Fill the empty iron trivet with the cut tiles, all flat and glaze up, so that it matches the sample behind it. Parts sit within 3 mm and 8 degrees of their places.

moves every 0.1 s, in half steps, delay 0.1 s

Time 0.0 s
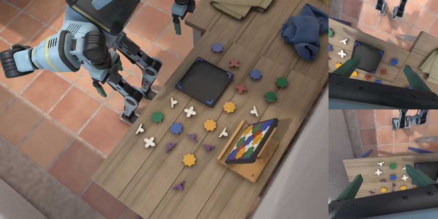C563 R423763413499600500544500590110e349727416 L491773485500600500545500590110e507736559

hold
B505500495
B517499484
B532498469
B545496456
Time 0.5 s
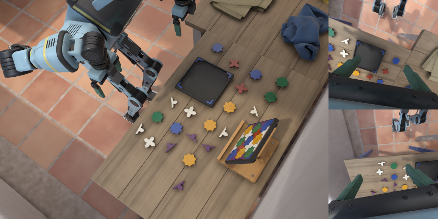C563 R422762411500600500547500588110e349727416 L493773481500600500547500588110e510736556

B554495447
B557495445
B554496448
B544496456
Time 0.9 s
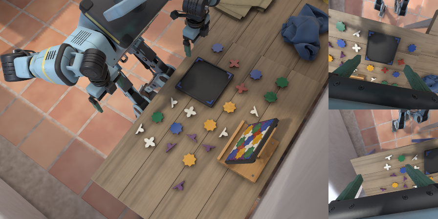C563 R424763393500600501562500579110e351727411 L505773450500600501562500579110e534736519

B531497468
B515499484
hold
hold
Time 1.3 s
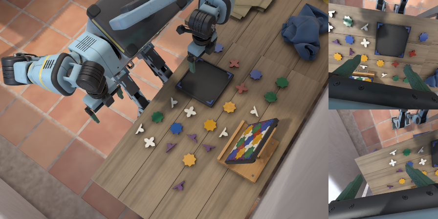C563 R422763387500600501566500575110e351727409 L507774439500600501567500575110e541736506

hold
hold
hold
hold
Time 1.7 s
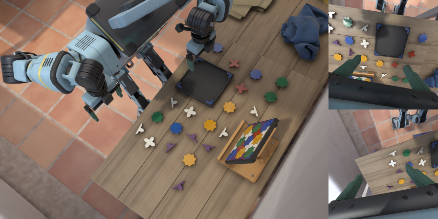C563 R422763387500600500566500575110e351727410 L506773439500600500566500575110e540736507

hold
hold
hold
hold
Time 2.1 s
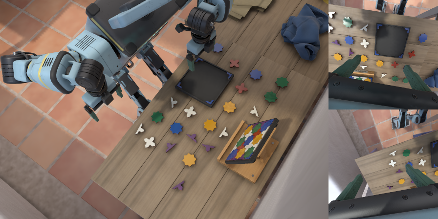C563 R422763388500600500566500575110e351727410 L506773440500600500566500575110e541736507

R497502498
R492504494501504498500
R486510489502506497500
R479516482502508494500
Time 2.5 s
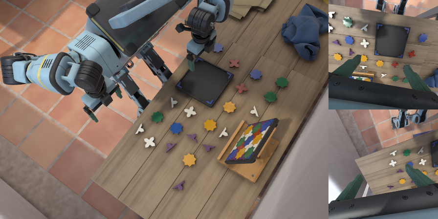C563 R420764386501600501568498573110e350729409 L507773440500600500566500575110e541736507

R474522478502510494500
R471528475505512494500
R471536473506512492500e471548488
R475544471506512492500e471554485
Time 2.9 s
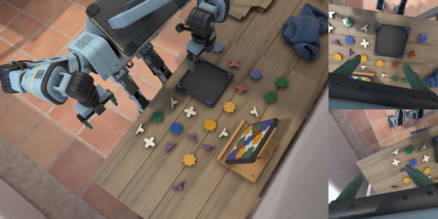C563 R415769382506600504573493568110e345736407 L507773440500600500566500575110e541736507

R479552472508512493500e476562479
R483560472508510493500e479572474
R493566477510508493500e486578469
R504570481509506494500e495580464
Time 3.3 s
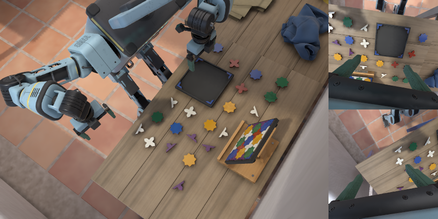C563 R411782375513599510577483561110e339754401 L506773439500600500566500575110e541736507

R516572482508502496500e506580459
R530570487507498498500e518576456
R540568493506496499500e527572455
R550564497504492501500e540564450
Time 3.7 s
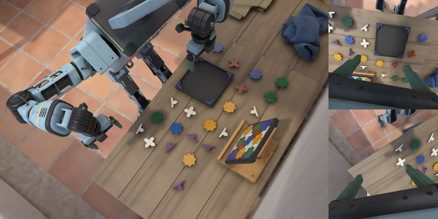C563 R416796372515598516577479560110e341766394 L507773439500600500566500575110e541736507

R559556502502490504500e549558452
R564550505499488504500e555550451
R566542509495486504500e558538456 Le499498502
R566534512494486505500e561524459
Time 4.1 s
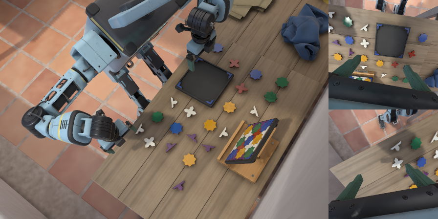C563 R430809373511598517572480567110e354781382 L507773439500600500566500575110e541735507

R568526514490484507500e566516459
R562520514488486506500e563506467
R553516513488488506500e555502474
R546512512488488506500e550498477
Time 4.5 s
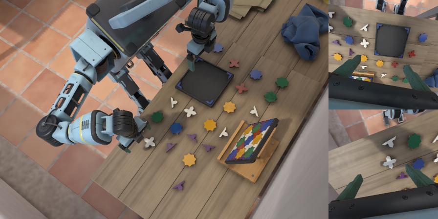C563 R442813376505599511566488574110e365783376 L507773439500600500566500575110e540736507

R540508510488488506500e544496481
R532504507489492504500e535492487
R525502507490494503500e527492491
R518502506493494502500e518496493
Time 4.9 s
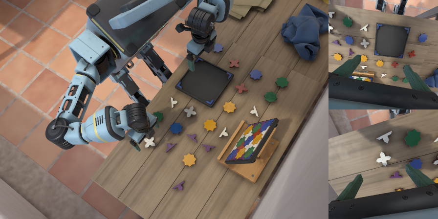C563 R450815378500600502560498580110e376781372 L507773439500600500566500575110e540736507

R510500503e515496496
hold
hold
R500502500
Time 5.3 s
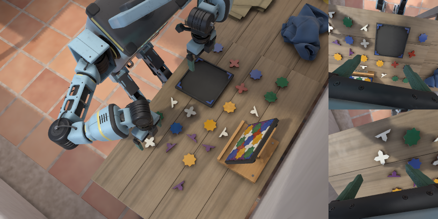C563 R451815379500600500559500581110e378781371 L507773439500600500566500575110e540735507

hold
R500500500498500499460 L500500500500500500460
R500502500498500499460 L498512493500498500460
R500506500500500500460 L494530485500494500460
R500512500500500500460 L487558470500490500460
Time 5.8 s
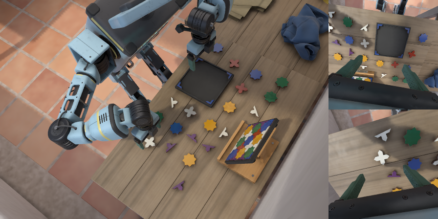C563 R451815379500600500559500581092e378781371 L506774439500600500566500575094e540736506

R501518498500500500460 L483582457500488500460
R498522499500500500466 L481600448500484500463
R498526499 L479608444500482500500
R500534500 L478612443499482502500e480548447
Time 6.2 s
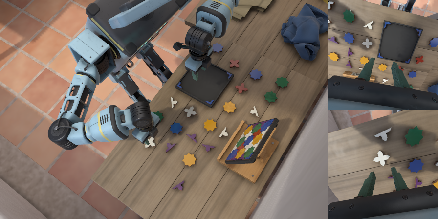C563 R451818379500600500559500581034e377782371 L503790431500600501559499581037e539743498

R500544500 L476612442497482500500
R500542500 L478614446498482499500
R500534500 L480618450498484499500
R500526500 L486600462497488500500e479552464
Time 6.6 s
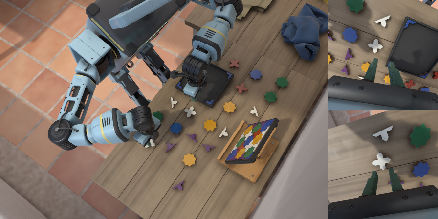C563 R451828379500600500559500581029e376785372 L498818417500600501546499589029e533758484

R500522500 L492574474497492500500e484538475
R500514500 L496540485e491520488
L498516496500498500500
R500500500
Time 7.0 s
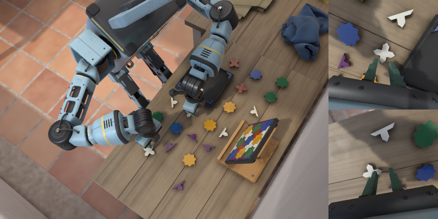C563 R451831379500600500559500581029e375786372 L496831413500600500542500591029e531764481

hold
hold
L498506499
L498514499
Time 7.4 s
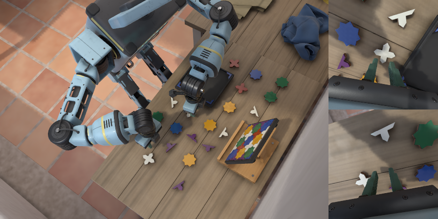C563 R451831378500600500559500581029e375786372 L496832412500600500541500591029e531764481

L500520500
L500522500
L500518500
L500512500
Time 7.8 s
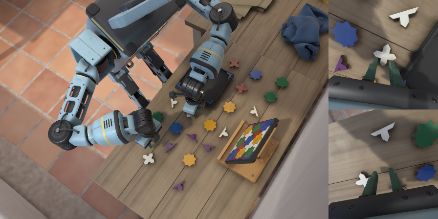C563 R451831379500600500559500581029e375786372 L496835412500600500541500591029e531766480

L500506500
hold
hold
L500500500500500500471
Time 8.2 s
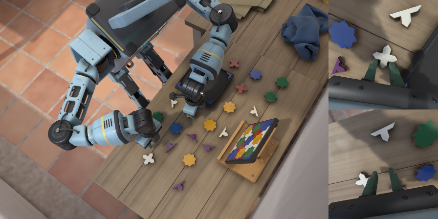C563 R451831379500600500559500581029e375786372 L496837412500600500541500591029e531767480

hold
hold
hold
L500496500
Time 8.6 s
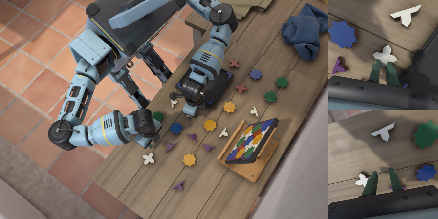C563 R451831379500600500559500581029e375786372 L496837412500600500541500591015e531767480

L500472500
R500496500 L502446501
R499478494 L505444514500502500500
R500462490500498500500 L511460531500504500500e524468528
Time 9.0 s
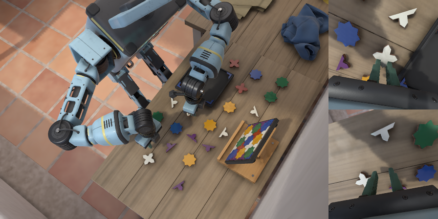C563 R451831378500600500559500581029e375786372 L496831412500600500541500591015e531764481

R502470481 L521478556500508500500e540468543
R499488474500496500500 L528492576500510500500
R499498469 L532500587502510501500
R498502466500496500500 L535500597502512501500
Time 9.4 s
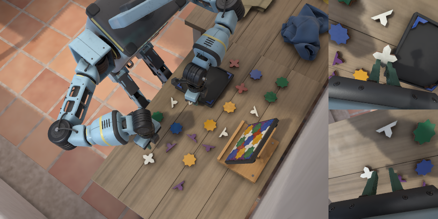C563 R451826375500600500557500582029e376785372 L500826423500600499546501589015e539758490

R499506464499496502500 L535500599502512501500
R501512466499496502500 L536502598500512500500e550488580
R499516469500496500500 L533504593503512500500
R499516472500496500500 L528508582503510500500
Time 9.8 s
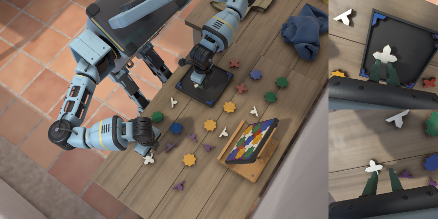C563 R451827367500600500555500583029e376785372 L507826444500600499554501584015e552756507

R498518479 L521512561502508501500
R501520486 L514514541500506500500
R499512492 L507510520
R500504497
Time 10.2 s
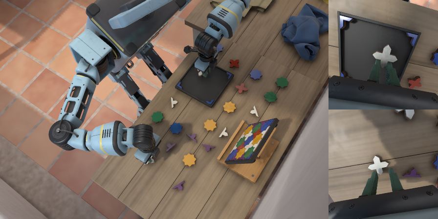C563 R451831363500600500554500584029e376786372 L512828458500600499559501581015e557757519

hold
hold
R500504493 L498506499502500501500
R500508487 L498512499
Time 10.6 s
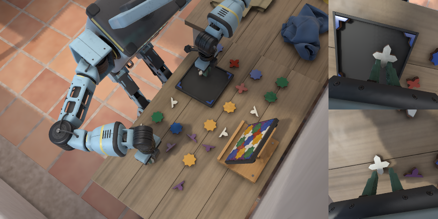C563 R451831362500600500554500584029e376786372 L512828459500600500559500581015e558757520

R500510487 L498518499
R499510492e497494500 L500520500
R500514497 L499516502
R500518500 L499510502
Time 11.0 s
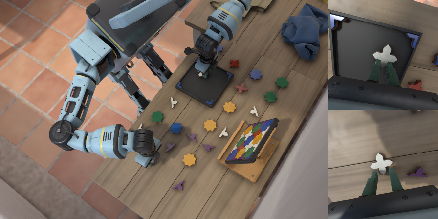C563 R451834360500600500554500584029e376786372 L512833459500600500559500581015e558760518

R500518500 L498506499
R500512500
R500506500 L500500500
hold
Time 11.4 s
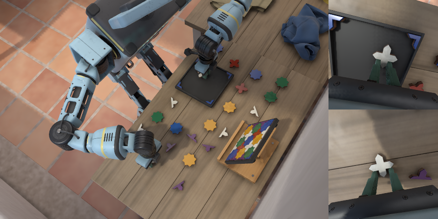C563 R451837360500600500554500584029e376787372 L512833459500600500559500581015e558760518

hold
hold
R500500500500498500471 L500500500500498500514
hold
hold
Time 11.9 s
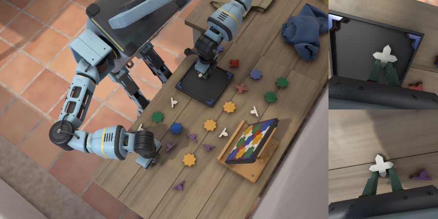C563 R451837360500600500553500585026e376787372 L512833459500600500559500581022e558760518

hold
R500492500 L500488500
R500478500 L500466500e495476506
R507462508 L504456501500502500500
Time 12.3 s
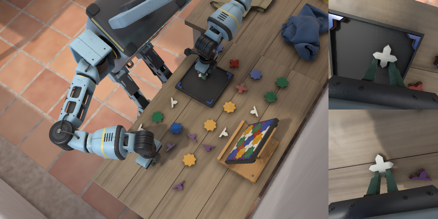C563 R451836360500600500553500585015e376787372 L512833459500600500558500581029e558760518

R517452523500502500500 L510468503
R537456543 L521486506500504500500
R556470565 L533496510500506500500
R571486582500502500500 L539498512500508500500
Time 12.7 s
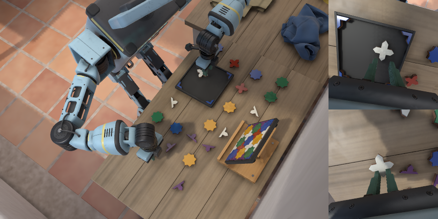C563 R455828365500600500554500584015e380785371 L514826459500600500560500580029e558756522

R578496592e580502488 L543500513500510500500
R582500597501502498500 L548502513500510500500
R584500598 L548502513500510500500
R584500598503502500500 L546500515501510498500
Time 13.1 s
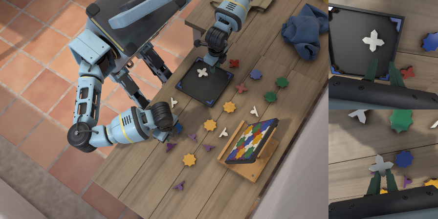C563 R471826384500600499555501584015e397786369 L523826462499600500565500576029e561758529

R584500598 L546500515501510498500
R581500599500502500500e614498521 L546500512500508500500
R581500599500502500500e611494529 L546500512500510500500e506502532
R584498598501502498500e609480538 L548500513498510499500
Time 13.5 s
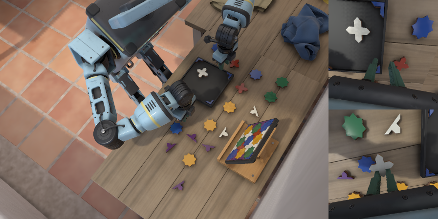C563 R488826405500600499556501583015e421787372 L533826465500600500570500571029e563760536

R584500598501502498500e608472546 L548502513498510499500
R577500594e599480552 L545510514500508500500
R572504587501502498500e588492556 L542516511500508500500
R560508570 L533522510500506500500
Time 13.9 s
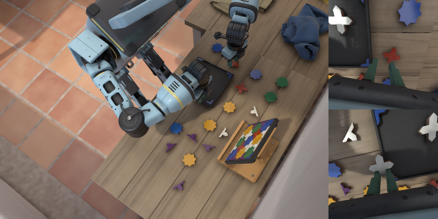C563 R505826426500600499557501582015e444783382 L543826468500600500575500566029e563761542

R543516550 L522524507501506498500
R524514528 L512520504
R509506512 L504508501
hold
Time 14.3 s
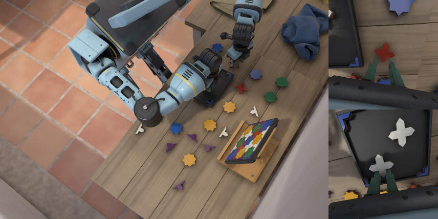C563 R515828438500600500558500582015e456783391 L548831470500600500578500563029e564764545

hold
hold
R499500494 L498506499
R499502492 L497514498499498502500
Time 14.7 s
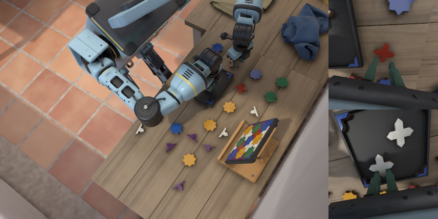C563 R515829438500600500558500582015e456783391 L549831470500600500578500563029e564764545

R498504493502500501500 L497520498
R500506497 L500522500
R501510498 L500518500
R500516500 L500512500
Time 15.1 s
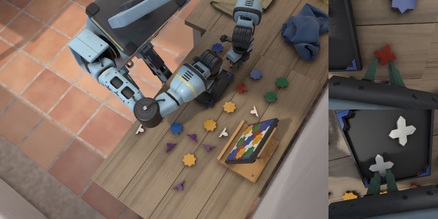C563 R515830437500600500558500582015e455784390 L548836470500600500577500563029e564766544

R500516500 L500506500
R500514500
R500512500
R498508499 L500500500
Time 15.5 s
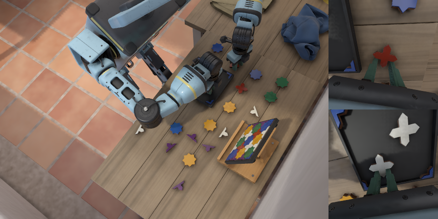C563 R515833437500600500558500582015e455786390 L548837470500600500577500563029e565767544

hold
R500500500
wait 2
R500500500500500500514 L500500500500500500471
hold
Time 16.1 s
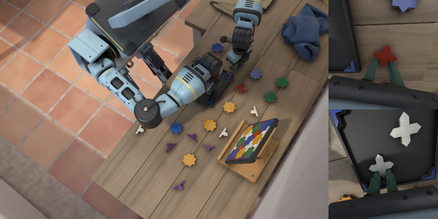C563 R515833437500600500558500582015e455786390 L548837470500600500577501563029e565767544

hold
hold
hold
hold
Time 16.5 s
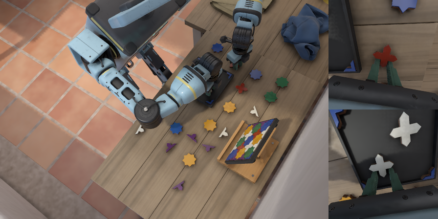C563 R515833437500600500558500582029e455786390 L548837470500600500577501563016e565767544

hold
hold
R500488500 L500484500
R500466500 L500456500
R499456492500504500500 L497444498
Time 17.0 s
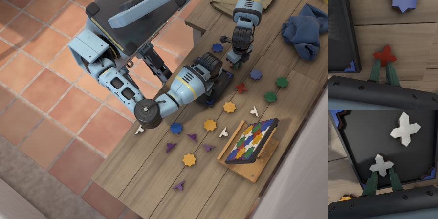C563 R515833437500600500558500582029e455786390 L548836470500600500577501563015e565766544

R497468475500512500500 L490452493500498500500
R494484448500526500500 L482470484500494500500
R491496423500540500500 L473488477500490500500
R486500402500550500500 L465498471500488500500e491484458
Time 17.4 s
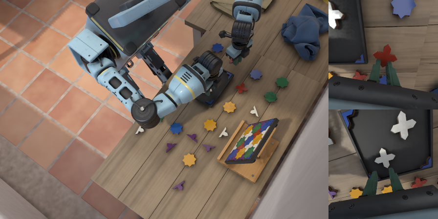C563 R514826431500600500566500576029e452782388 L546826468500600499576501565015e564762543

R483500390500556500500 L459500469500488500500
R484500385500558500500 L458498466500488500500
R485500384500558500500 L458500466500488500500
R484502385499558502500 L458500466500488500500
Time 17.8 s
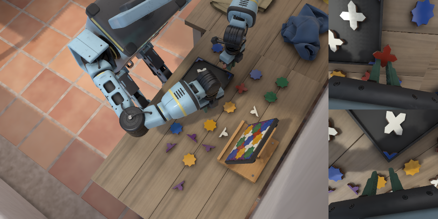C563 R512825409500600500590499544029e441783380 L538825461500600500570500571015e562760534

R484500385499560502500 L458500466500486500500
R486504389500558500500 L460502467500486500500
R486510396500552500500 L462508471500488500500
R488520416499542502500 L470512477499492502500e487498465
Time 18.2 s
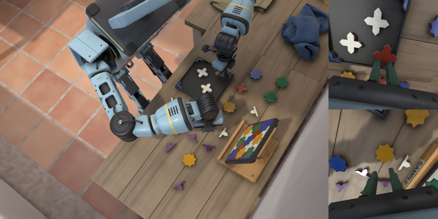C563 R509826384500600500600500501029e434783376 L529826454500600500563500578015e560759524

R492528441497530500500 L479512484499494502500
R496526469498516499500 L489508492
R498514489498506499500 L495504496500498500500
R500504497
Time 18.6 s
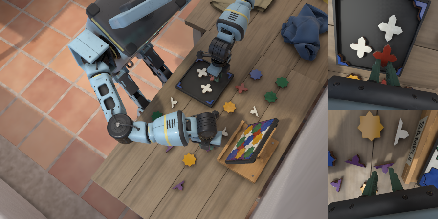C563 R507831370500600500597500477029e431785375 L524828450500600500559500581015e558759518

R500500500500500500500
L500500500
R501504498 L500504500
R504512495500502500500 L500508500500502500500
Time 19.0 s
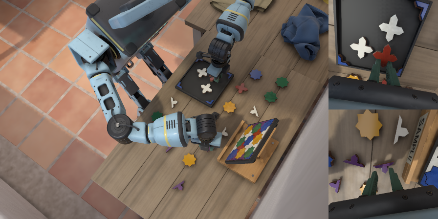C563 R507831370500600500597500477029e431785375 L524828450500600500558500581015e558759518

R505518494 L497514500
R505520496 L497520500
R503518500 L500520500
R500514500 L502514501
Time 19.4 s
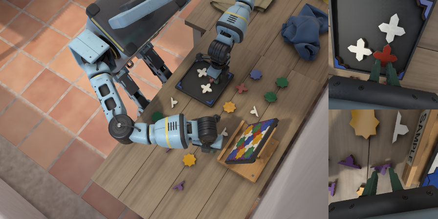C563 R508835369500600500597500476029e432786375 L524832450500600500559500581015e558760518

R499510502 L502508501
L500504500
hold
hold
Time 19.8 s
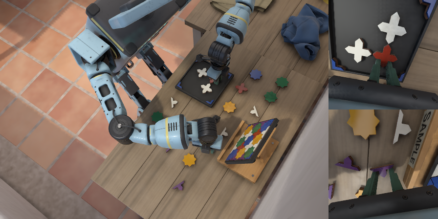C563 R508837369500600500597500476029e432787375 L524833450500600500559500581015e558762518

hold
R500500500500500500471 L500500500500500500514
hold
hold
hold
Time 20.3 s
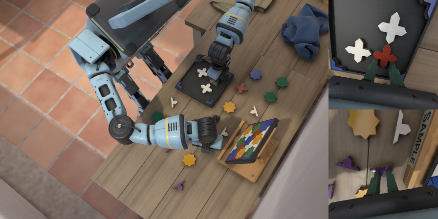C563 R508837369500600500597500476015e432787375 L524833450500600500559500581029e558762518

R500492500 L500488500
R500478500 L500466500
R502462507500502500500 L506456502500506500500
R504450521500504500500 L514468505500516500500
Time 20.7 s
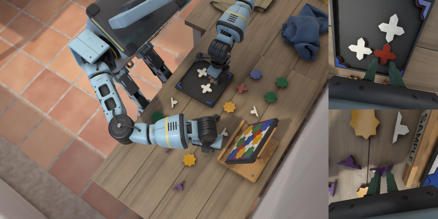C563 R508834369500600500597500476015e432786375 L524829450500600500559500580029e558760518

R509454544500506500500e509474502 L527484511500534500500e507494520
R514472568502508501500e514482505 L541494516500552500500e511502528
R519488584500510500500 L552496521500566500500e515510539
R520496596500510500500 L559494525500574500500e516514542
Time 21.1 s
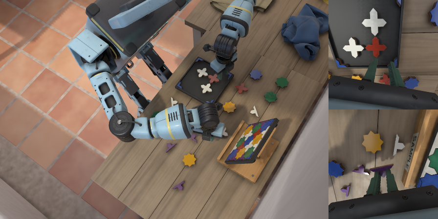C563 R511826383500600500595500470015e435782377 L532825453500600500584500554029e560760525

R521498601502510501500 L561490526501578498500e515514544
R521500601503512500500 L561488526501578498500e511510541
R521500601501512498500 L563488525501578498500e510508540
R521498601500512500500 L563486525500578500500e508508536
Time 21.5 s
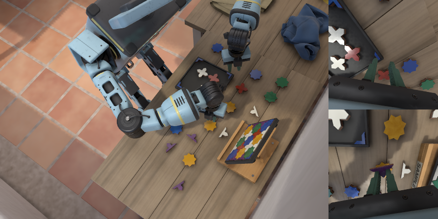C563 R514826402500600500593500463015e441782379 L544823458500600500600500506029e562762532

R521500601502512501500 L561488526500580500500e508512536
R521500601502512501500 L561490526500580500500e506510535
R521500601500512500500 L562488524500578500500e504506528
R520500600500512500500 L561488526501578498500e503504530
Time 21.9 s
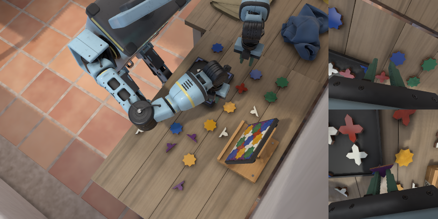C563 R519826427500600500589500454015e454782389 L559820465499600500583501444029e564764542

R520500600501512498500 L561486526500580497500
R521498601501512498500 L562486524498580499500
R521502598502510501500 L559490525500576500500
R518504592502510501500 L556490522500570500500
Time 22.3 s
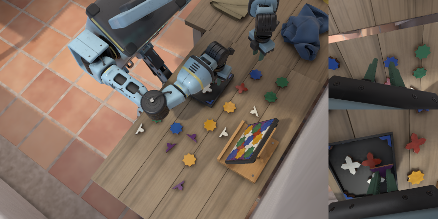C563 R523826448500600500584500446015e464782400 L572817470500600500539500408029e565766547

R514510574500508500500 L547492518501558498500e499498514
R510514550501506498500 L530494513501542498500
R505512529501504498500 L517496508500524500500
L506498502500510500500
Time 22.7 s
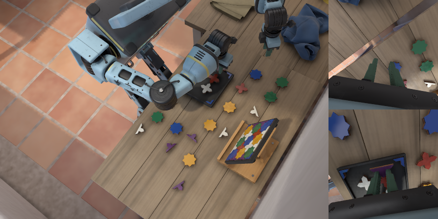C563 R525828460500600500581500442015e470783408 L579816473500600500507500400029e564766549

hold
hold
L500500500
R501504498
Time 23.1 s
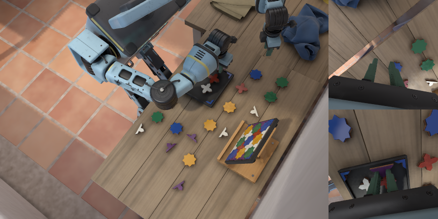C563 R525828460500600500581500442015e470783408 L579816473500600500506500400029e564766549

R503510500500498500500
R503516500
R501520498
R501520498
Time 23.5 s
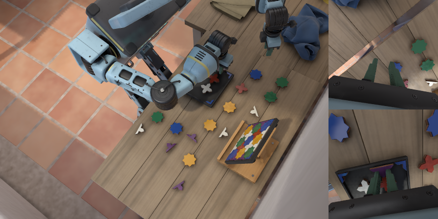C563 R526831460500600500582500443015e470785408 L579816473500600500506500400029e564766549

R500514500
R500508500
R500504500
hold
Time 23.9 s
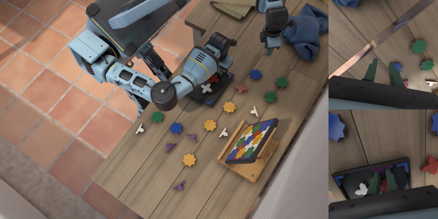C563 R526833460500600500582500443015e470786408 L579816473500600500506500400029e564766549

hold
R500500500500500500514
hold
hold
hold
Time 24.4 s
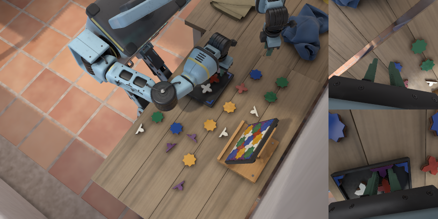C563 R526834460500600500582500443029e470786408 L579816473500600500506500400029e564766549

R500496500
R500476500
R500458497500498500500
R500462483500488500500
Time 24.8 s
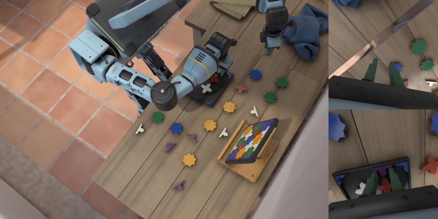C563 R526830460500600500582500443029e470783408 L579816473500600500506500400029e564766549

R500476460500476500500
R503490427500458500500
R503496400498442499500
R502500381498432499500
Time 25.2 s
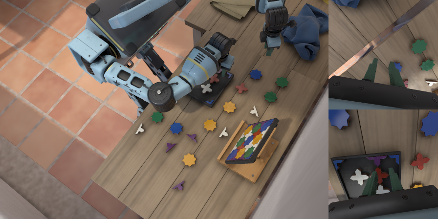C563 R526826452500600500591500458029e467782403 L579816474500600500506500400029e564766549

R503500374498426499500
R502502371499422502500
R502502371497422500500
R501502373498424499500
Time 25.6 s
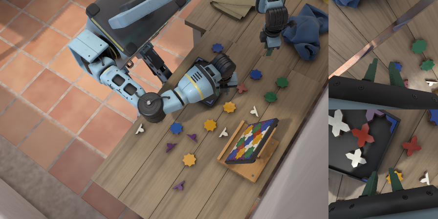C563 R527826425500600500599500511029e458781393 L579816473500600500506500400029e564766549

R501500376498424499500
R501506383497428500500
R502512394497434500500
R502522418500450500500
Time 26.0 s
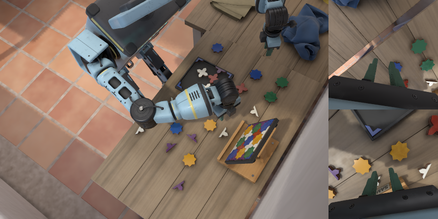C563 R528826399500600500579500561029e452780388 L579816473500600500506500400029e564766549

R501530446500466500500
R501524473497482500500
hold
hold
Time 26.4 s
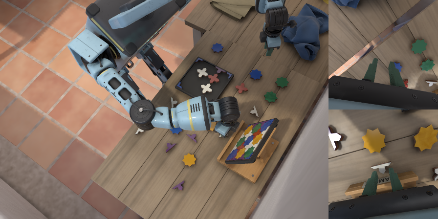C563 R528831386500600500560500580029e452782387 L579816473500600500506500400029e564766549

R500500500500500500500
R500500500
hold
R501506498501498498500
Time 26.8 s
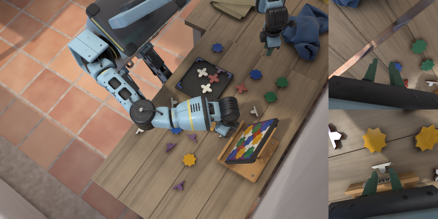C563 R528831386500600500559500580029e452782387 L579816473500600500506500400029e564766549

R501514496501496498500
R501522496
R500522497
R500518500
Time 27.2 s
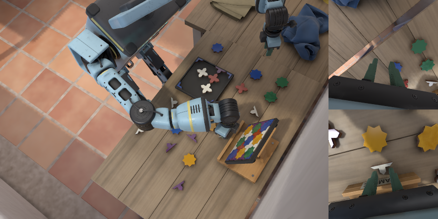C563 R528833385501600500558499581029e451784387 L579816473500600500506500400029e564766549

R500512500
R500508500
hold
hold
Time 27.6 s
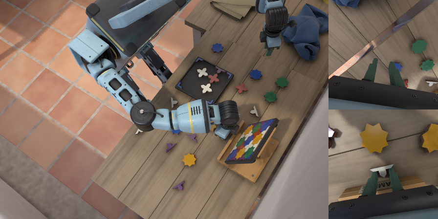C563 R528836385500600500558500581029e451785387 L579816473500600500506500400029e564766549

hold
R500500500500500500471
hold
hold
hold
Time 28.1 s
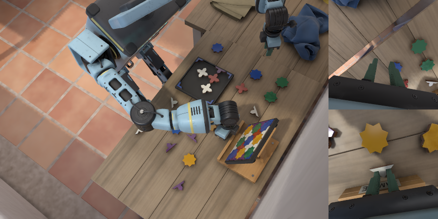C563 R528837385501600500558500581015e451785387 L579816473500600500506500400029e564766549

R500492500
R500480500
R500464503500506500500
R498452509500516500500
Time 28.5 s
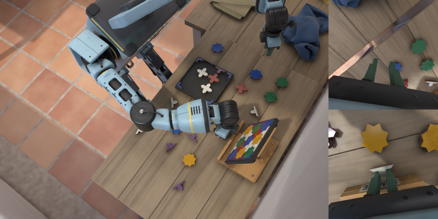C563 R528835385501600500558499581015e451784387 L579816473500600500506500400029e564766549

R498454519500532500500
R495470529502552501500
R495486536502566501500
R494496541502574501500
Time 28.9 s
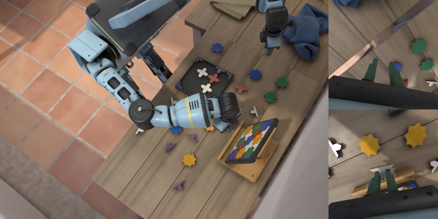C563 R528826389501600500576499565015e451780387 L579816473500600500506500400029e564766549

R492498544500580500500
R492500544500582500500
R492500544502582501500
R492500544502582501500
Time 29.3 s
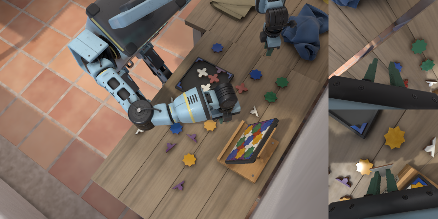C563 R526826399501600500600499506015e451781386 L579816473500600500506500400029e564766549

R493500545502582501500
R493500545500582500500
R493500545500582500500
R492498544503582500500
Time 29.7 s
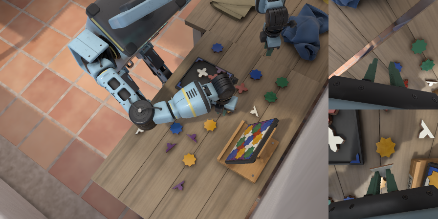C563 R524826407500600500589500454015e451782387 L579816473500600500506500400029e564766549

R492498544503582500500
R493500545502582501500
R493502545502582501500
R493500545502582501500
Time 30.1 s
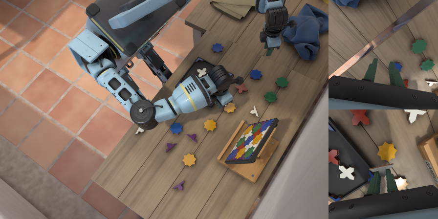C563 R522826417500600500547500412015e452783388 L579816473500600500506500400029e564766549

R493500542500580500500
R492502544500580500500e511496508
R492504544502580501500
R493506540502574501500
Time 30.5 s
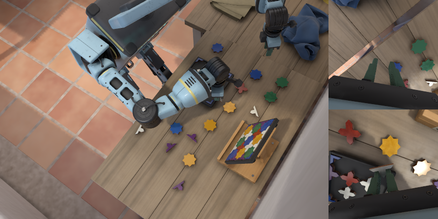C563 R521826426500600500489500401015e454784390 L579816473500600500506500400029e564766549

R496510532502562501500
R497512523500544500500
R499510514500526500500
R498504506500512500500
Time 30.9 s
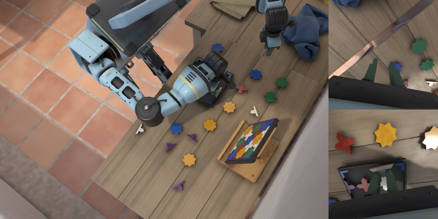C563 R519828434500600500444500417015e457785392 L579816473500600500506500400029e564766549

hold
hold
hold
R500506500
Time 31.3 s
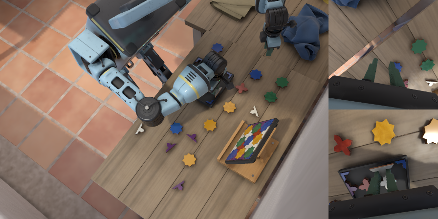C563 R519828434500600500442500419015e457785392 L579816473500600500506500400029e564766549

R498512499
R497518500
R500520500
R500516500
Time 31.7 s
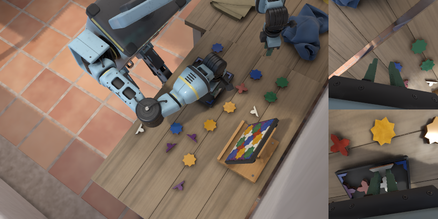C563 R519831434500600500442500419015e456786391 L579816473500600500506500400029e564766549

R500512500
hold
hold
hold
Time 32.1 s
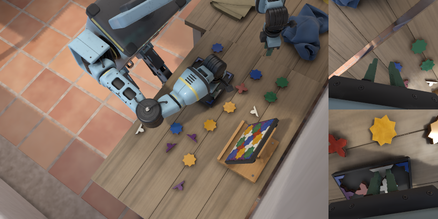C563 R519833434500600500442500419015e456788391 L579816473500600500506500400029e564766549

R500500500500500500537 L500500500500500500523
hold
hold
hold
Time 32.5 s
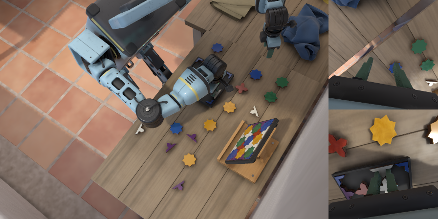C563 R519833434500600500442500419015e456788391 L579816473500600500506500400052e564766549

hold
hold
hold
hold
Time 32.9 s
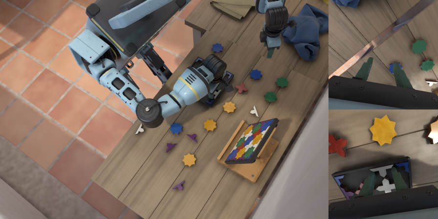C563 R519833434500600500442500419048e456788391 L579816473500600500506500400052e564766549

hold
hold
R500488500
R500466500
R497456490 L491500496
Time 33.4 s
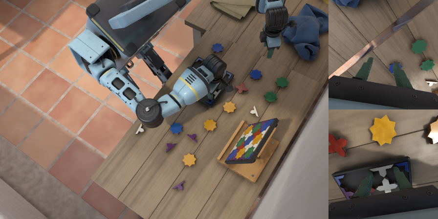C563 R519833434500600500442500419052e456787391 L579816473500600500506500400052e564766549

R491466476500502500500 L476502489
R479484452500506500500 L450506477
R468494423500510500500 L423508466
R461498403500510500500 L401508458e497488465
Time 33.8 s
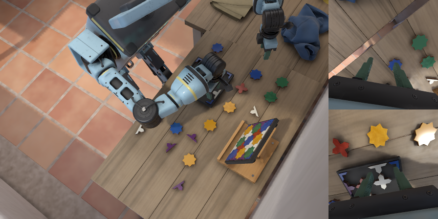C563 R516826427500600500440500420052e450784386 L572817470500600500506500400052e565766546

R456500392500512500500 L391508452
R454502388500512500500 L386510451
R453502387499512502500 L385510453
R451500385499512502500 L383510452e484488428
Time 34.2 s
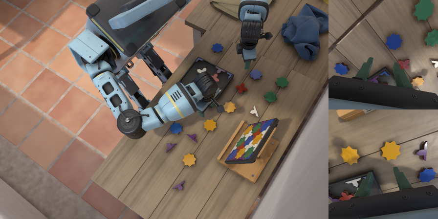C563 R508825407501600500434500425052e438785378 L551818461500600500506500400052e564765537

R453500387500512500500 L385510450e478484420
R454500385500512500500 L385510450
R453502387499512502500 L386512451
R453500387499512502500 L386512451
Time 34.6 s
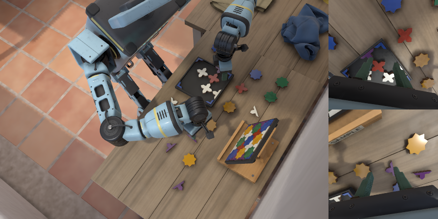C563 R498825382500600500427500431052e424784372 L526821450500600501506500400052e559763520

R453500387500512500500 L386510451e450496410
R453500387498514499500 L385510450e442492411
R453500387498514499500 L385510450e435496413
R455504391499512502500 L389514454e430504417
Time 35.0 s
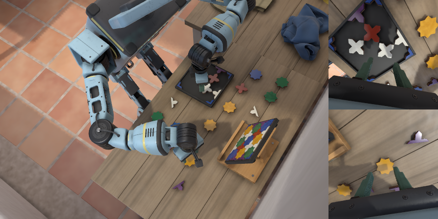C563 R489825357500600501421500438052e414784370 L502823439500600501506501400052e549762500

R458512400499510502500 L399520458e433508429
R466518419497508500500 L417526464
R477528445498506499500 L441534475
R489528469500504500500 L468530486
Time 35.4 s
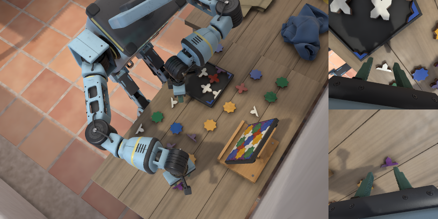C563 R480827336500600500417500445052e412783369 L480827430500600501506501400052e535763484

R497514488 L489514494
hold
hold
L500500500
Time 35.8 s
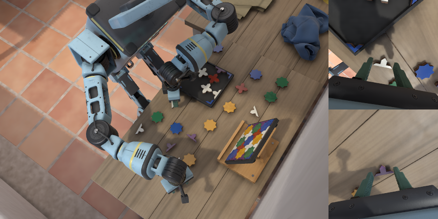C563 R479831332500600500416500446052e412784370 L476831428500600500506500400052e532766481

R502506497500500500477 L498504499498500499477
R506512492 L500512497
R508518493497500500500 L501518496
R505522496 L501522498
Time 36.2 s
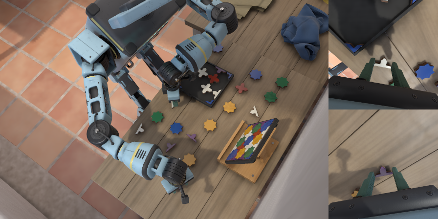C563 R479832331500600500416500446038e413785370 L476832428501600500506500400035e532766481

R500520500 L500520500
R500516500 L500516500
R500510500 L500510500
hold
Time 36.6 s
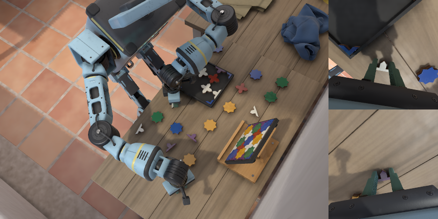C563 R480836331500600499416499446029e414786370 L476836427501600500506500400029e532769480

hold
hold
L500500500500500500471
hold
hold
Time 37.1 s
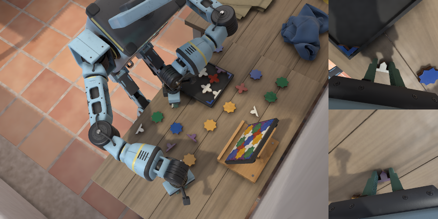C563 R480837331500600499416499446029e414787370 L476837427500600500506500400024e532769480

hold
L500484500
Re500502500 L500456500e499472504
L504444508500504500500e504464511
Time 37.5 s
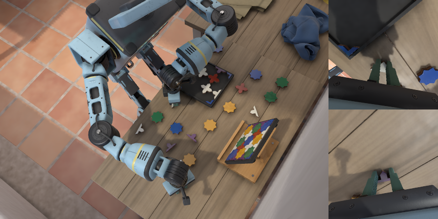C563 R480837331500600499416499446029e414787370 L476836427500600500506500400015e532769480

L515452524500512500500
L529468547500524500500
L546486572502536501500
L558498592502544501500e573498573
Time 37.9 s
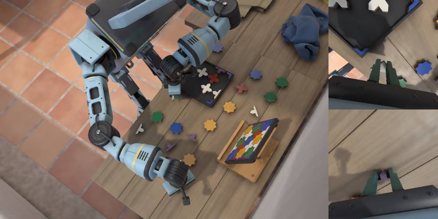C563 R480837331500600499416500446029e414787370 L479826433501600499497499400015e536763485

L564502604502550501500e576498588
L563502605501552498500
L561504599501550498500
L550508580503542500500
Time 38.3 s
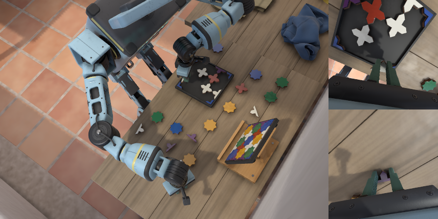C563 R480837331500600499416499446029e414787370 L492826454500600499462499407015e551763503

L535516557503530500500
L520514533503516500500
L508508513
L500502503500502500500
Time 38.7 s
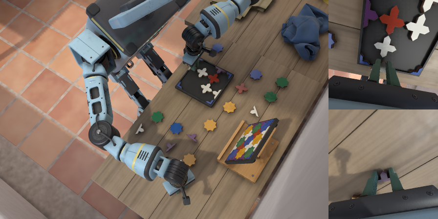C563 R480836331500600499416499446029e414787370 L500828467500600500442500419015e559766516

hold
hold
L499506502
L498512503
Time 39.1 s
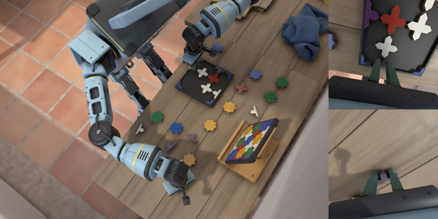C563 R480837331500600499416499446029e414787370 L500828467500600500441500419015e559766517

L499518502
L500520500e501506498
L500516500e501504498
L500512500e501502498
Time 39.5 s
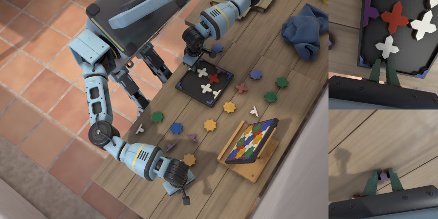C563 R480836331500600499416500446029e414787370 L500832468500600500441500419015e559768516

hold
hold
hold
R500500500500500500471 L500500500498500499514
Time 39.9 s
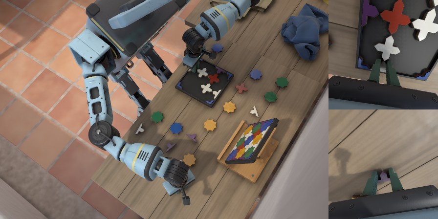C563 R480837331500600499416499446029e414787370 L500833468500600500441500419015e559768516

hold
hold
hold
hold
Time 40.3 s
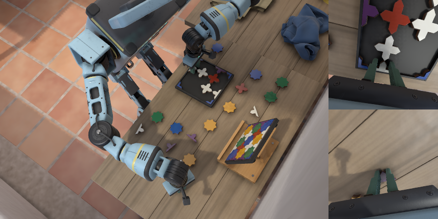C563 R480837331500600499416499446015e414787370 L500833468501600499441500419029e559768516

hold
R500492500 L500488500
R500478500 L500466500
R503462510500494500500 L506456495500498500500
R505450526500486500500 L512468487502494501500
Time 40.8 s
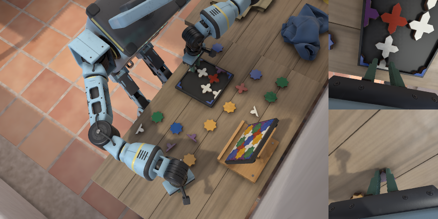C563 R480833331500600499416500446015e414786370 L500829467501600499441500419029e559767517

R507454553500474500500 L528484473502488501500
R510470580502460501500e478486496 L543496457500482500500
R514488601502448501500 L554500445500478500500
R516496615502440501500 L560500437500476500500e499504494
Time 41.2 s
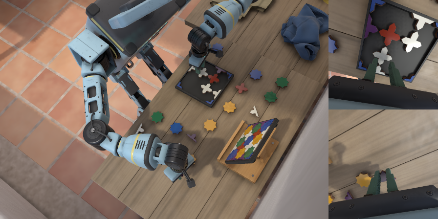C563 R481826344500600499431499428015e410783369 L507825461500600500450500413029e559765518

R518498622503438500500 L564500435500476500500e496500489
R519500624503438500500 L564500435498476499500e494500485
R519502624502436501500 L564500435498474499500e491504478
R517500623502436501500 L564500435498474499500e489506474
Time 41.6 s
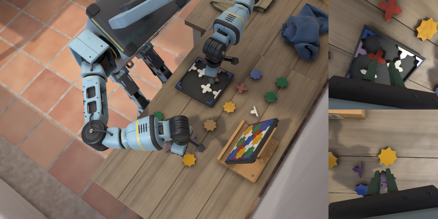C563 R485825370500600499470499405015e408783369 L520825447500600500467500406029e558766515

R519500624503436500500 L562500434498476499500e485506466
R519502624503438500500 L562500434500476500500e484508465
R519500624500438500500 L562500434498474499500e482506461
R519502624500438500500 L564502435498474499500e477508457
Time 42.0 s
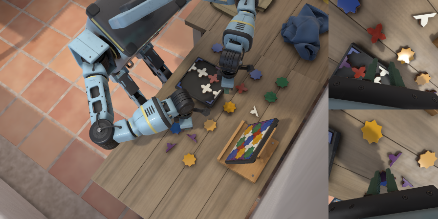C563 R488825396500600500517500401015e415784370 L534825433499600500485500401029e556767509

R517500623502438501500 L565500434498474499500e472510454
R517500623502438501500 L565500434500474497500e464510448
R516500618501440498500 L560504437500476497500e457510440
R515502609501444498500 L556512439498478499500
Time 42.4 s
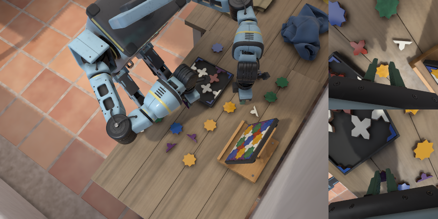C563 R491825423500600499559500419015e431784375 L548825419500600500504500400029e550769498

R512510590501454498500 L546522452498482499500
R510516563502468501500 L533530467498486499500
R505512536502482501500 L518524479
R501506516 L507514490
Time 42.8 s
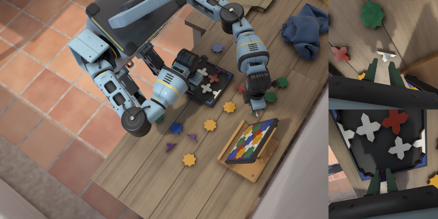C563 R493828440499600500581500441015e444785382 L557830411499600500517500401029e540774487

hold
hold
hold
R498504499498500499500 L497508500501498498500
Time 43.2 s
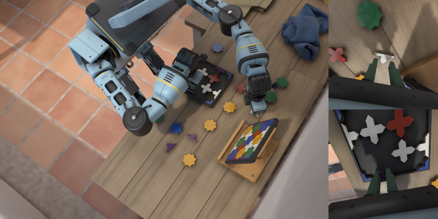C563 R493828441500600500581500442015e445786382 L557831410500600500516500401029e539775485

R497508500 L496516499
R497512500 L496522499500498500500
R500516500 L498522499
R500518500 L500518500
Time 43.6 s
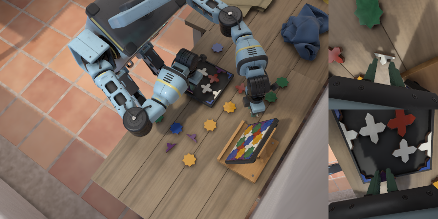C563 R493830441500600499581499442015e445786382 L557835410500600500518500402029e539777485

R500516500 L500512500
R500512500 L500506500
hold
R500502500
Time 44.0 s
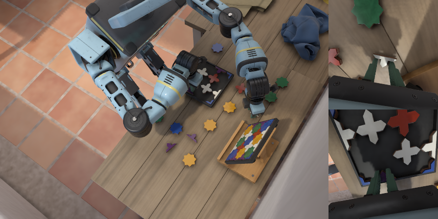C563 R493833441500600500581500442015e444789382 L557837410500600500518500402029e539778485

hold
hold
R500500500500500500537 L500500500500500500471
hold
hold
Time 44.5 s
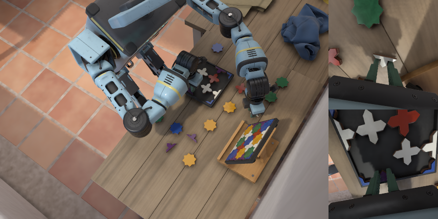C563 R493833441500600500581500442032e444789382 L557837410500600500518500402016e539778485

hold
hold
hold
R500488500 L500492500
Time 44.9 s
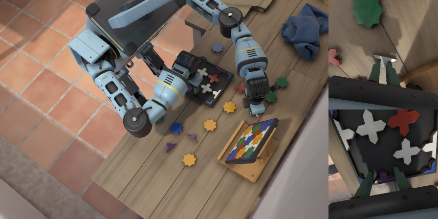C563 R493833441500600500581500442052e444789382 L557837410500600500518500402015e539778485

R500466500 L500478500
R492458494500504500500 L495462506500504500500
R479468484500514500500 L488452516500508500500
R461484465500530500500 L479456527500516500500e533466535
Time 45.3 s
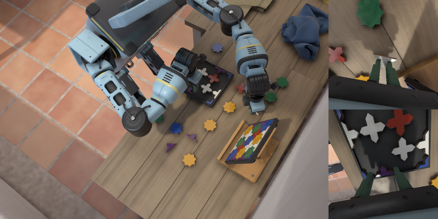C563 R492827440500600500580499440052e444786382 L556831411501600500516500401015e540776486

R439494449500548500500 L467468543502526501500e543468550
R419498434502560501500 L458484556502534501500e548480559
R410500427502566501500 L451492561502538501500e545484564
R405502423502570501500 L449500564502540501500e539488557
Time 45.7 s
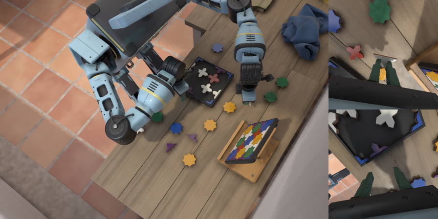C563 R475826426501600500547500412052e422785372 L547825422501600500492500400015e551769500

R405500423500570500500e357490477 L449502567502540501500
R404502422499570502500e356490491 L449502567502540501500
R405500420499570502500e352488506 L449498567500542503500
R408504426500568503500 L450504563502540504500
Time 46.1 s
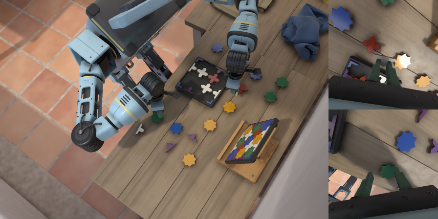C563 R458826411501600500503500400052e399784368 L538825434501600499466500406015e556767509

R416508432502564501500 L455506556502536501500
R431518442502550501500 L464512548502530501500
R451528458499536502500 L475514533502522501500
R473528477499520502500 L486512519502512501500
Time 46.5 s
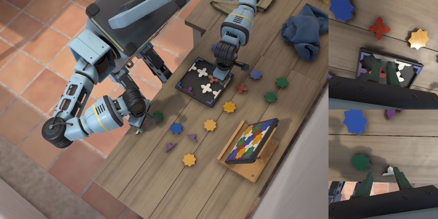C563 R441828398500600501461501408052e370783373 L529827446500600500444500417015e559768517

R489514492499508502500
L499502502
hold
hold
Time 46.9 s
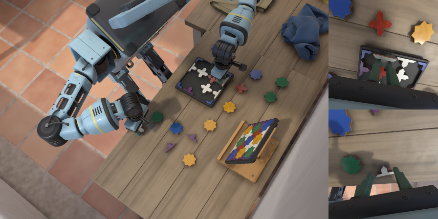C563 R439831396500600500455500411052e365783375 L528828447500600500442500419015e560769518

R502508497500498500477 L499506502
R505516494 L496512502498500499500
R504522495 L497518500
R501522498 L500520500
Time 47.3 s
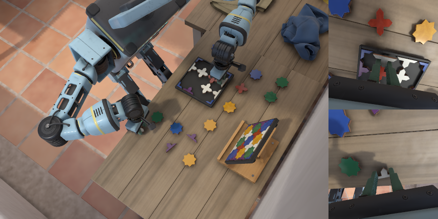C563 R440833395500600500456500410029e366784375 L527830447500600500442500419015e560770518

R500518500 L500518500
R500512500 L500512500
R499506502 L500506500
hold
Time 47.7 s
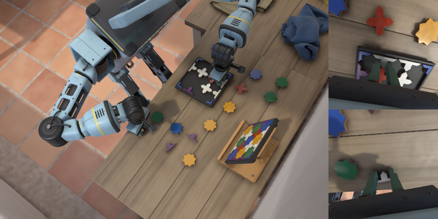C563 R440837395500600500456500410029e366785375 L527833447500600500442500419015e560772518

R500500500
hold
hold
L503498500
L504498498
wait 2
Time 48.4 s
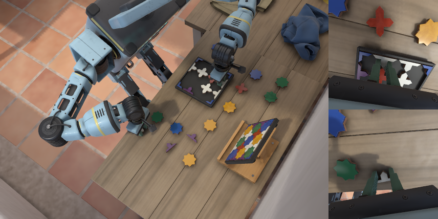C563 R440837395500600500456500410029e366785375 L528833447500600500442500419015e560772518

L500502500
hold
hold
hold
R500500500498500499471 L500500500500500500514
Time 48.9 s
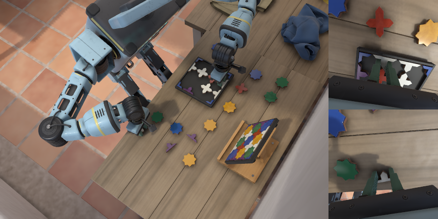C563 R440837395500600500456500410029e366785375 L528833447500600500442500419015e560772518

hold
hold
hold
R500494500 L500488500
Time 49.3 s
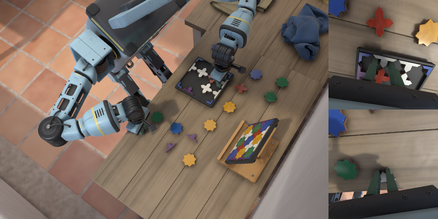C563 R440837395500600499456499410015e365785376 L528833447500600499442500419029e560772518

R500480500 L500466500
R505462506 L501456498500498500500e499474502
R516450519502502501500 L504468498
R534456538 L510484497500496500500
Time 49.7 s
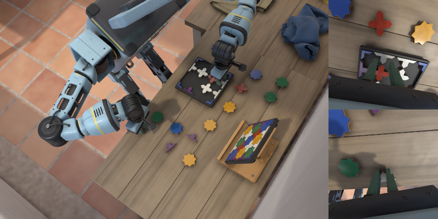C563 R440833396500600499456499410015e366784375 L528827447500600499442500419029e560769518

R554472558503504500500e587494471 L518494496500494500500
R566486572501506498500 L525498494500492500500
R573494583500506500500 L525500494500490500500
R576500588502506501500 L525502494500490500500
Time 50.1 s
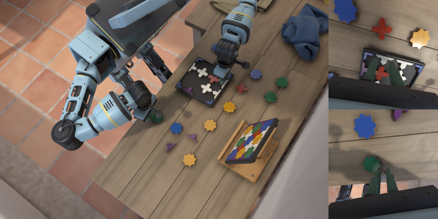C563 R450826407500600500453500412015e384783370 L531825446500600500445500416029e560768518

R576500588503508500500e643500500 L526502492500490500500
R578500586501508498500e639496512 L526502492500492500500
R575500587501506498500e633498523 L523502493500492500500
R576500588503506500500e629500535 L525506494500490500500
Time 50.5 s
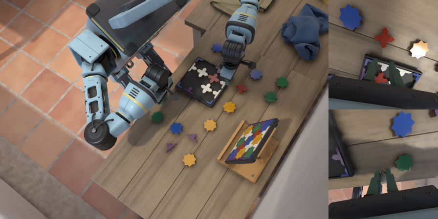C563 R466826425500600499449499414015e415783370 L537826445500600500451500413029e560768519

R576500588501508498500e622498545 L526510492500490500500
R573500583501508498500e610496553 L524514491500492500500
R568504576501506498500e595498554 L520514493500492500500
R555508564500504500500 L518514496500494500500
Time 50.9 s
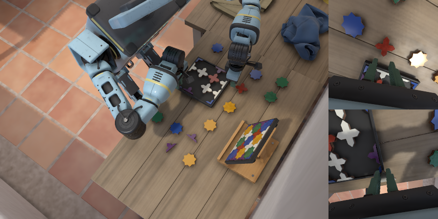C563 R482826444500600500444500417015e441783380 L542827443500600500457500410029e560770518

R539512545500502500500 L512516497500496500500
R522512524501502498500 L508514496
R508508509 L502508497500498500500
Le498492499
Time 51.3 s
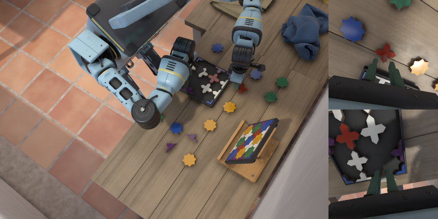C563 R491828454500600499442499418015e453783388 L545831442500600500461500408029e560772518

hold
hold
hold
hold
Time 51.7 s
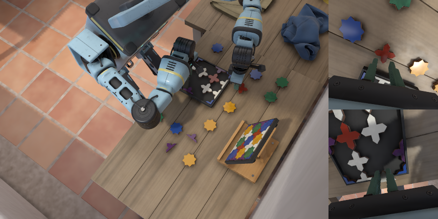C563 R491828454500600500442500419015e453783388 L545831442500600500461500408029e560771518

R501504498 L497506500498500499500
R500512497 L494516501
R500518497 L497522500
R500520500 L500522500
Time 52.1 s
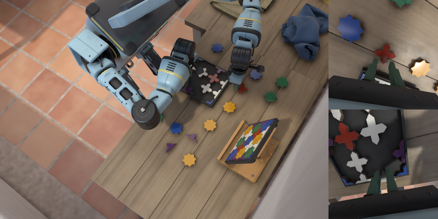C563 R491830454500600500442500419015e453784388 L544833442500600500461500408029e560772518

R500518500 L500518500
R500512500 L500512500
R500506500 L500506500
hold
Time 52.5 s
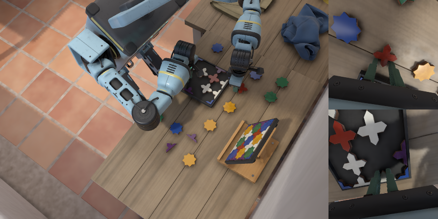C563 R491833454500600500442500418015e452786388 L544836442500600500461500408029e560774518

hold
hold
R500500500500500500514 L500500500500500500471
hold
hold
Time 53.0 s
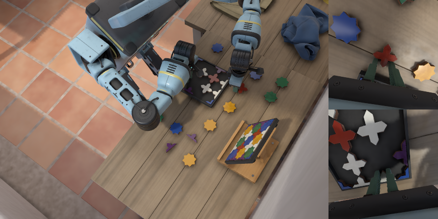C563 R491833454500600500442500418022e452786388 L544837442500600500461500408029e560774518

hold
hold
hold
hold
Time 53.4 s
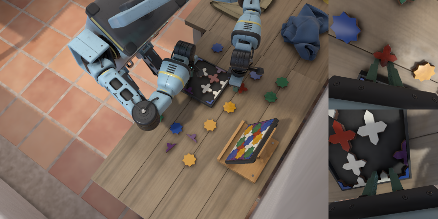C563 R491833454500600500442500418029e452786388 L544837442500600500461500408016e560774518

hold
R500486500 L500484500
R500464500 L500456500
R496458492500502500500 L494442501
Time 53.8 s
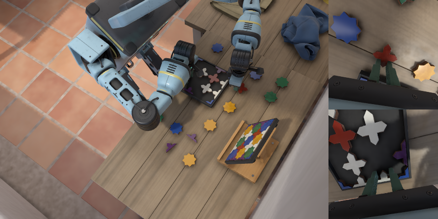C563 R491832454500600500442500419029e452786388 L544836442500600500461500408015e560773518

R491470476 L485452504500502500500
R485486451500504500500 L468470506500504500500
R477496425500508500500 L452486511500506500500e498484496
R470500404500510500500 L438498513500508500500e495486494
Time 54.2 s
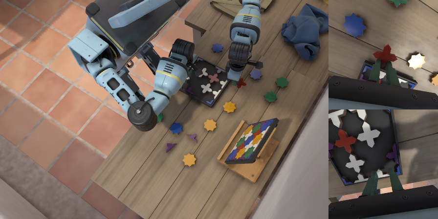C563 R489826447500600500440500420029e444782382 L540825443500600499459499409015e560768518

R465500393500510500500 L431500515502510501500
R463500389499510502500 L428500516502510501500
R464500388499510502500 L428500516500510500500
R464502388499510502500 L427500517500510500500
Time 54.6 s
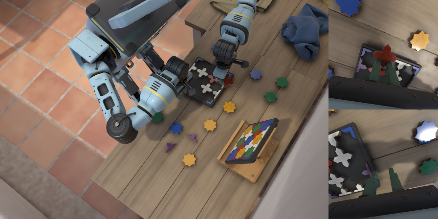C563 R483826427500600500435500424029e428783374 L527825446500600500454500411015e559767517

R463502387497510500500 L428500516502510501500e488488479
R463500387497510500500 L426500514502510501500
R463500389500510500500e415492493 L428500516502508501500
R465504393500510500500 L430502517500508500500
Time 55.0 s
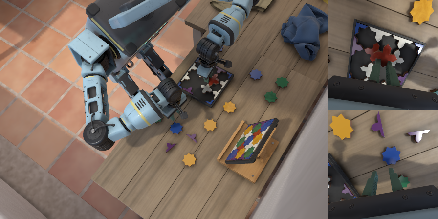C563 R474826400500600500429500430029e403783369 L509825450500600500447500415015e556765510

R468508400499510502500 L436506515500508500500
R473518419499508502500 L447510510499508502500
R482526441498506499500 L464512508
R490526467 L478510506502502501500
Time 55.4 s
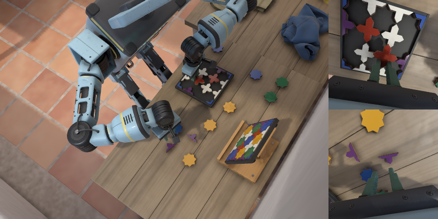C563 R469828382500600501425500434029e394784369 L497827452500600500443500418015e553765505

hold
R500502497
hold
hold
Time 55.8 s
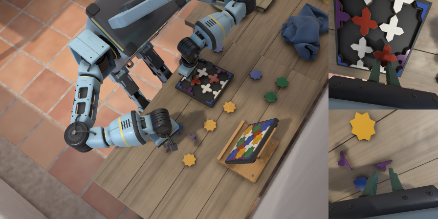C563 R467831378500600500424500435029e392785369 L495828453500600500442500419015e552766504

R500508500 L500506500498502499500
R500516497499500502500 L499512502
R500522497 L499518502
R500522500 L500520500
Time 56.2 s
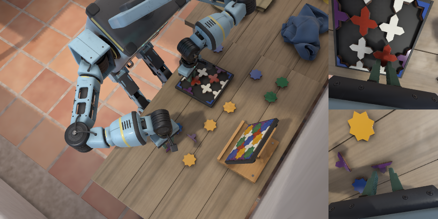C563 R467833377500600500424499435029e392786369 L494830453500600500441500419015e553767504

R500518500 L500518500
R500512500 L500512500
R500508500 L500506500
hold
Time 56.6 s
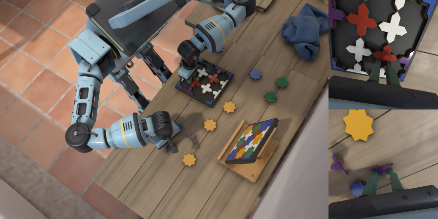C563 R467837377500600499424499435029e392787369 L494833453500600500441500419015e553769503

R500500500
hold
R500498500500500500471 L500500500500500500537
hold
hold
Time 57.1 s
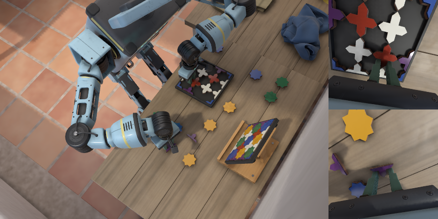C563 R467837377500600499424499435019e391787369 L495833453500600500441500419019e553769503

hold
hold
hold
R500498500 L500496500
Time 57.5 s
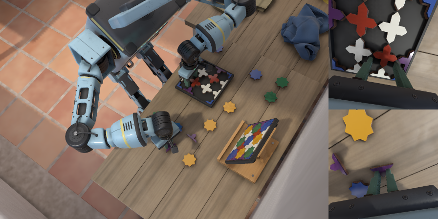C563 R467837377500600499424499435015e392787369 L495833453500600500441500419052e553769503

R500486500 L500476500
R502470504500498500500e501496498 L503458500e500470507
R510456517500490500500e512480497 L518462499500498500500
R518452536500480500500 L538476496
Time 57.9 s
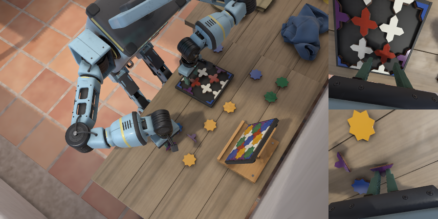C563 R468832378500600500425500434015e392787369 L495827453500600500441500419052e553766504

R535462564500464500500 L570490493500496500500
R548480589502450501500 L597498491500496500500
R556494605502440501500 L616502490500496500500
R558498612500436500500 L623502490500494500500e525510554
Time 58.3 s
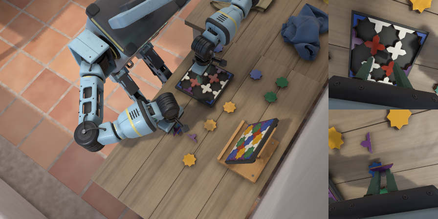C563 R475826393500600500448499415015e402783368 L512825451500600500443500418052e557766512

R559500615501436498500 L624500489500494500500e519506547
R560500616501434498500 L624498489500494500500e515508539
R560500616501434498500 L627500488e511508531
R560500616500434500500 L627502488500496497500e508508519
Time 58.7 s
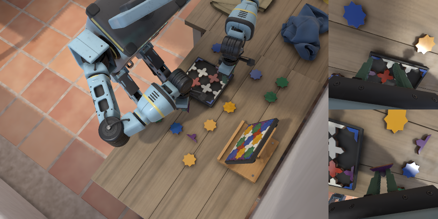C563 R488826418500600500494500400015e424784372 L538825449499600500447500415052e561768523

R560500616500434500500 L627500488500494497500e504506511
R559500615501436498500 L624500489500494497500e501506498
R559500615501436498500 L625500487498494499500e497510488
R558500612501436498500 L625500487500494500500e493508477
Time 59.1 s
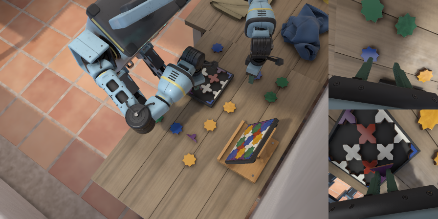C563 R500826443500600500542500409015e448784384 L566826447500600500450500413052e562770525

R555500607501438498500 L617504488
R548506596501446498500 L604512488500496497500
R537512571500460500500 L577524491500496497500
R523516545500474500500 L550530493
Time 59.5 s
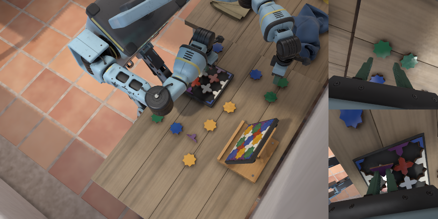C563 R512827466499600499578500437015e468783404 L591828446499600500454500411052e560774516

R512512521501486498500 L522522494
L505508496
L500500497
hold
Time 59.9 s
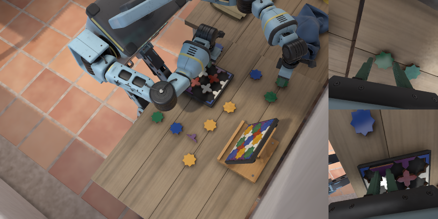C563 R513829468500600500582500442015e469784407 L594831445500600500454500411052e559775514

R500500500 L498500499500500500514
R500506500500502500500 L497504498
R499512502 L497506498500500497500
R497518500 L497508498
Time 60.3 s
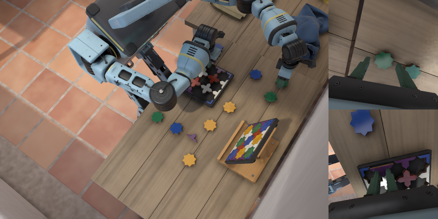C563 R513829469500600500581500442015e469784407 L594832445500600500454500411066e559775514

R500520500 L498508499
R500516500 L498512499
R500512500 L500516500
L500516500
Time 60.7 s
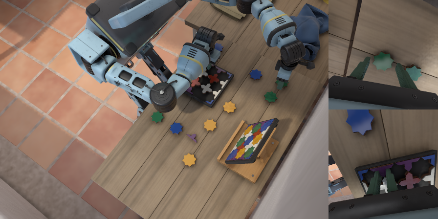C563 R513833469500600500581500442015e469786407 L594834444501600500454500411066e559776514

L500512500
hold
hold
hold
R500500500500500500537 L500500500500500500460
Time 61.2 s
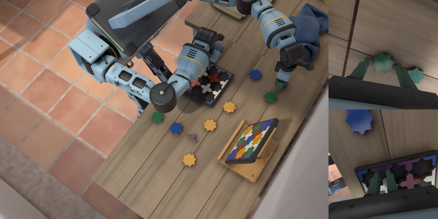C563 R513833469500600500581500442015e469786406 L594836444501600500454500411066e559778514

L500500500500500500460
L500500500500500500460
L500500500500500500490
L500500500500500500490
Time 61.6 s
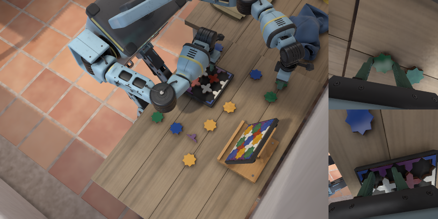C563 R513833469500600500581500442051e469786406 L594836444501600500454500411052e559778514

L500500500500500500490
R500488500 L500492500
R500466500 L500478500
R499458492 L500466500
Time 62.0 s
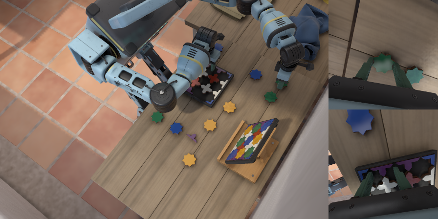C563 R513832468500600500581500442052e469786406 L594835444501600500454500411052e559777514

R495468476500502500500 L500464500
R489484454 L500474500
R485494431500504500500 L500488500
R479500412500504500500 L489492502
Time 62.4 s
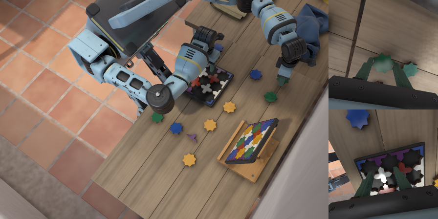C563 R512826462500600500581500441052e466782403 L594828445501600500454500411051e559775514

R476502402500504500500 L472484504500498500500e506480522
R476500396500504500500 L448480509500496500500
R476500396499506502500 L421488515499494502500
R476500396499506502500 L398500518500492503500
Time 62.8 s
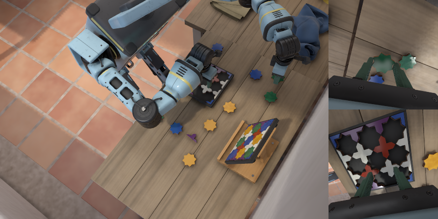C563 R507826440501600500578500438052e454783389 L585825446501600500455500411051e560771518

R476500396 L386500521500492503500
R474500395498504499500 L379498521500492503500e508486529
R474502395498506499500 L376498521502490501500
R476500396499506502500 L376500521502490501500
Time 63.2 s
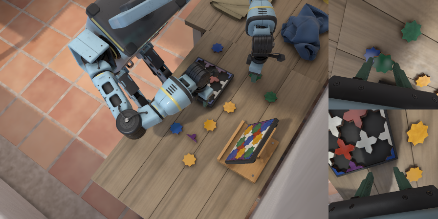C563 R502826418501600500576500435052e439784379 L561825450501600499461500408051e563770527

R477500395499504502500 L377500523500490503500
R478504400499504502500 L379500521500490503500e496490489
R477510407500504500500 L377500520500492503500e491484478
R482518424500504500500e461502488 L374500520502492501500e488482466
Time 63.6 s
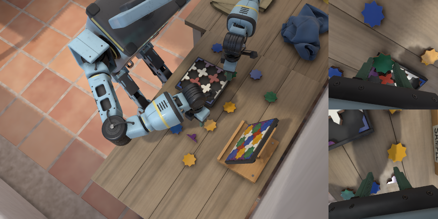C563 R497826396500600500574500433052e427784373 L535825454501600500468500405051e563768527

R487528448 L376500521502490501500
R493522470 L383500519499492502500
R497514488 L392504521500492503500
L410506517500494503500e476490452
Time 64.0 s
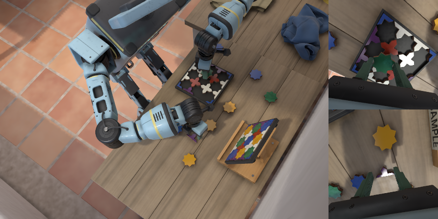C563 R495831386500600501573501432052e420785371 L509826458501600500474500404051e559765519

L437508510502496501500
L465508506500498500500
L486504502
hold
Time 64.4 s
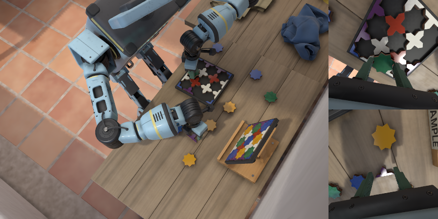C563 R495831386500600500573500432052e420786371 L497827460500600500477500403051e556763511

L500500500
hold
R500504500498500499477 L500502500
R502512501 L498506499500498500500
R502518501 L497512500
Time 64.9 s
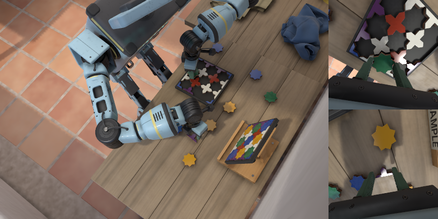C563 R495831386500600500573499432038e420786371 L497827460500600500477500403051e556764510

R502522501 L498514499
R502520501 L500514500
R500516500 L500510500
R500510500 L500506500
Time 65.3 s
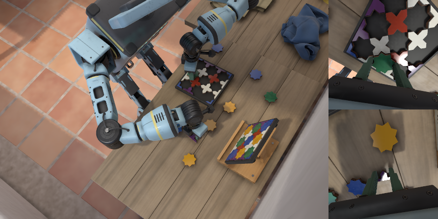C563 R495836387500600500573500432029e420788371 L497830460500600500477500403051e556765510

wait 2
R500500500
hold
R500500500500500500471 L500500500500500500514
hold
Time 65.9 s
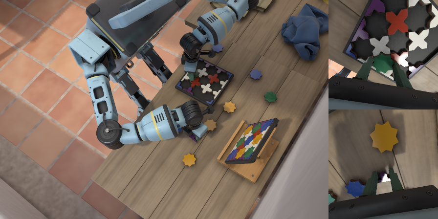C563 R495837387500600500573499432028e420788371 L497831460500600500477500403055e556766510

hold
hold
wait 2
R500492500 L500492500
R500478500 L500478500
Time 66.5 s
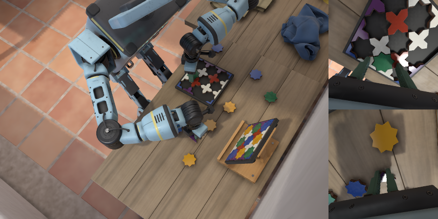C563 R495836387500600500573499432015e420788371 L497831460500600500477500403065e556766510

R503462510 L507472508500502500500
R507452528500498500500 L519478524
R513456555500494500500 L538488546500504500500
R522472584500492500500 L558494569500506500500e534502591
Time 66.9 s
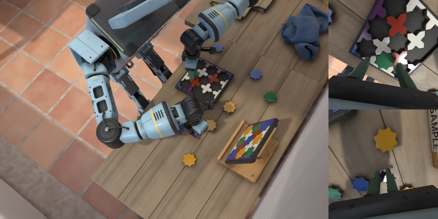C563 R496828390501600500574499432015e423784372 L500826463500600500476500403065e559764517

R528488606502490501500 L575498587500508500500e539506625
R529496620502490501500 L582500597500508500500e533510648
R529500620500490500500 L581504599500508500500e518516652
R527504613500492500500 L576508592503508500500
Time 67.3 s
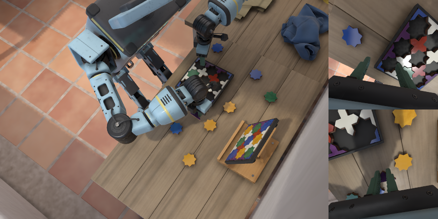C563 R501826410500600500578500437015e433784376 L513825480500600499471499404065e564765539

R523508593502492501500 L563516575503508500500
R515514564 L543530553
R509512534501498498500 L525530529500502500500
R502506514501498498500
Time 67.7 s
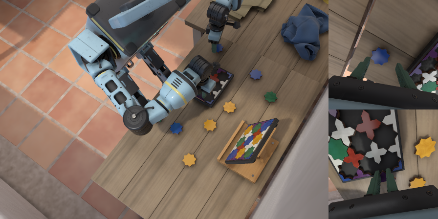C563 R505827430499600499581500441015e446785383 L526829496500600500467500406065e563771564

R500502503 L502502501
hold
hold
R499504502 L498506499501500498500
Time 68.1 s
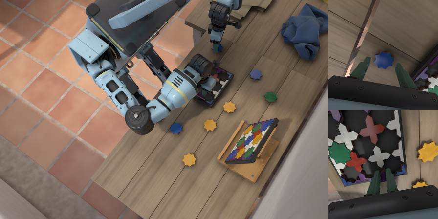C563 R506828432500600500582500442015e447785384 L528831498500600500466500406065e563772567

R496508502 L497512498
R497512500 L497518498
R500514500 L498518499
R500516500 L500514500
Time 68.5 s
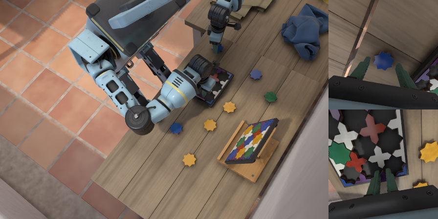C563 R505830432500600500581500442015e447786384 L527833497500600500466500406065e563773566

R500514500 L500510500
R500510500 L500506500
R500508500
hold
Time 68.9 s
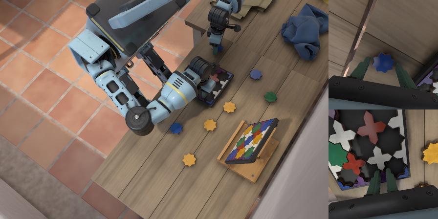C563 R505833432500600500582500442015e447788384 L527836497500600500466500406065e563775565

hold
hold
R500500500500500500537 L500500500500500500460
L500500500500500500460
L500500500500500500460
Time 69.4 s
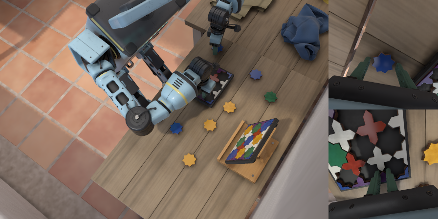C563 R505833432500600500582500442016e447788384 L527836497500600500466500406059e563775565

L500500500500500500490
L500500500500500500490
L500500500500500500490
R500488500 L500492500
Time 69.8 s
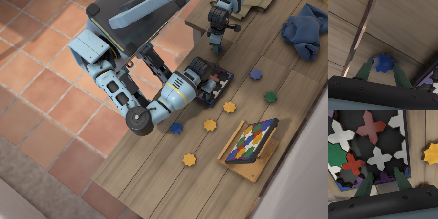C563 R505833432500600500582500442052e447788384 L527836497500600500466500406052e563775565

R500466500 L500478500
R497458490 L498464493
R493468472500498500500 L493452482e500468477
R487484445500494500500 L487458465500498500500
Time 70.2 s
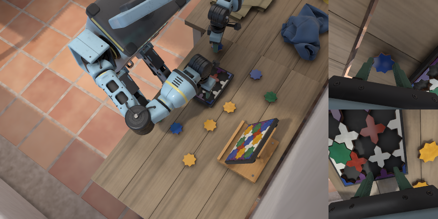C563 R505827431500600500582500442052e445784383 L527830497500600500466500406051e563771564

R478496416500490500500 L478476446500496500500
R472500394500488500500 L472492431500494500500
R469500381500486500500e424494465 L470498424500494500500
R469500376498486499500 L468500423500494500500e496486406
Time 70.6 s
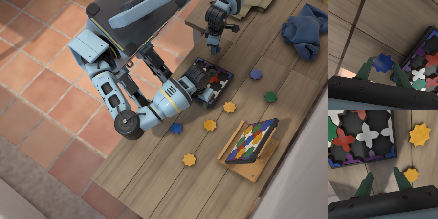C563 R500825412500600500586500449052e432784375 L522825484501600500469501405051e565767546

R469500376497486500500 L466500422499496502500e489486409
R469500376499486502500 L468500420499496502500
R469500376499486502500 L468500420498494499500
R469504381500486500500 L470502424498494499500
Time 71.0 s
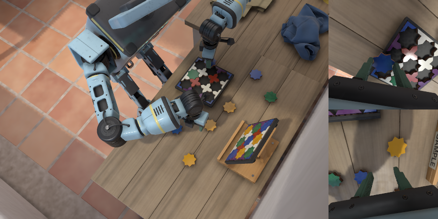C563 R495825389500600500590500457052e421783371 L516825469500600501472501404051e563765531

R470508390498488499500 L472504431499496502500
R475518411497490500500 L478506443499496502500
R483528437499492502500 L484506458e481498458
R491528466 L491506476498498499500
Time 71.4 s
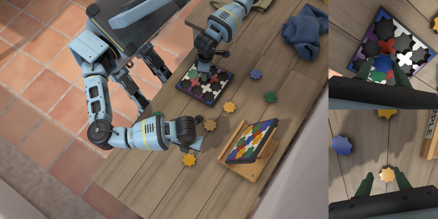C563 R489827365500600500594500465052e413784370 L510826454500600500476500403051e558766515

R498514486
hold
hold
hold
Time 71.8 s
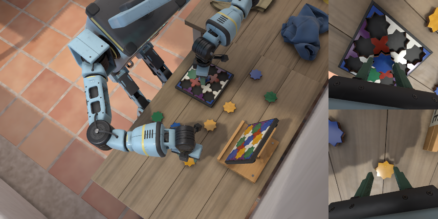C563 R488831361500600500594500467052e413785370 L509827451500600500477500403051e557766512

hold
R502502497498498499514 L500504500
R504506495 L498508499
R504508495 L498514499
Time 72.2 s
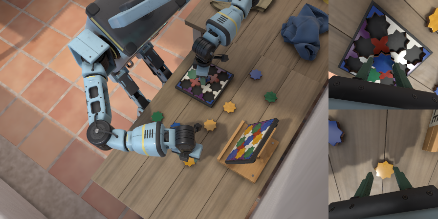C563 R488831360500600499595500468060e413785370 L509828451500600500477500403051e557766512

R502510497 L500514500
R501512498 L499512502
R500516500 L500508500
R500514500 L500504500
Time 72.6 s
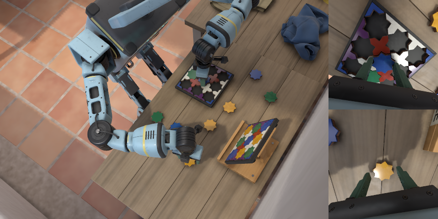C563 R489833360500600499595500468066e413786370 L509830451500600500477500403051e557767512

R500512500 L500502500
hold
hold
hold
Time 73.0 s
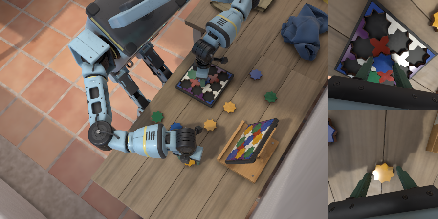C563 R489835360500600500595500468066e413787370 L509831451500600500477500403051e557768512

R500500500500500500460 L500500500500500500514
R500500500500500500460
R500500500500500500460
R500500500500500500460
R500500500500500500490
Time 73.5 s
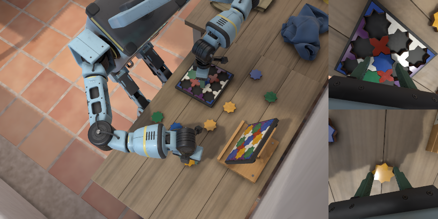C563 R489835360500600499595500468052e413787370 L509831451500600500477500403065e557768512

R500500500500500500490
R500492500500500500490 L500492500
R500478500 L500478500
R501462508 L507472500500498500500
R503450525 L519476502500496500500
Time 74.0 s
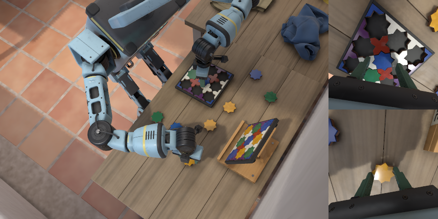C563 R489832360500600499595500468052e413786370 L509828451500600500477500403065e557767512

R509456552500498500500 L538486503500494500500
R515476576500496500500 L556494505500492500500
R518494596502496501500 L572500507502488501500e517500543
R520500610502496501500e525498504 L582502507502486501500
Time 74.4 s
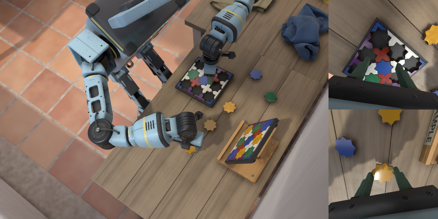C563 R491825372500600499595499469052e414783370 L518825452500600500482500402065e559766517

R519500614 L584500508500486500500
R519498617503496500500 L584498508498486499500
R519498614503496500500 L585498507498486499500
R519500614500496500500 L585500507500488500500e509504532
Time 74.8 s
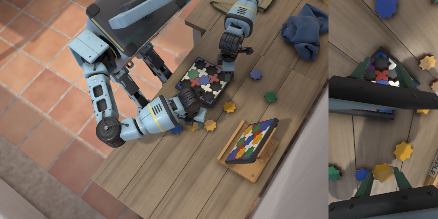C563 R494825397500600500596500472052e422783372 L537825454500600500493500400065e562767526

R520500616500496500500 L585502507501488498500e505498524
R520500616503496500500 L585502507501486498500
R517502610503496500500 L581506509500486500500
R517500603 L575510507498488499500
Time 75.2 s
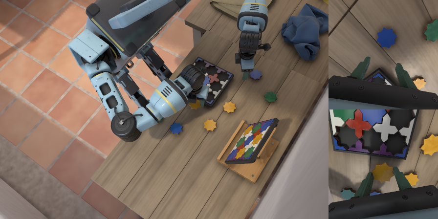C563 R498826424500600500597500475052e438784378 L557826456500600500504500400065e564768533

R513504585500496500500 L561522506498490499500
R510508560 L543528503500492500500
R506508532 L524522501
R502504511 L508512499
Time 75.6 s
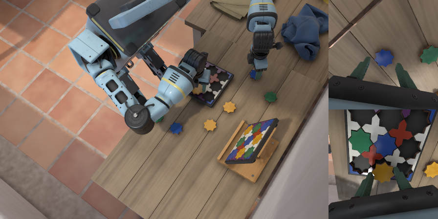C563 R500827438500600499597500476052e447784383 L567830457499600500509500400065e564771535

hold
L500500500
hold
R500502500 L500502500501498498500
R500506500500498500500 L498508499500496497500
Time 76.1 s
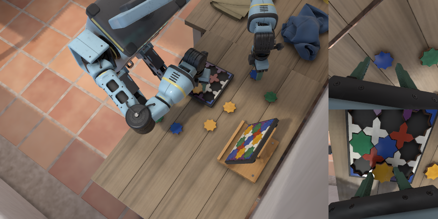C563 R500827438500600500597500476052e448785384 L567831457500600500509500400065e564772535

R497512500 L497514498500496497500
R499516502500498500500 L497518500
R500514500 L500516500
R500510500 L500514500
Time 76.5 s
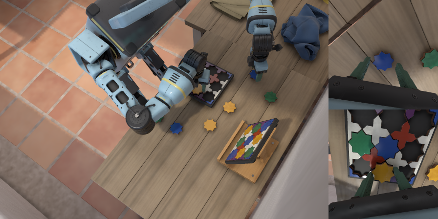C563 R500829438500600500597500478052e447786384 L567834457501600500512500401065e565773534

R500506500 L500508500
R500504500
L500500500
hold
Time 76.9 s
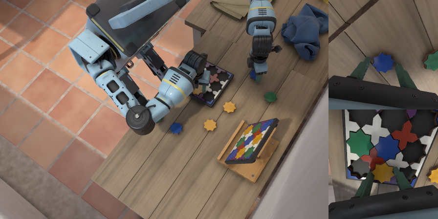C563 R500831438500600500597500478052e447787384 L567835457501600500512500401065e565774534

hold
R500500500500500500514 L500500500500500500460
L500500500500500500460
L500500500500500500460
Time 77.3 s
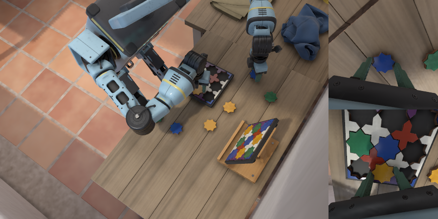C563 R500831438500600500597500478052e447787384 L567835457501600500512500401053e565774534

L500500500500500500490
L500500500500500500490
L500500500500500500490
R500492500 L500492500
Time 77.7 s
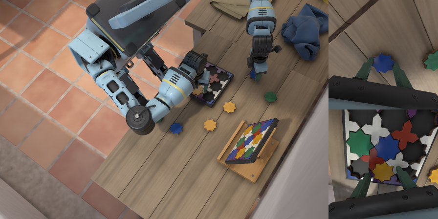C563 R500831438500600500597500478066e447787384 L567835457501600500512500401052e565774534

R500478500 L500478500e499486502
R496472492 L493462500e498478499
R487476480e481484486 L483452500500504500500e497474500
R475486461500498500500e461488475 L466458499502510501500e497478498
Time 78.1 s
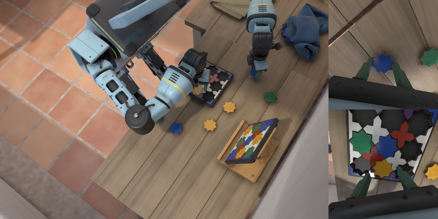C563 R500827437500600500598500478066e447785384 L566830457501600500511500401051e564771534

R465492441500496500500 L448474496499516502500e496482495
R455502423 L432494496502518501500e497492490
R448502413500496500500 L427498497502520501500
R446500409500496500500 L424498495500520500500
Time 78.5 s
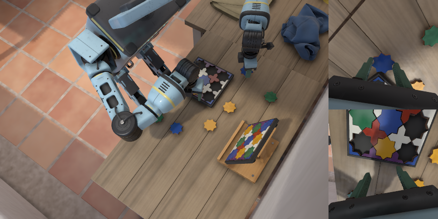C563 R490826421501600500598500480066e430784375 L552825456501600500498500400051e564768533

R445502411499496502500 L420502497499522502500
R447504415499496502500 L424502498500520503500
R452510421499496502500 L431504498502518501500
R462518434 L442506497500516500500
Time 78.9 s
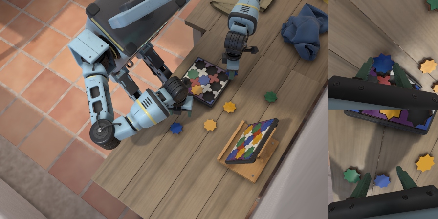C563 R480826405500600500599500483066e416785370 L538826455500600500484500401051e563768529

R473526452 L460506497500512500500e495494484
R485524474500498500500 L478506499
R493512490 L493502500
R498504499
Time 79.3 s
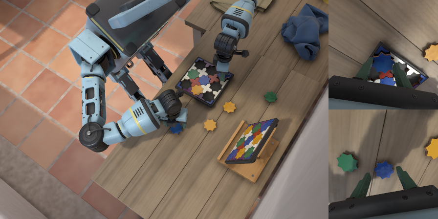C563 R475831396500600501599500485066e405787369 L530827455500600500477500403051e562767525

hold
L500500500500502500500
hold
hold
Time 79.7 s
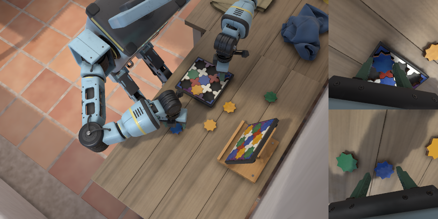C563 R475831396500600500599500485066e404787369 L530827455500600500477500403051e562767525

R501506498498500499500 L500504500
R502512497 L500510500
R502518497 L500514500
R501518498 L500514500
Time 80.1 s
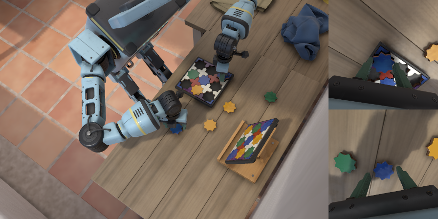C563 R476833396501600500599499485066e404787369 L530828455500600500477500403051e562768525

R500514500 L500512500
R500510500 L500510500
hold
hold
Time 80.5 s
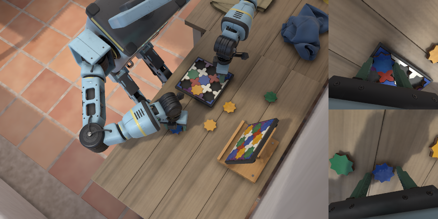C563 R476836396500600500599500485066e404789369 L530831455500600500477500403051e562769525

hold
R500500500500500500460 L500500500500500500514
R500500500500500500460
R500500500500500500460
R500500500500500500460
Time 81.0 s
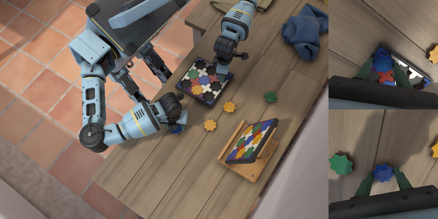C563 R476836396500600500599500485052e404789369 L530831455500600500477500403051e562769525

R500500500500500500490
R500500500500500500490
R500500500500500500490
hold
R500492500 L500492500
R500478500 L500478500
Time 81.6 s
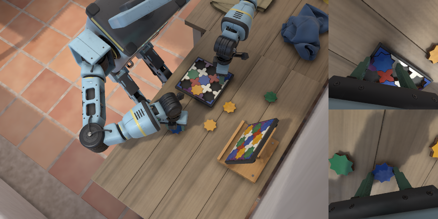C563 R476836396500600500599500485052e404789369 L530831455500600500477500403065e562769525

R503462510e507478498 L502472494500498500500
R506452525 L502476484500494500500
R512458547 L503486467500490500500
R520478573500504500500 L505494446500486500500
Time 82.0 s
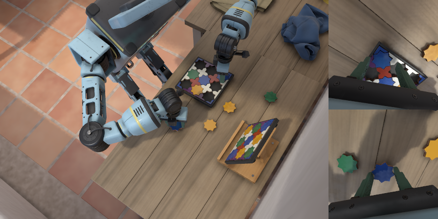C563 R476828398501600500599499485052e406785369 L530826453500600500479500402065e562767524

R524494594 L506500432500480500500e478496446
R526498605502504501500 L507502425500478500500e473496439
R528498609503504500500 L506500422498478499500e470502437
R528500612503504500500 L505500421498478499500e465504436
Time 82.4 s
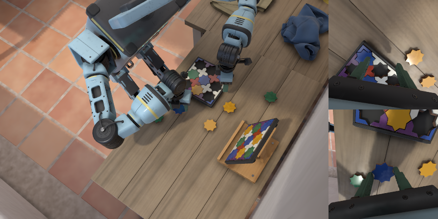C563 R481826416500600499598500482052e421784371 L532825440500600501492501400065e557767513

R526502608502504501500 L505506424498478499500e464506438
R525502599500504500500 L506514429500480500500e462510441
R522504580501504498500 L506522442500484500500
R515508556 L503528460498490499500
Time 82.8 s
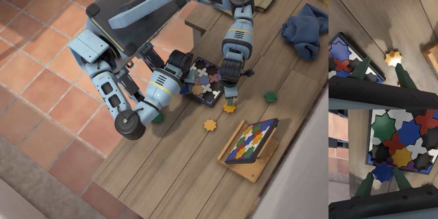C563 R487826441500600499598500479052e444784382 L533827422500600501509501400065e548769496

R507506533 L503524477498494499500
L502512491
hold
hold
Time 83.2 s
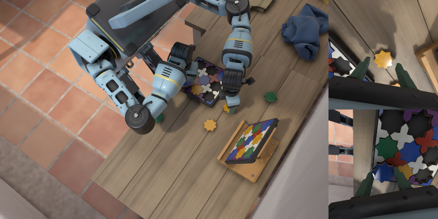C563 R488827447500600500598500478052e447784384 L534831418500600501513501401065e546771494

L500500500
R500504500 L501504498
R498508499500502500500 L501510498498500499500
R498512499 L500514500
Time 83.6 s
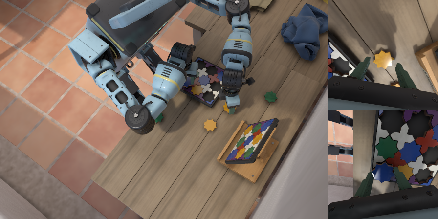C563 R488828447500600500598500478052e447785384 L534832417500600500513500401065e546771494

R498514499 L500516500
R500514500 L501516498
R500512500 L501514498
R501508498 L500508500
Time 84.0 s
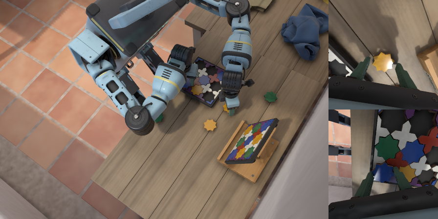C563 R488830447500600500597500477052e447786383 L534835417501600500513500401065e547773494

hold
R500500500
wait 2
R500500500500500500514 L500500500500500500460
L500500500500500500460
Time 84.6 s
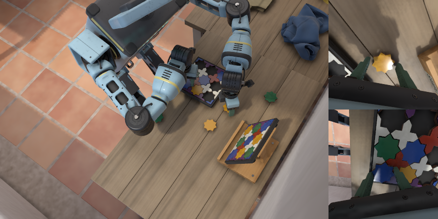C563 R488831447500600500597500477052e446787383 L534836417501600500513500401065e547774494

L500500500500500500460
L500500500500500500490
R500492500 L500484500500500500490
R500478500 L500456500500500500490
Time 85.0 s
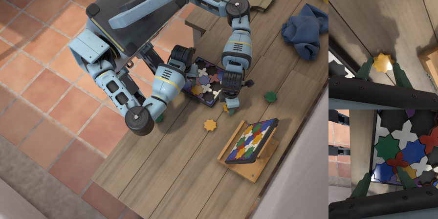C563 R488831447500600500597500477066e446787383 L534836417501600500513500401052e547774494

R495472494 L499444504499498502500
R485476484500504500500e479480484 L495456514500494500500
R470486467500508500500 L487476523500488500500e511476518
R453494449500512500500 L482490534500482500500
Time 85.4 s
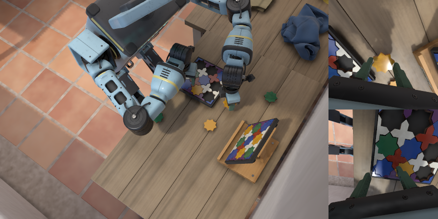C563 R487826445500600500597500476066e445784382 L533827419500600499515499401052e547770495

R439500434500516500500 L478498546502478501500
R434502425500520500500 L476502552502476501500
R431500422499520502500 L473498552502476501500
R429500421499518502500 L472500554502474501500e519490534
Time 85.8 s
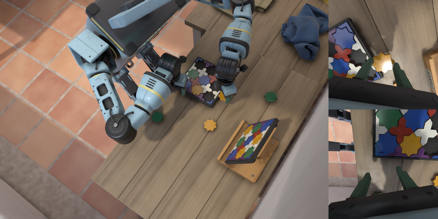C563 R473826430501600500593499463066e421784371 L528825429501600499532499405052e553766504

R431504425499518502500 L475502553502476501500e517490533
R438510430499518502500 L477504550502478501500e516490532
R448518443499514502500 L481504538500480500500
R463528459500510500500 L487508528500486500500
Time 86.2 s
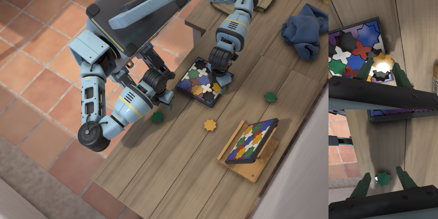C563 R461827416500600500588500453066e402785368 L523826439500600500547500411052e555765509

R480526477 L494506515502492501500
R493514490499502502500 L498502506
hold
hold
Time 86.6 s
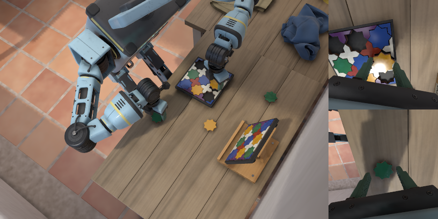C563 R455831410500600500586500448066e392786369 L521827443500600500553500415052e556764511

hold
R500506500 L500504497498502499500
R498512499501498498500 L499510494498504499500
R498516499 L500516497
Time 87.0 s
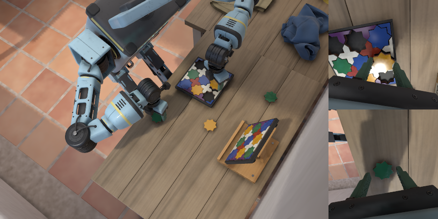C563 R456832410500600500586500449066e392787369 L521827442501600500552499415052e556765511

R500516500 L500516500
R502514501 L500512500
R500510500 L500508500
L500506500
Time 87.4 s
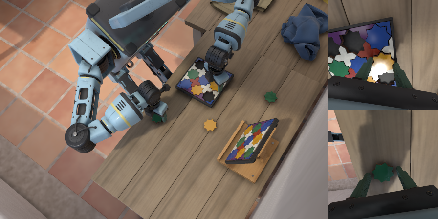C563 R455835410501600500586500449066e391788369 L521830442501600500551499414052e556767511

R499502502
L500500500
hold
R500500500500500500460 L500500500500500500514
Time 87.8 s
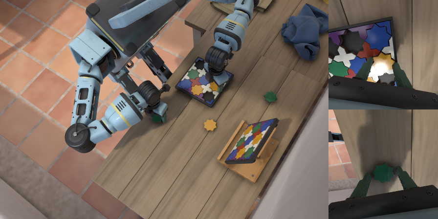C563 R455836410501600500586500449066e391789369 L521831442501600500551499414052e556767511

R500500500500500500460
R500500500500500500460 L500500500
R500500500500500500490
R500498500500500500490 L500498500
R500486500500500500490 L500484500
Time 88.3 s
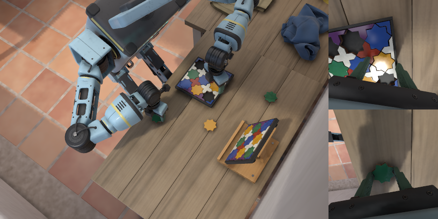C563 R455836410501600500586500449052e391789369 L521831442501600500551499414066e556767511

R503470500 L503472500
R518456506500498500500e526474495 L518474496500498500500
R539452512500494500500 L538482489500494500500
R569468522499490502500 L570490480500490500500e504496511
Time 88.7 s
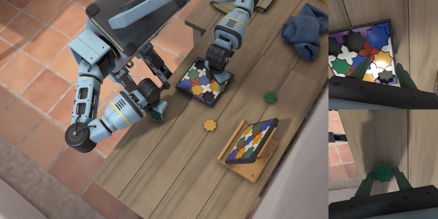C563 R457830411501600500586499450052e393786369 L522827442501600500552499414066e556765511

R594488531502486501500 L595498474500488500500e504500508
R612498537500482500500 L613500470500486500500
R620500541500482500500 L619502469500484500500
R623500543500482500500 L623500467500482500500
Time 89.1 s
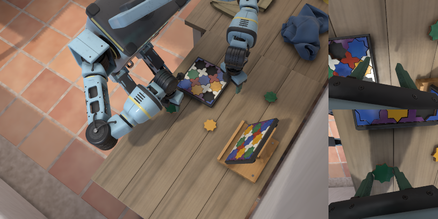C563 R475826417500600500591501459052e416784370 L541825437500600500559500419066e557766513

R623500540500480497500 L623502467500484500500e487512470
R615502537500482497500 L616506470498484499500
R600504533500484497500 L602512472500486497500
R576506525501488498500 L576524480500490497500
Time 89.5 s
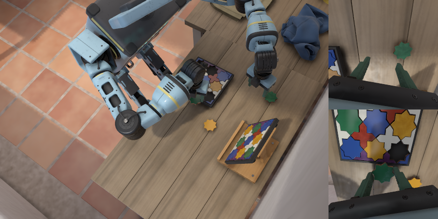C563 R503826427499600500596501473052e445784383 L570826430499600500570500428066e554771504

R551508516501492498500 L548532486500494497500
R525506507 L523522493
L508508496
hold
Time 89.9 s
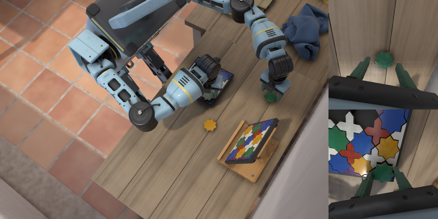C563 R513827430499600500597501478052e451784386 L579831428500600500572500431066e551774500

hold
R500506500 L498506499500494500500
R500510500498500499500 L498512496500492500500
R500514500 L498518496500494500500
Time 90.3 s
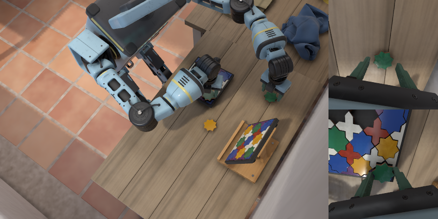C563 R513828430500600500597500477052e451784386 L579831427500600500573500432066e551774500

R500514500 L498518499
R500512500 L500514500
R500508500 L502510501
R500504500
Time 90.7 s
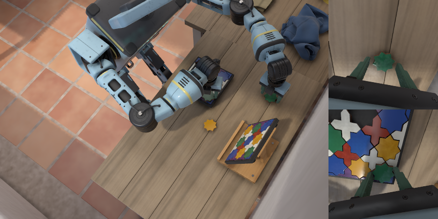C563 R513831430500600500597499477052e450786386 L579835427500600500575500434066e551777499

R500502500 L500502500
hold
hold
R500500500500500500514 L500500500500500500460
L500500500500500500460
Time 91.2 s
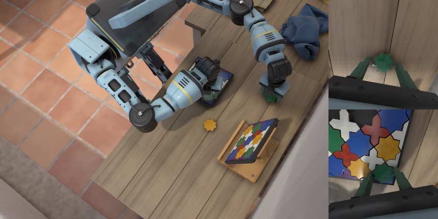C563 R513831430500600500597499477052e450786386 L579836427500600500575500434066e551777499

L500500500500500500460
L500500500500500500460
R500498500 L500498500500500500490
R500486500 L500486500500500500490
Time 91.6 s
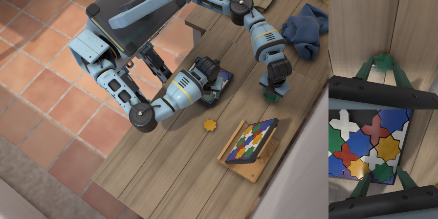C563 R513831430500600500597499477066e450786386 L579836427500600500575500434052e551777499

R498472499 L496470502500500500490
R499472492500498500500 L484454511500502500500e511470518
R500482483500496500500 L467450520500504500500e519460537
R499492472500496500500 L446466532500508500500e529468552
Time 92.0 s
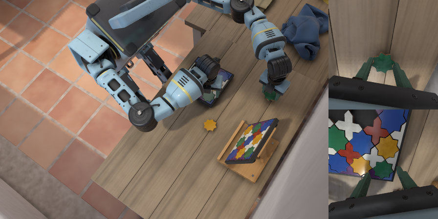C563 R512827429501600500598499478066e450784386 L577830428501600500575500434051e552773501

R499496462500494500500 L426486544500512503500e533478563
R498500453500492500500 L411498555500512503500e531484566
R499498449500490500500 L401498561500514503500e526486565
R495502446499490502500 L393502565502516501500e519488552
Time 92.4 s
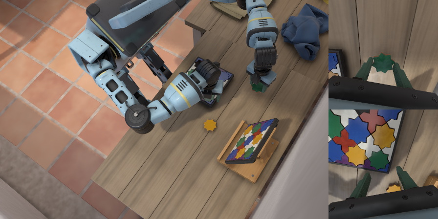C563 R513825421501600500598499483066e447783383 L563825437501600499570499428051e558767514

R497502445499492502500 L393500565502514501500e513488542
R498502443500492500500 L393500565502514501500e511492538
R498500446500490500500 L395500563500516503500e507492528
R497510448500490500500 L399502561500514503500e502490517
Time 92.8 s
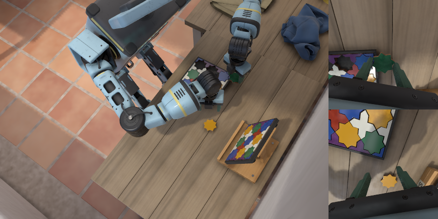C563 R512825408500600500600500490066e441783380 L537825452501600500560499420051e562764526

R498520453500492500500 L408504556502512501500e501492508
R498524463500494500500 L430506542502510501500e500496503
R499524474 L453508529502508501500e500502497
R500516487 L474506515e500500497
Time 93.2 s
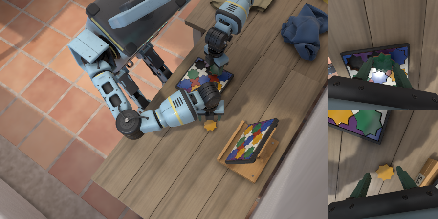C563 R512830399500600500600500496066e438785378 L520826462501600500553500416051e562763527

hold
hold
hold
R502506497498498499500 L501506498
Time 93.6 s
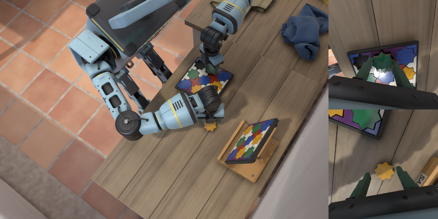C563 R512831398500600500600500496066e438785378 L518827463500600500553500415051e561763527

R503514492 L501510498
R503518492 L501514498
R501516496 L500516500
R500514500 L500514500
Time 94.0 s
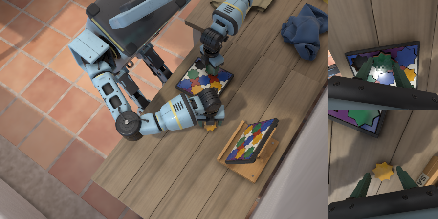C563 R512834397500600500600500497066e438787378 L518829463500600500553500415051e562764526

R500512500 L500508500
hold
hold
hold
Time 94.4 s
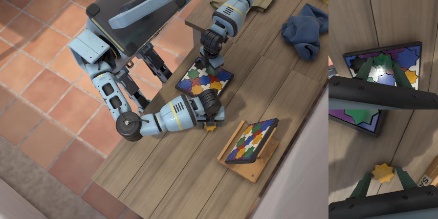C563 R512836397501600500600499497066e438788378 L518831463500600500553500415051e562765526

R499500502500500500460 L500500500500500500514
R499500502500500500460
R500500500500500500460
R500500500500500500490
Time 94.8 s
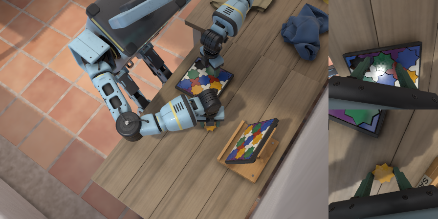C563 R512836397501600500600499497052e438788378 L518831463500600500553500415065e562765526

R500484500500500500490 L500492500
R500456500500500500490 L500478500
R500446510 L505472506
R498458529500502500500 L514478515
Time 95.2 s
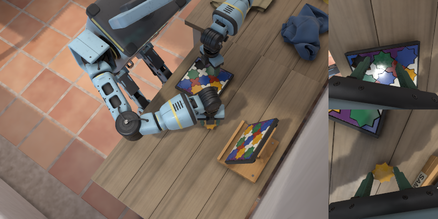C563 R512828398501600500600499497052e438784378 L518827464500600500553500415065e562764527

R497478558500504500500 L524486528
R495490586500506500500 L536490542
R492498610502508501500e531496519 L547488553e511498578
R491500624502510501500 L553484560e508494586
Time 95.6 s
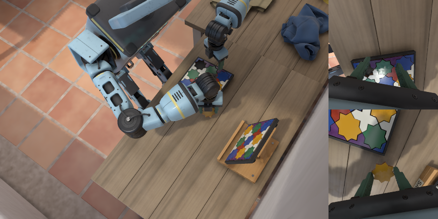C563 R511826415501600500600499492052e443783381 L525824472500600500553500415065e564764539

R492498630502510501500 L554482561
R491500631502510501500 L555482564
R491500628502510501500 L555480564
R489498630502508501500 L555480564
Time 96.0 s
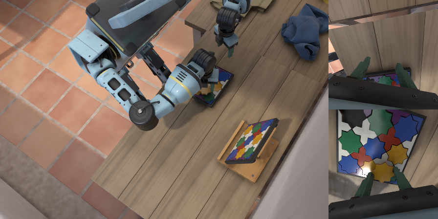C563 R509826439500600500599500486052e451783387 L536821484500600500553500415065e564764554

R490498626501508498500 L553482560500502500500
R492502617501508498500 L551484556
R493506595502508501500 L541486546
R495508566502506501500 L529490532e488502536
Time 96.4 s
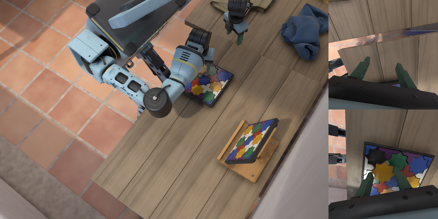C563 R506826465500600499598500480052e464783399 L546817497500600500552500414065e561767571

R497508538 L517494518e492496521
hold
hold
hold
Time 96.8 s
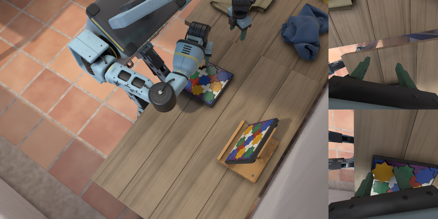C563 R505827472500600500597500478052e468784406 L549816500500600500552500414065e559767577

hold
R500502497
R500506497
R501510498
R500512500
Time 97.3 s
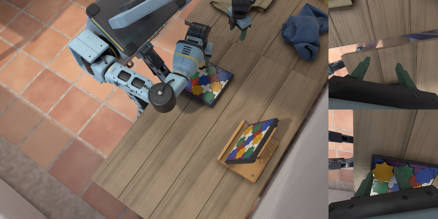C563 R505828471500600500598500478052e468784405 L549816500500600500552500414065e559767577

R500512500
R500512500
R500510500
R500506500
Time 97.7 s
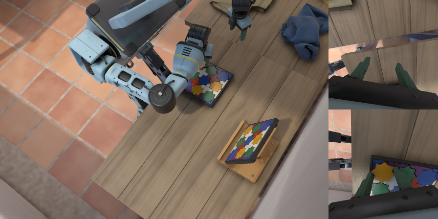C563 R506831471500600500598500478052e468785405 L549816500500600500552500414065e559767577

hold
hold
R500500500500500500514
hold
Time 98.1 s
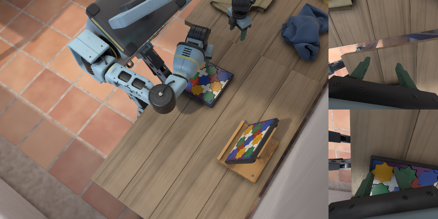C563 R506831471500600500598500478052e468786405 L549816500500600500552500414065e559767577

hold
hold
R500498500
R500486500
R494466501
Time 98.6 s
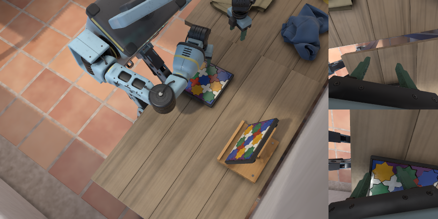C563 R506831471500600500598500478066e468786405 L549816500500600500552500414065e559767577

R475426506e498444496
R453390512e492404494
R444378515500498500500e482380497 Le500500500
R446388515e478394499
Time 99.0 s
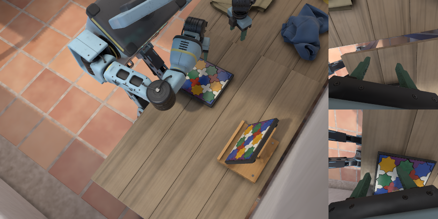C563 R499813473500600500598500478066e466768404 L549816500500600500552500414065e559767577

R466430509
R488474503
hold
hold
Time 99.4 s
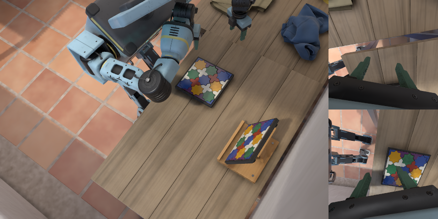C563 R493801474500600500598500478066e464760404 L549816500500600500552500414065e559767577

hold
hold
hold
hold
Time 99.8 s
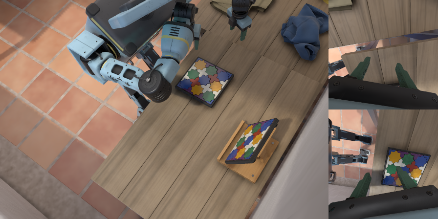C563 R493801474500600500598500478066e464760404 L549816500500600500552500414065e559767577

hold
hold
hold
hold
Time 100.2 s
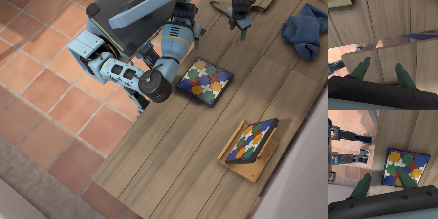C563 R493801474500600500598500478066e464760404 L549816500500600500552500414065e559767577

done
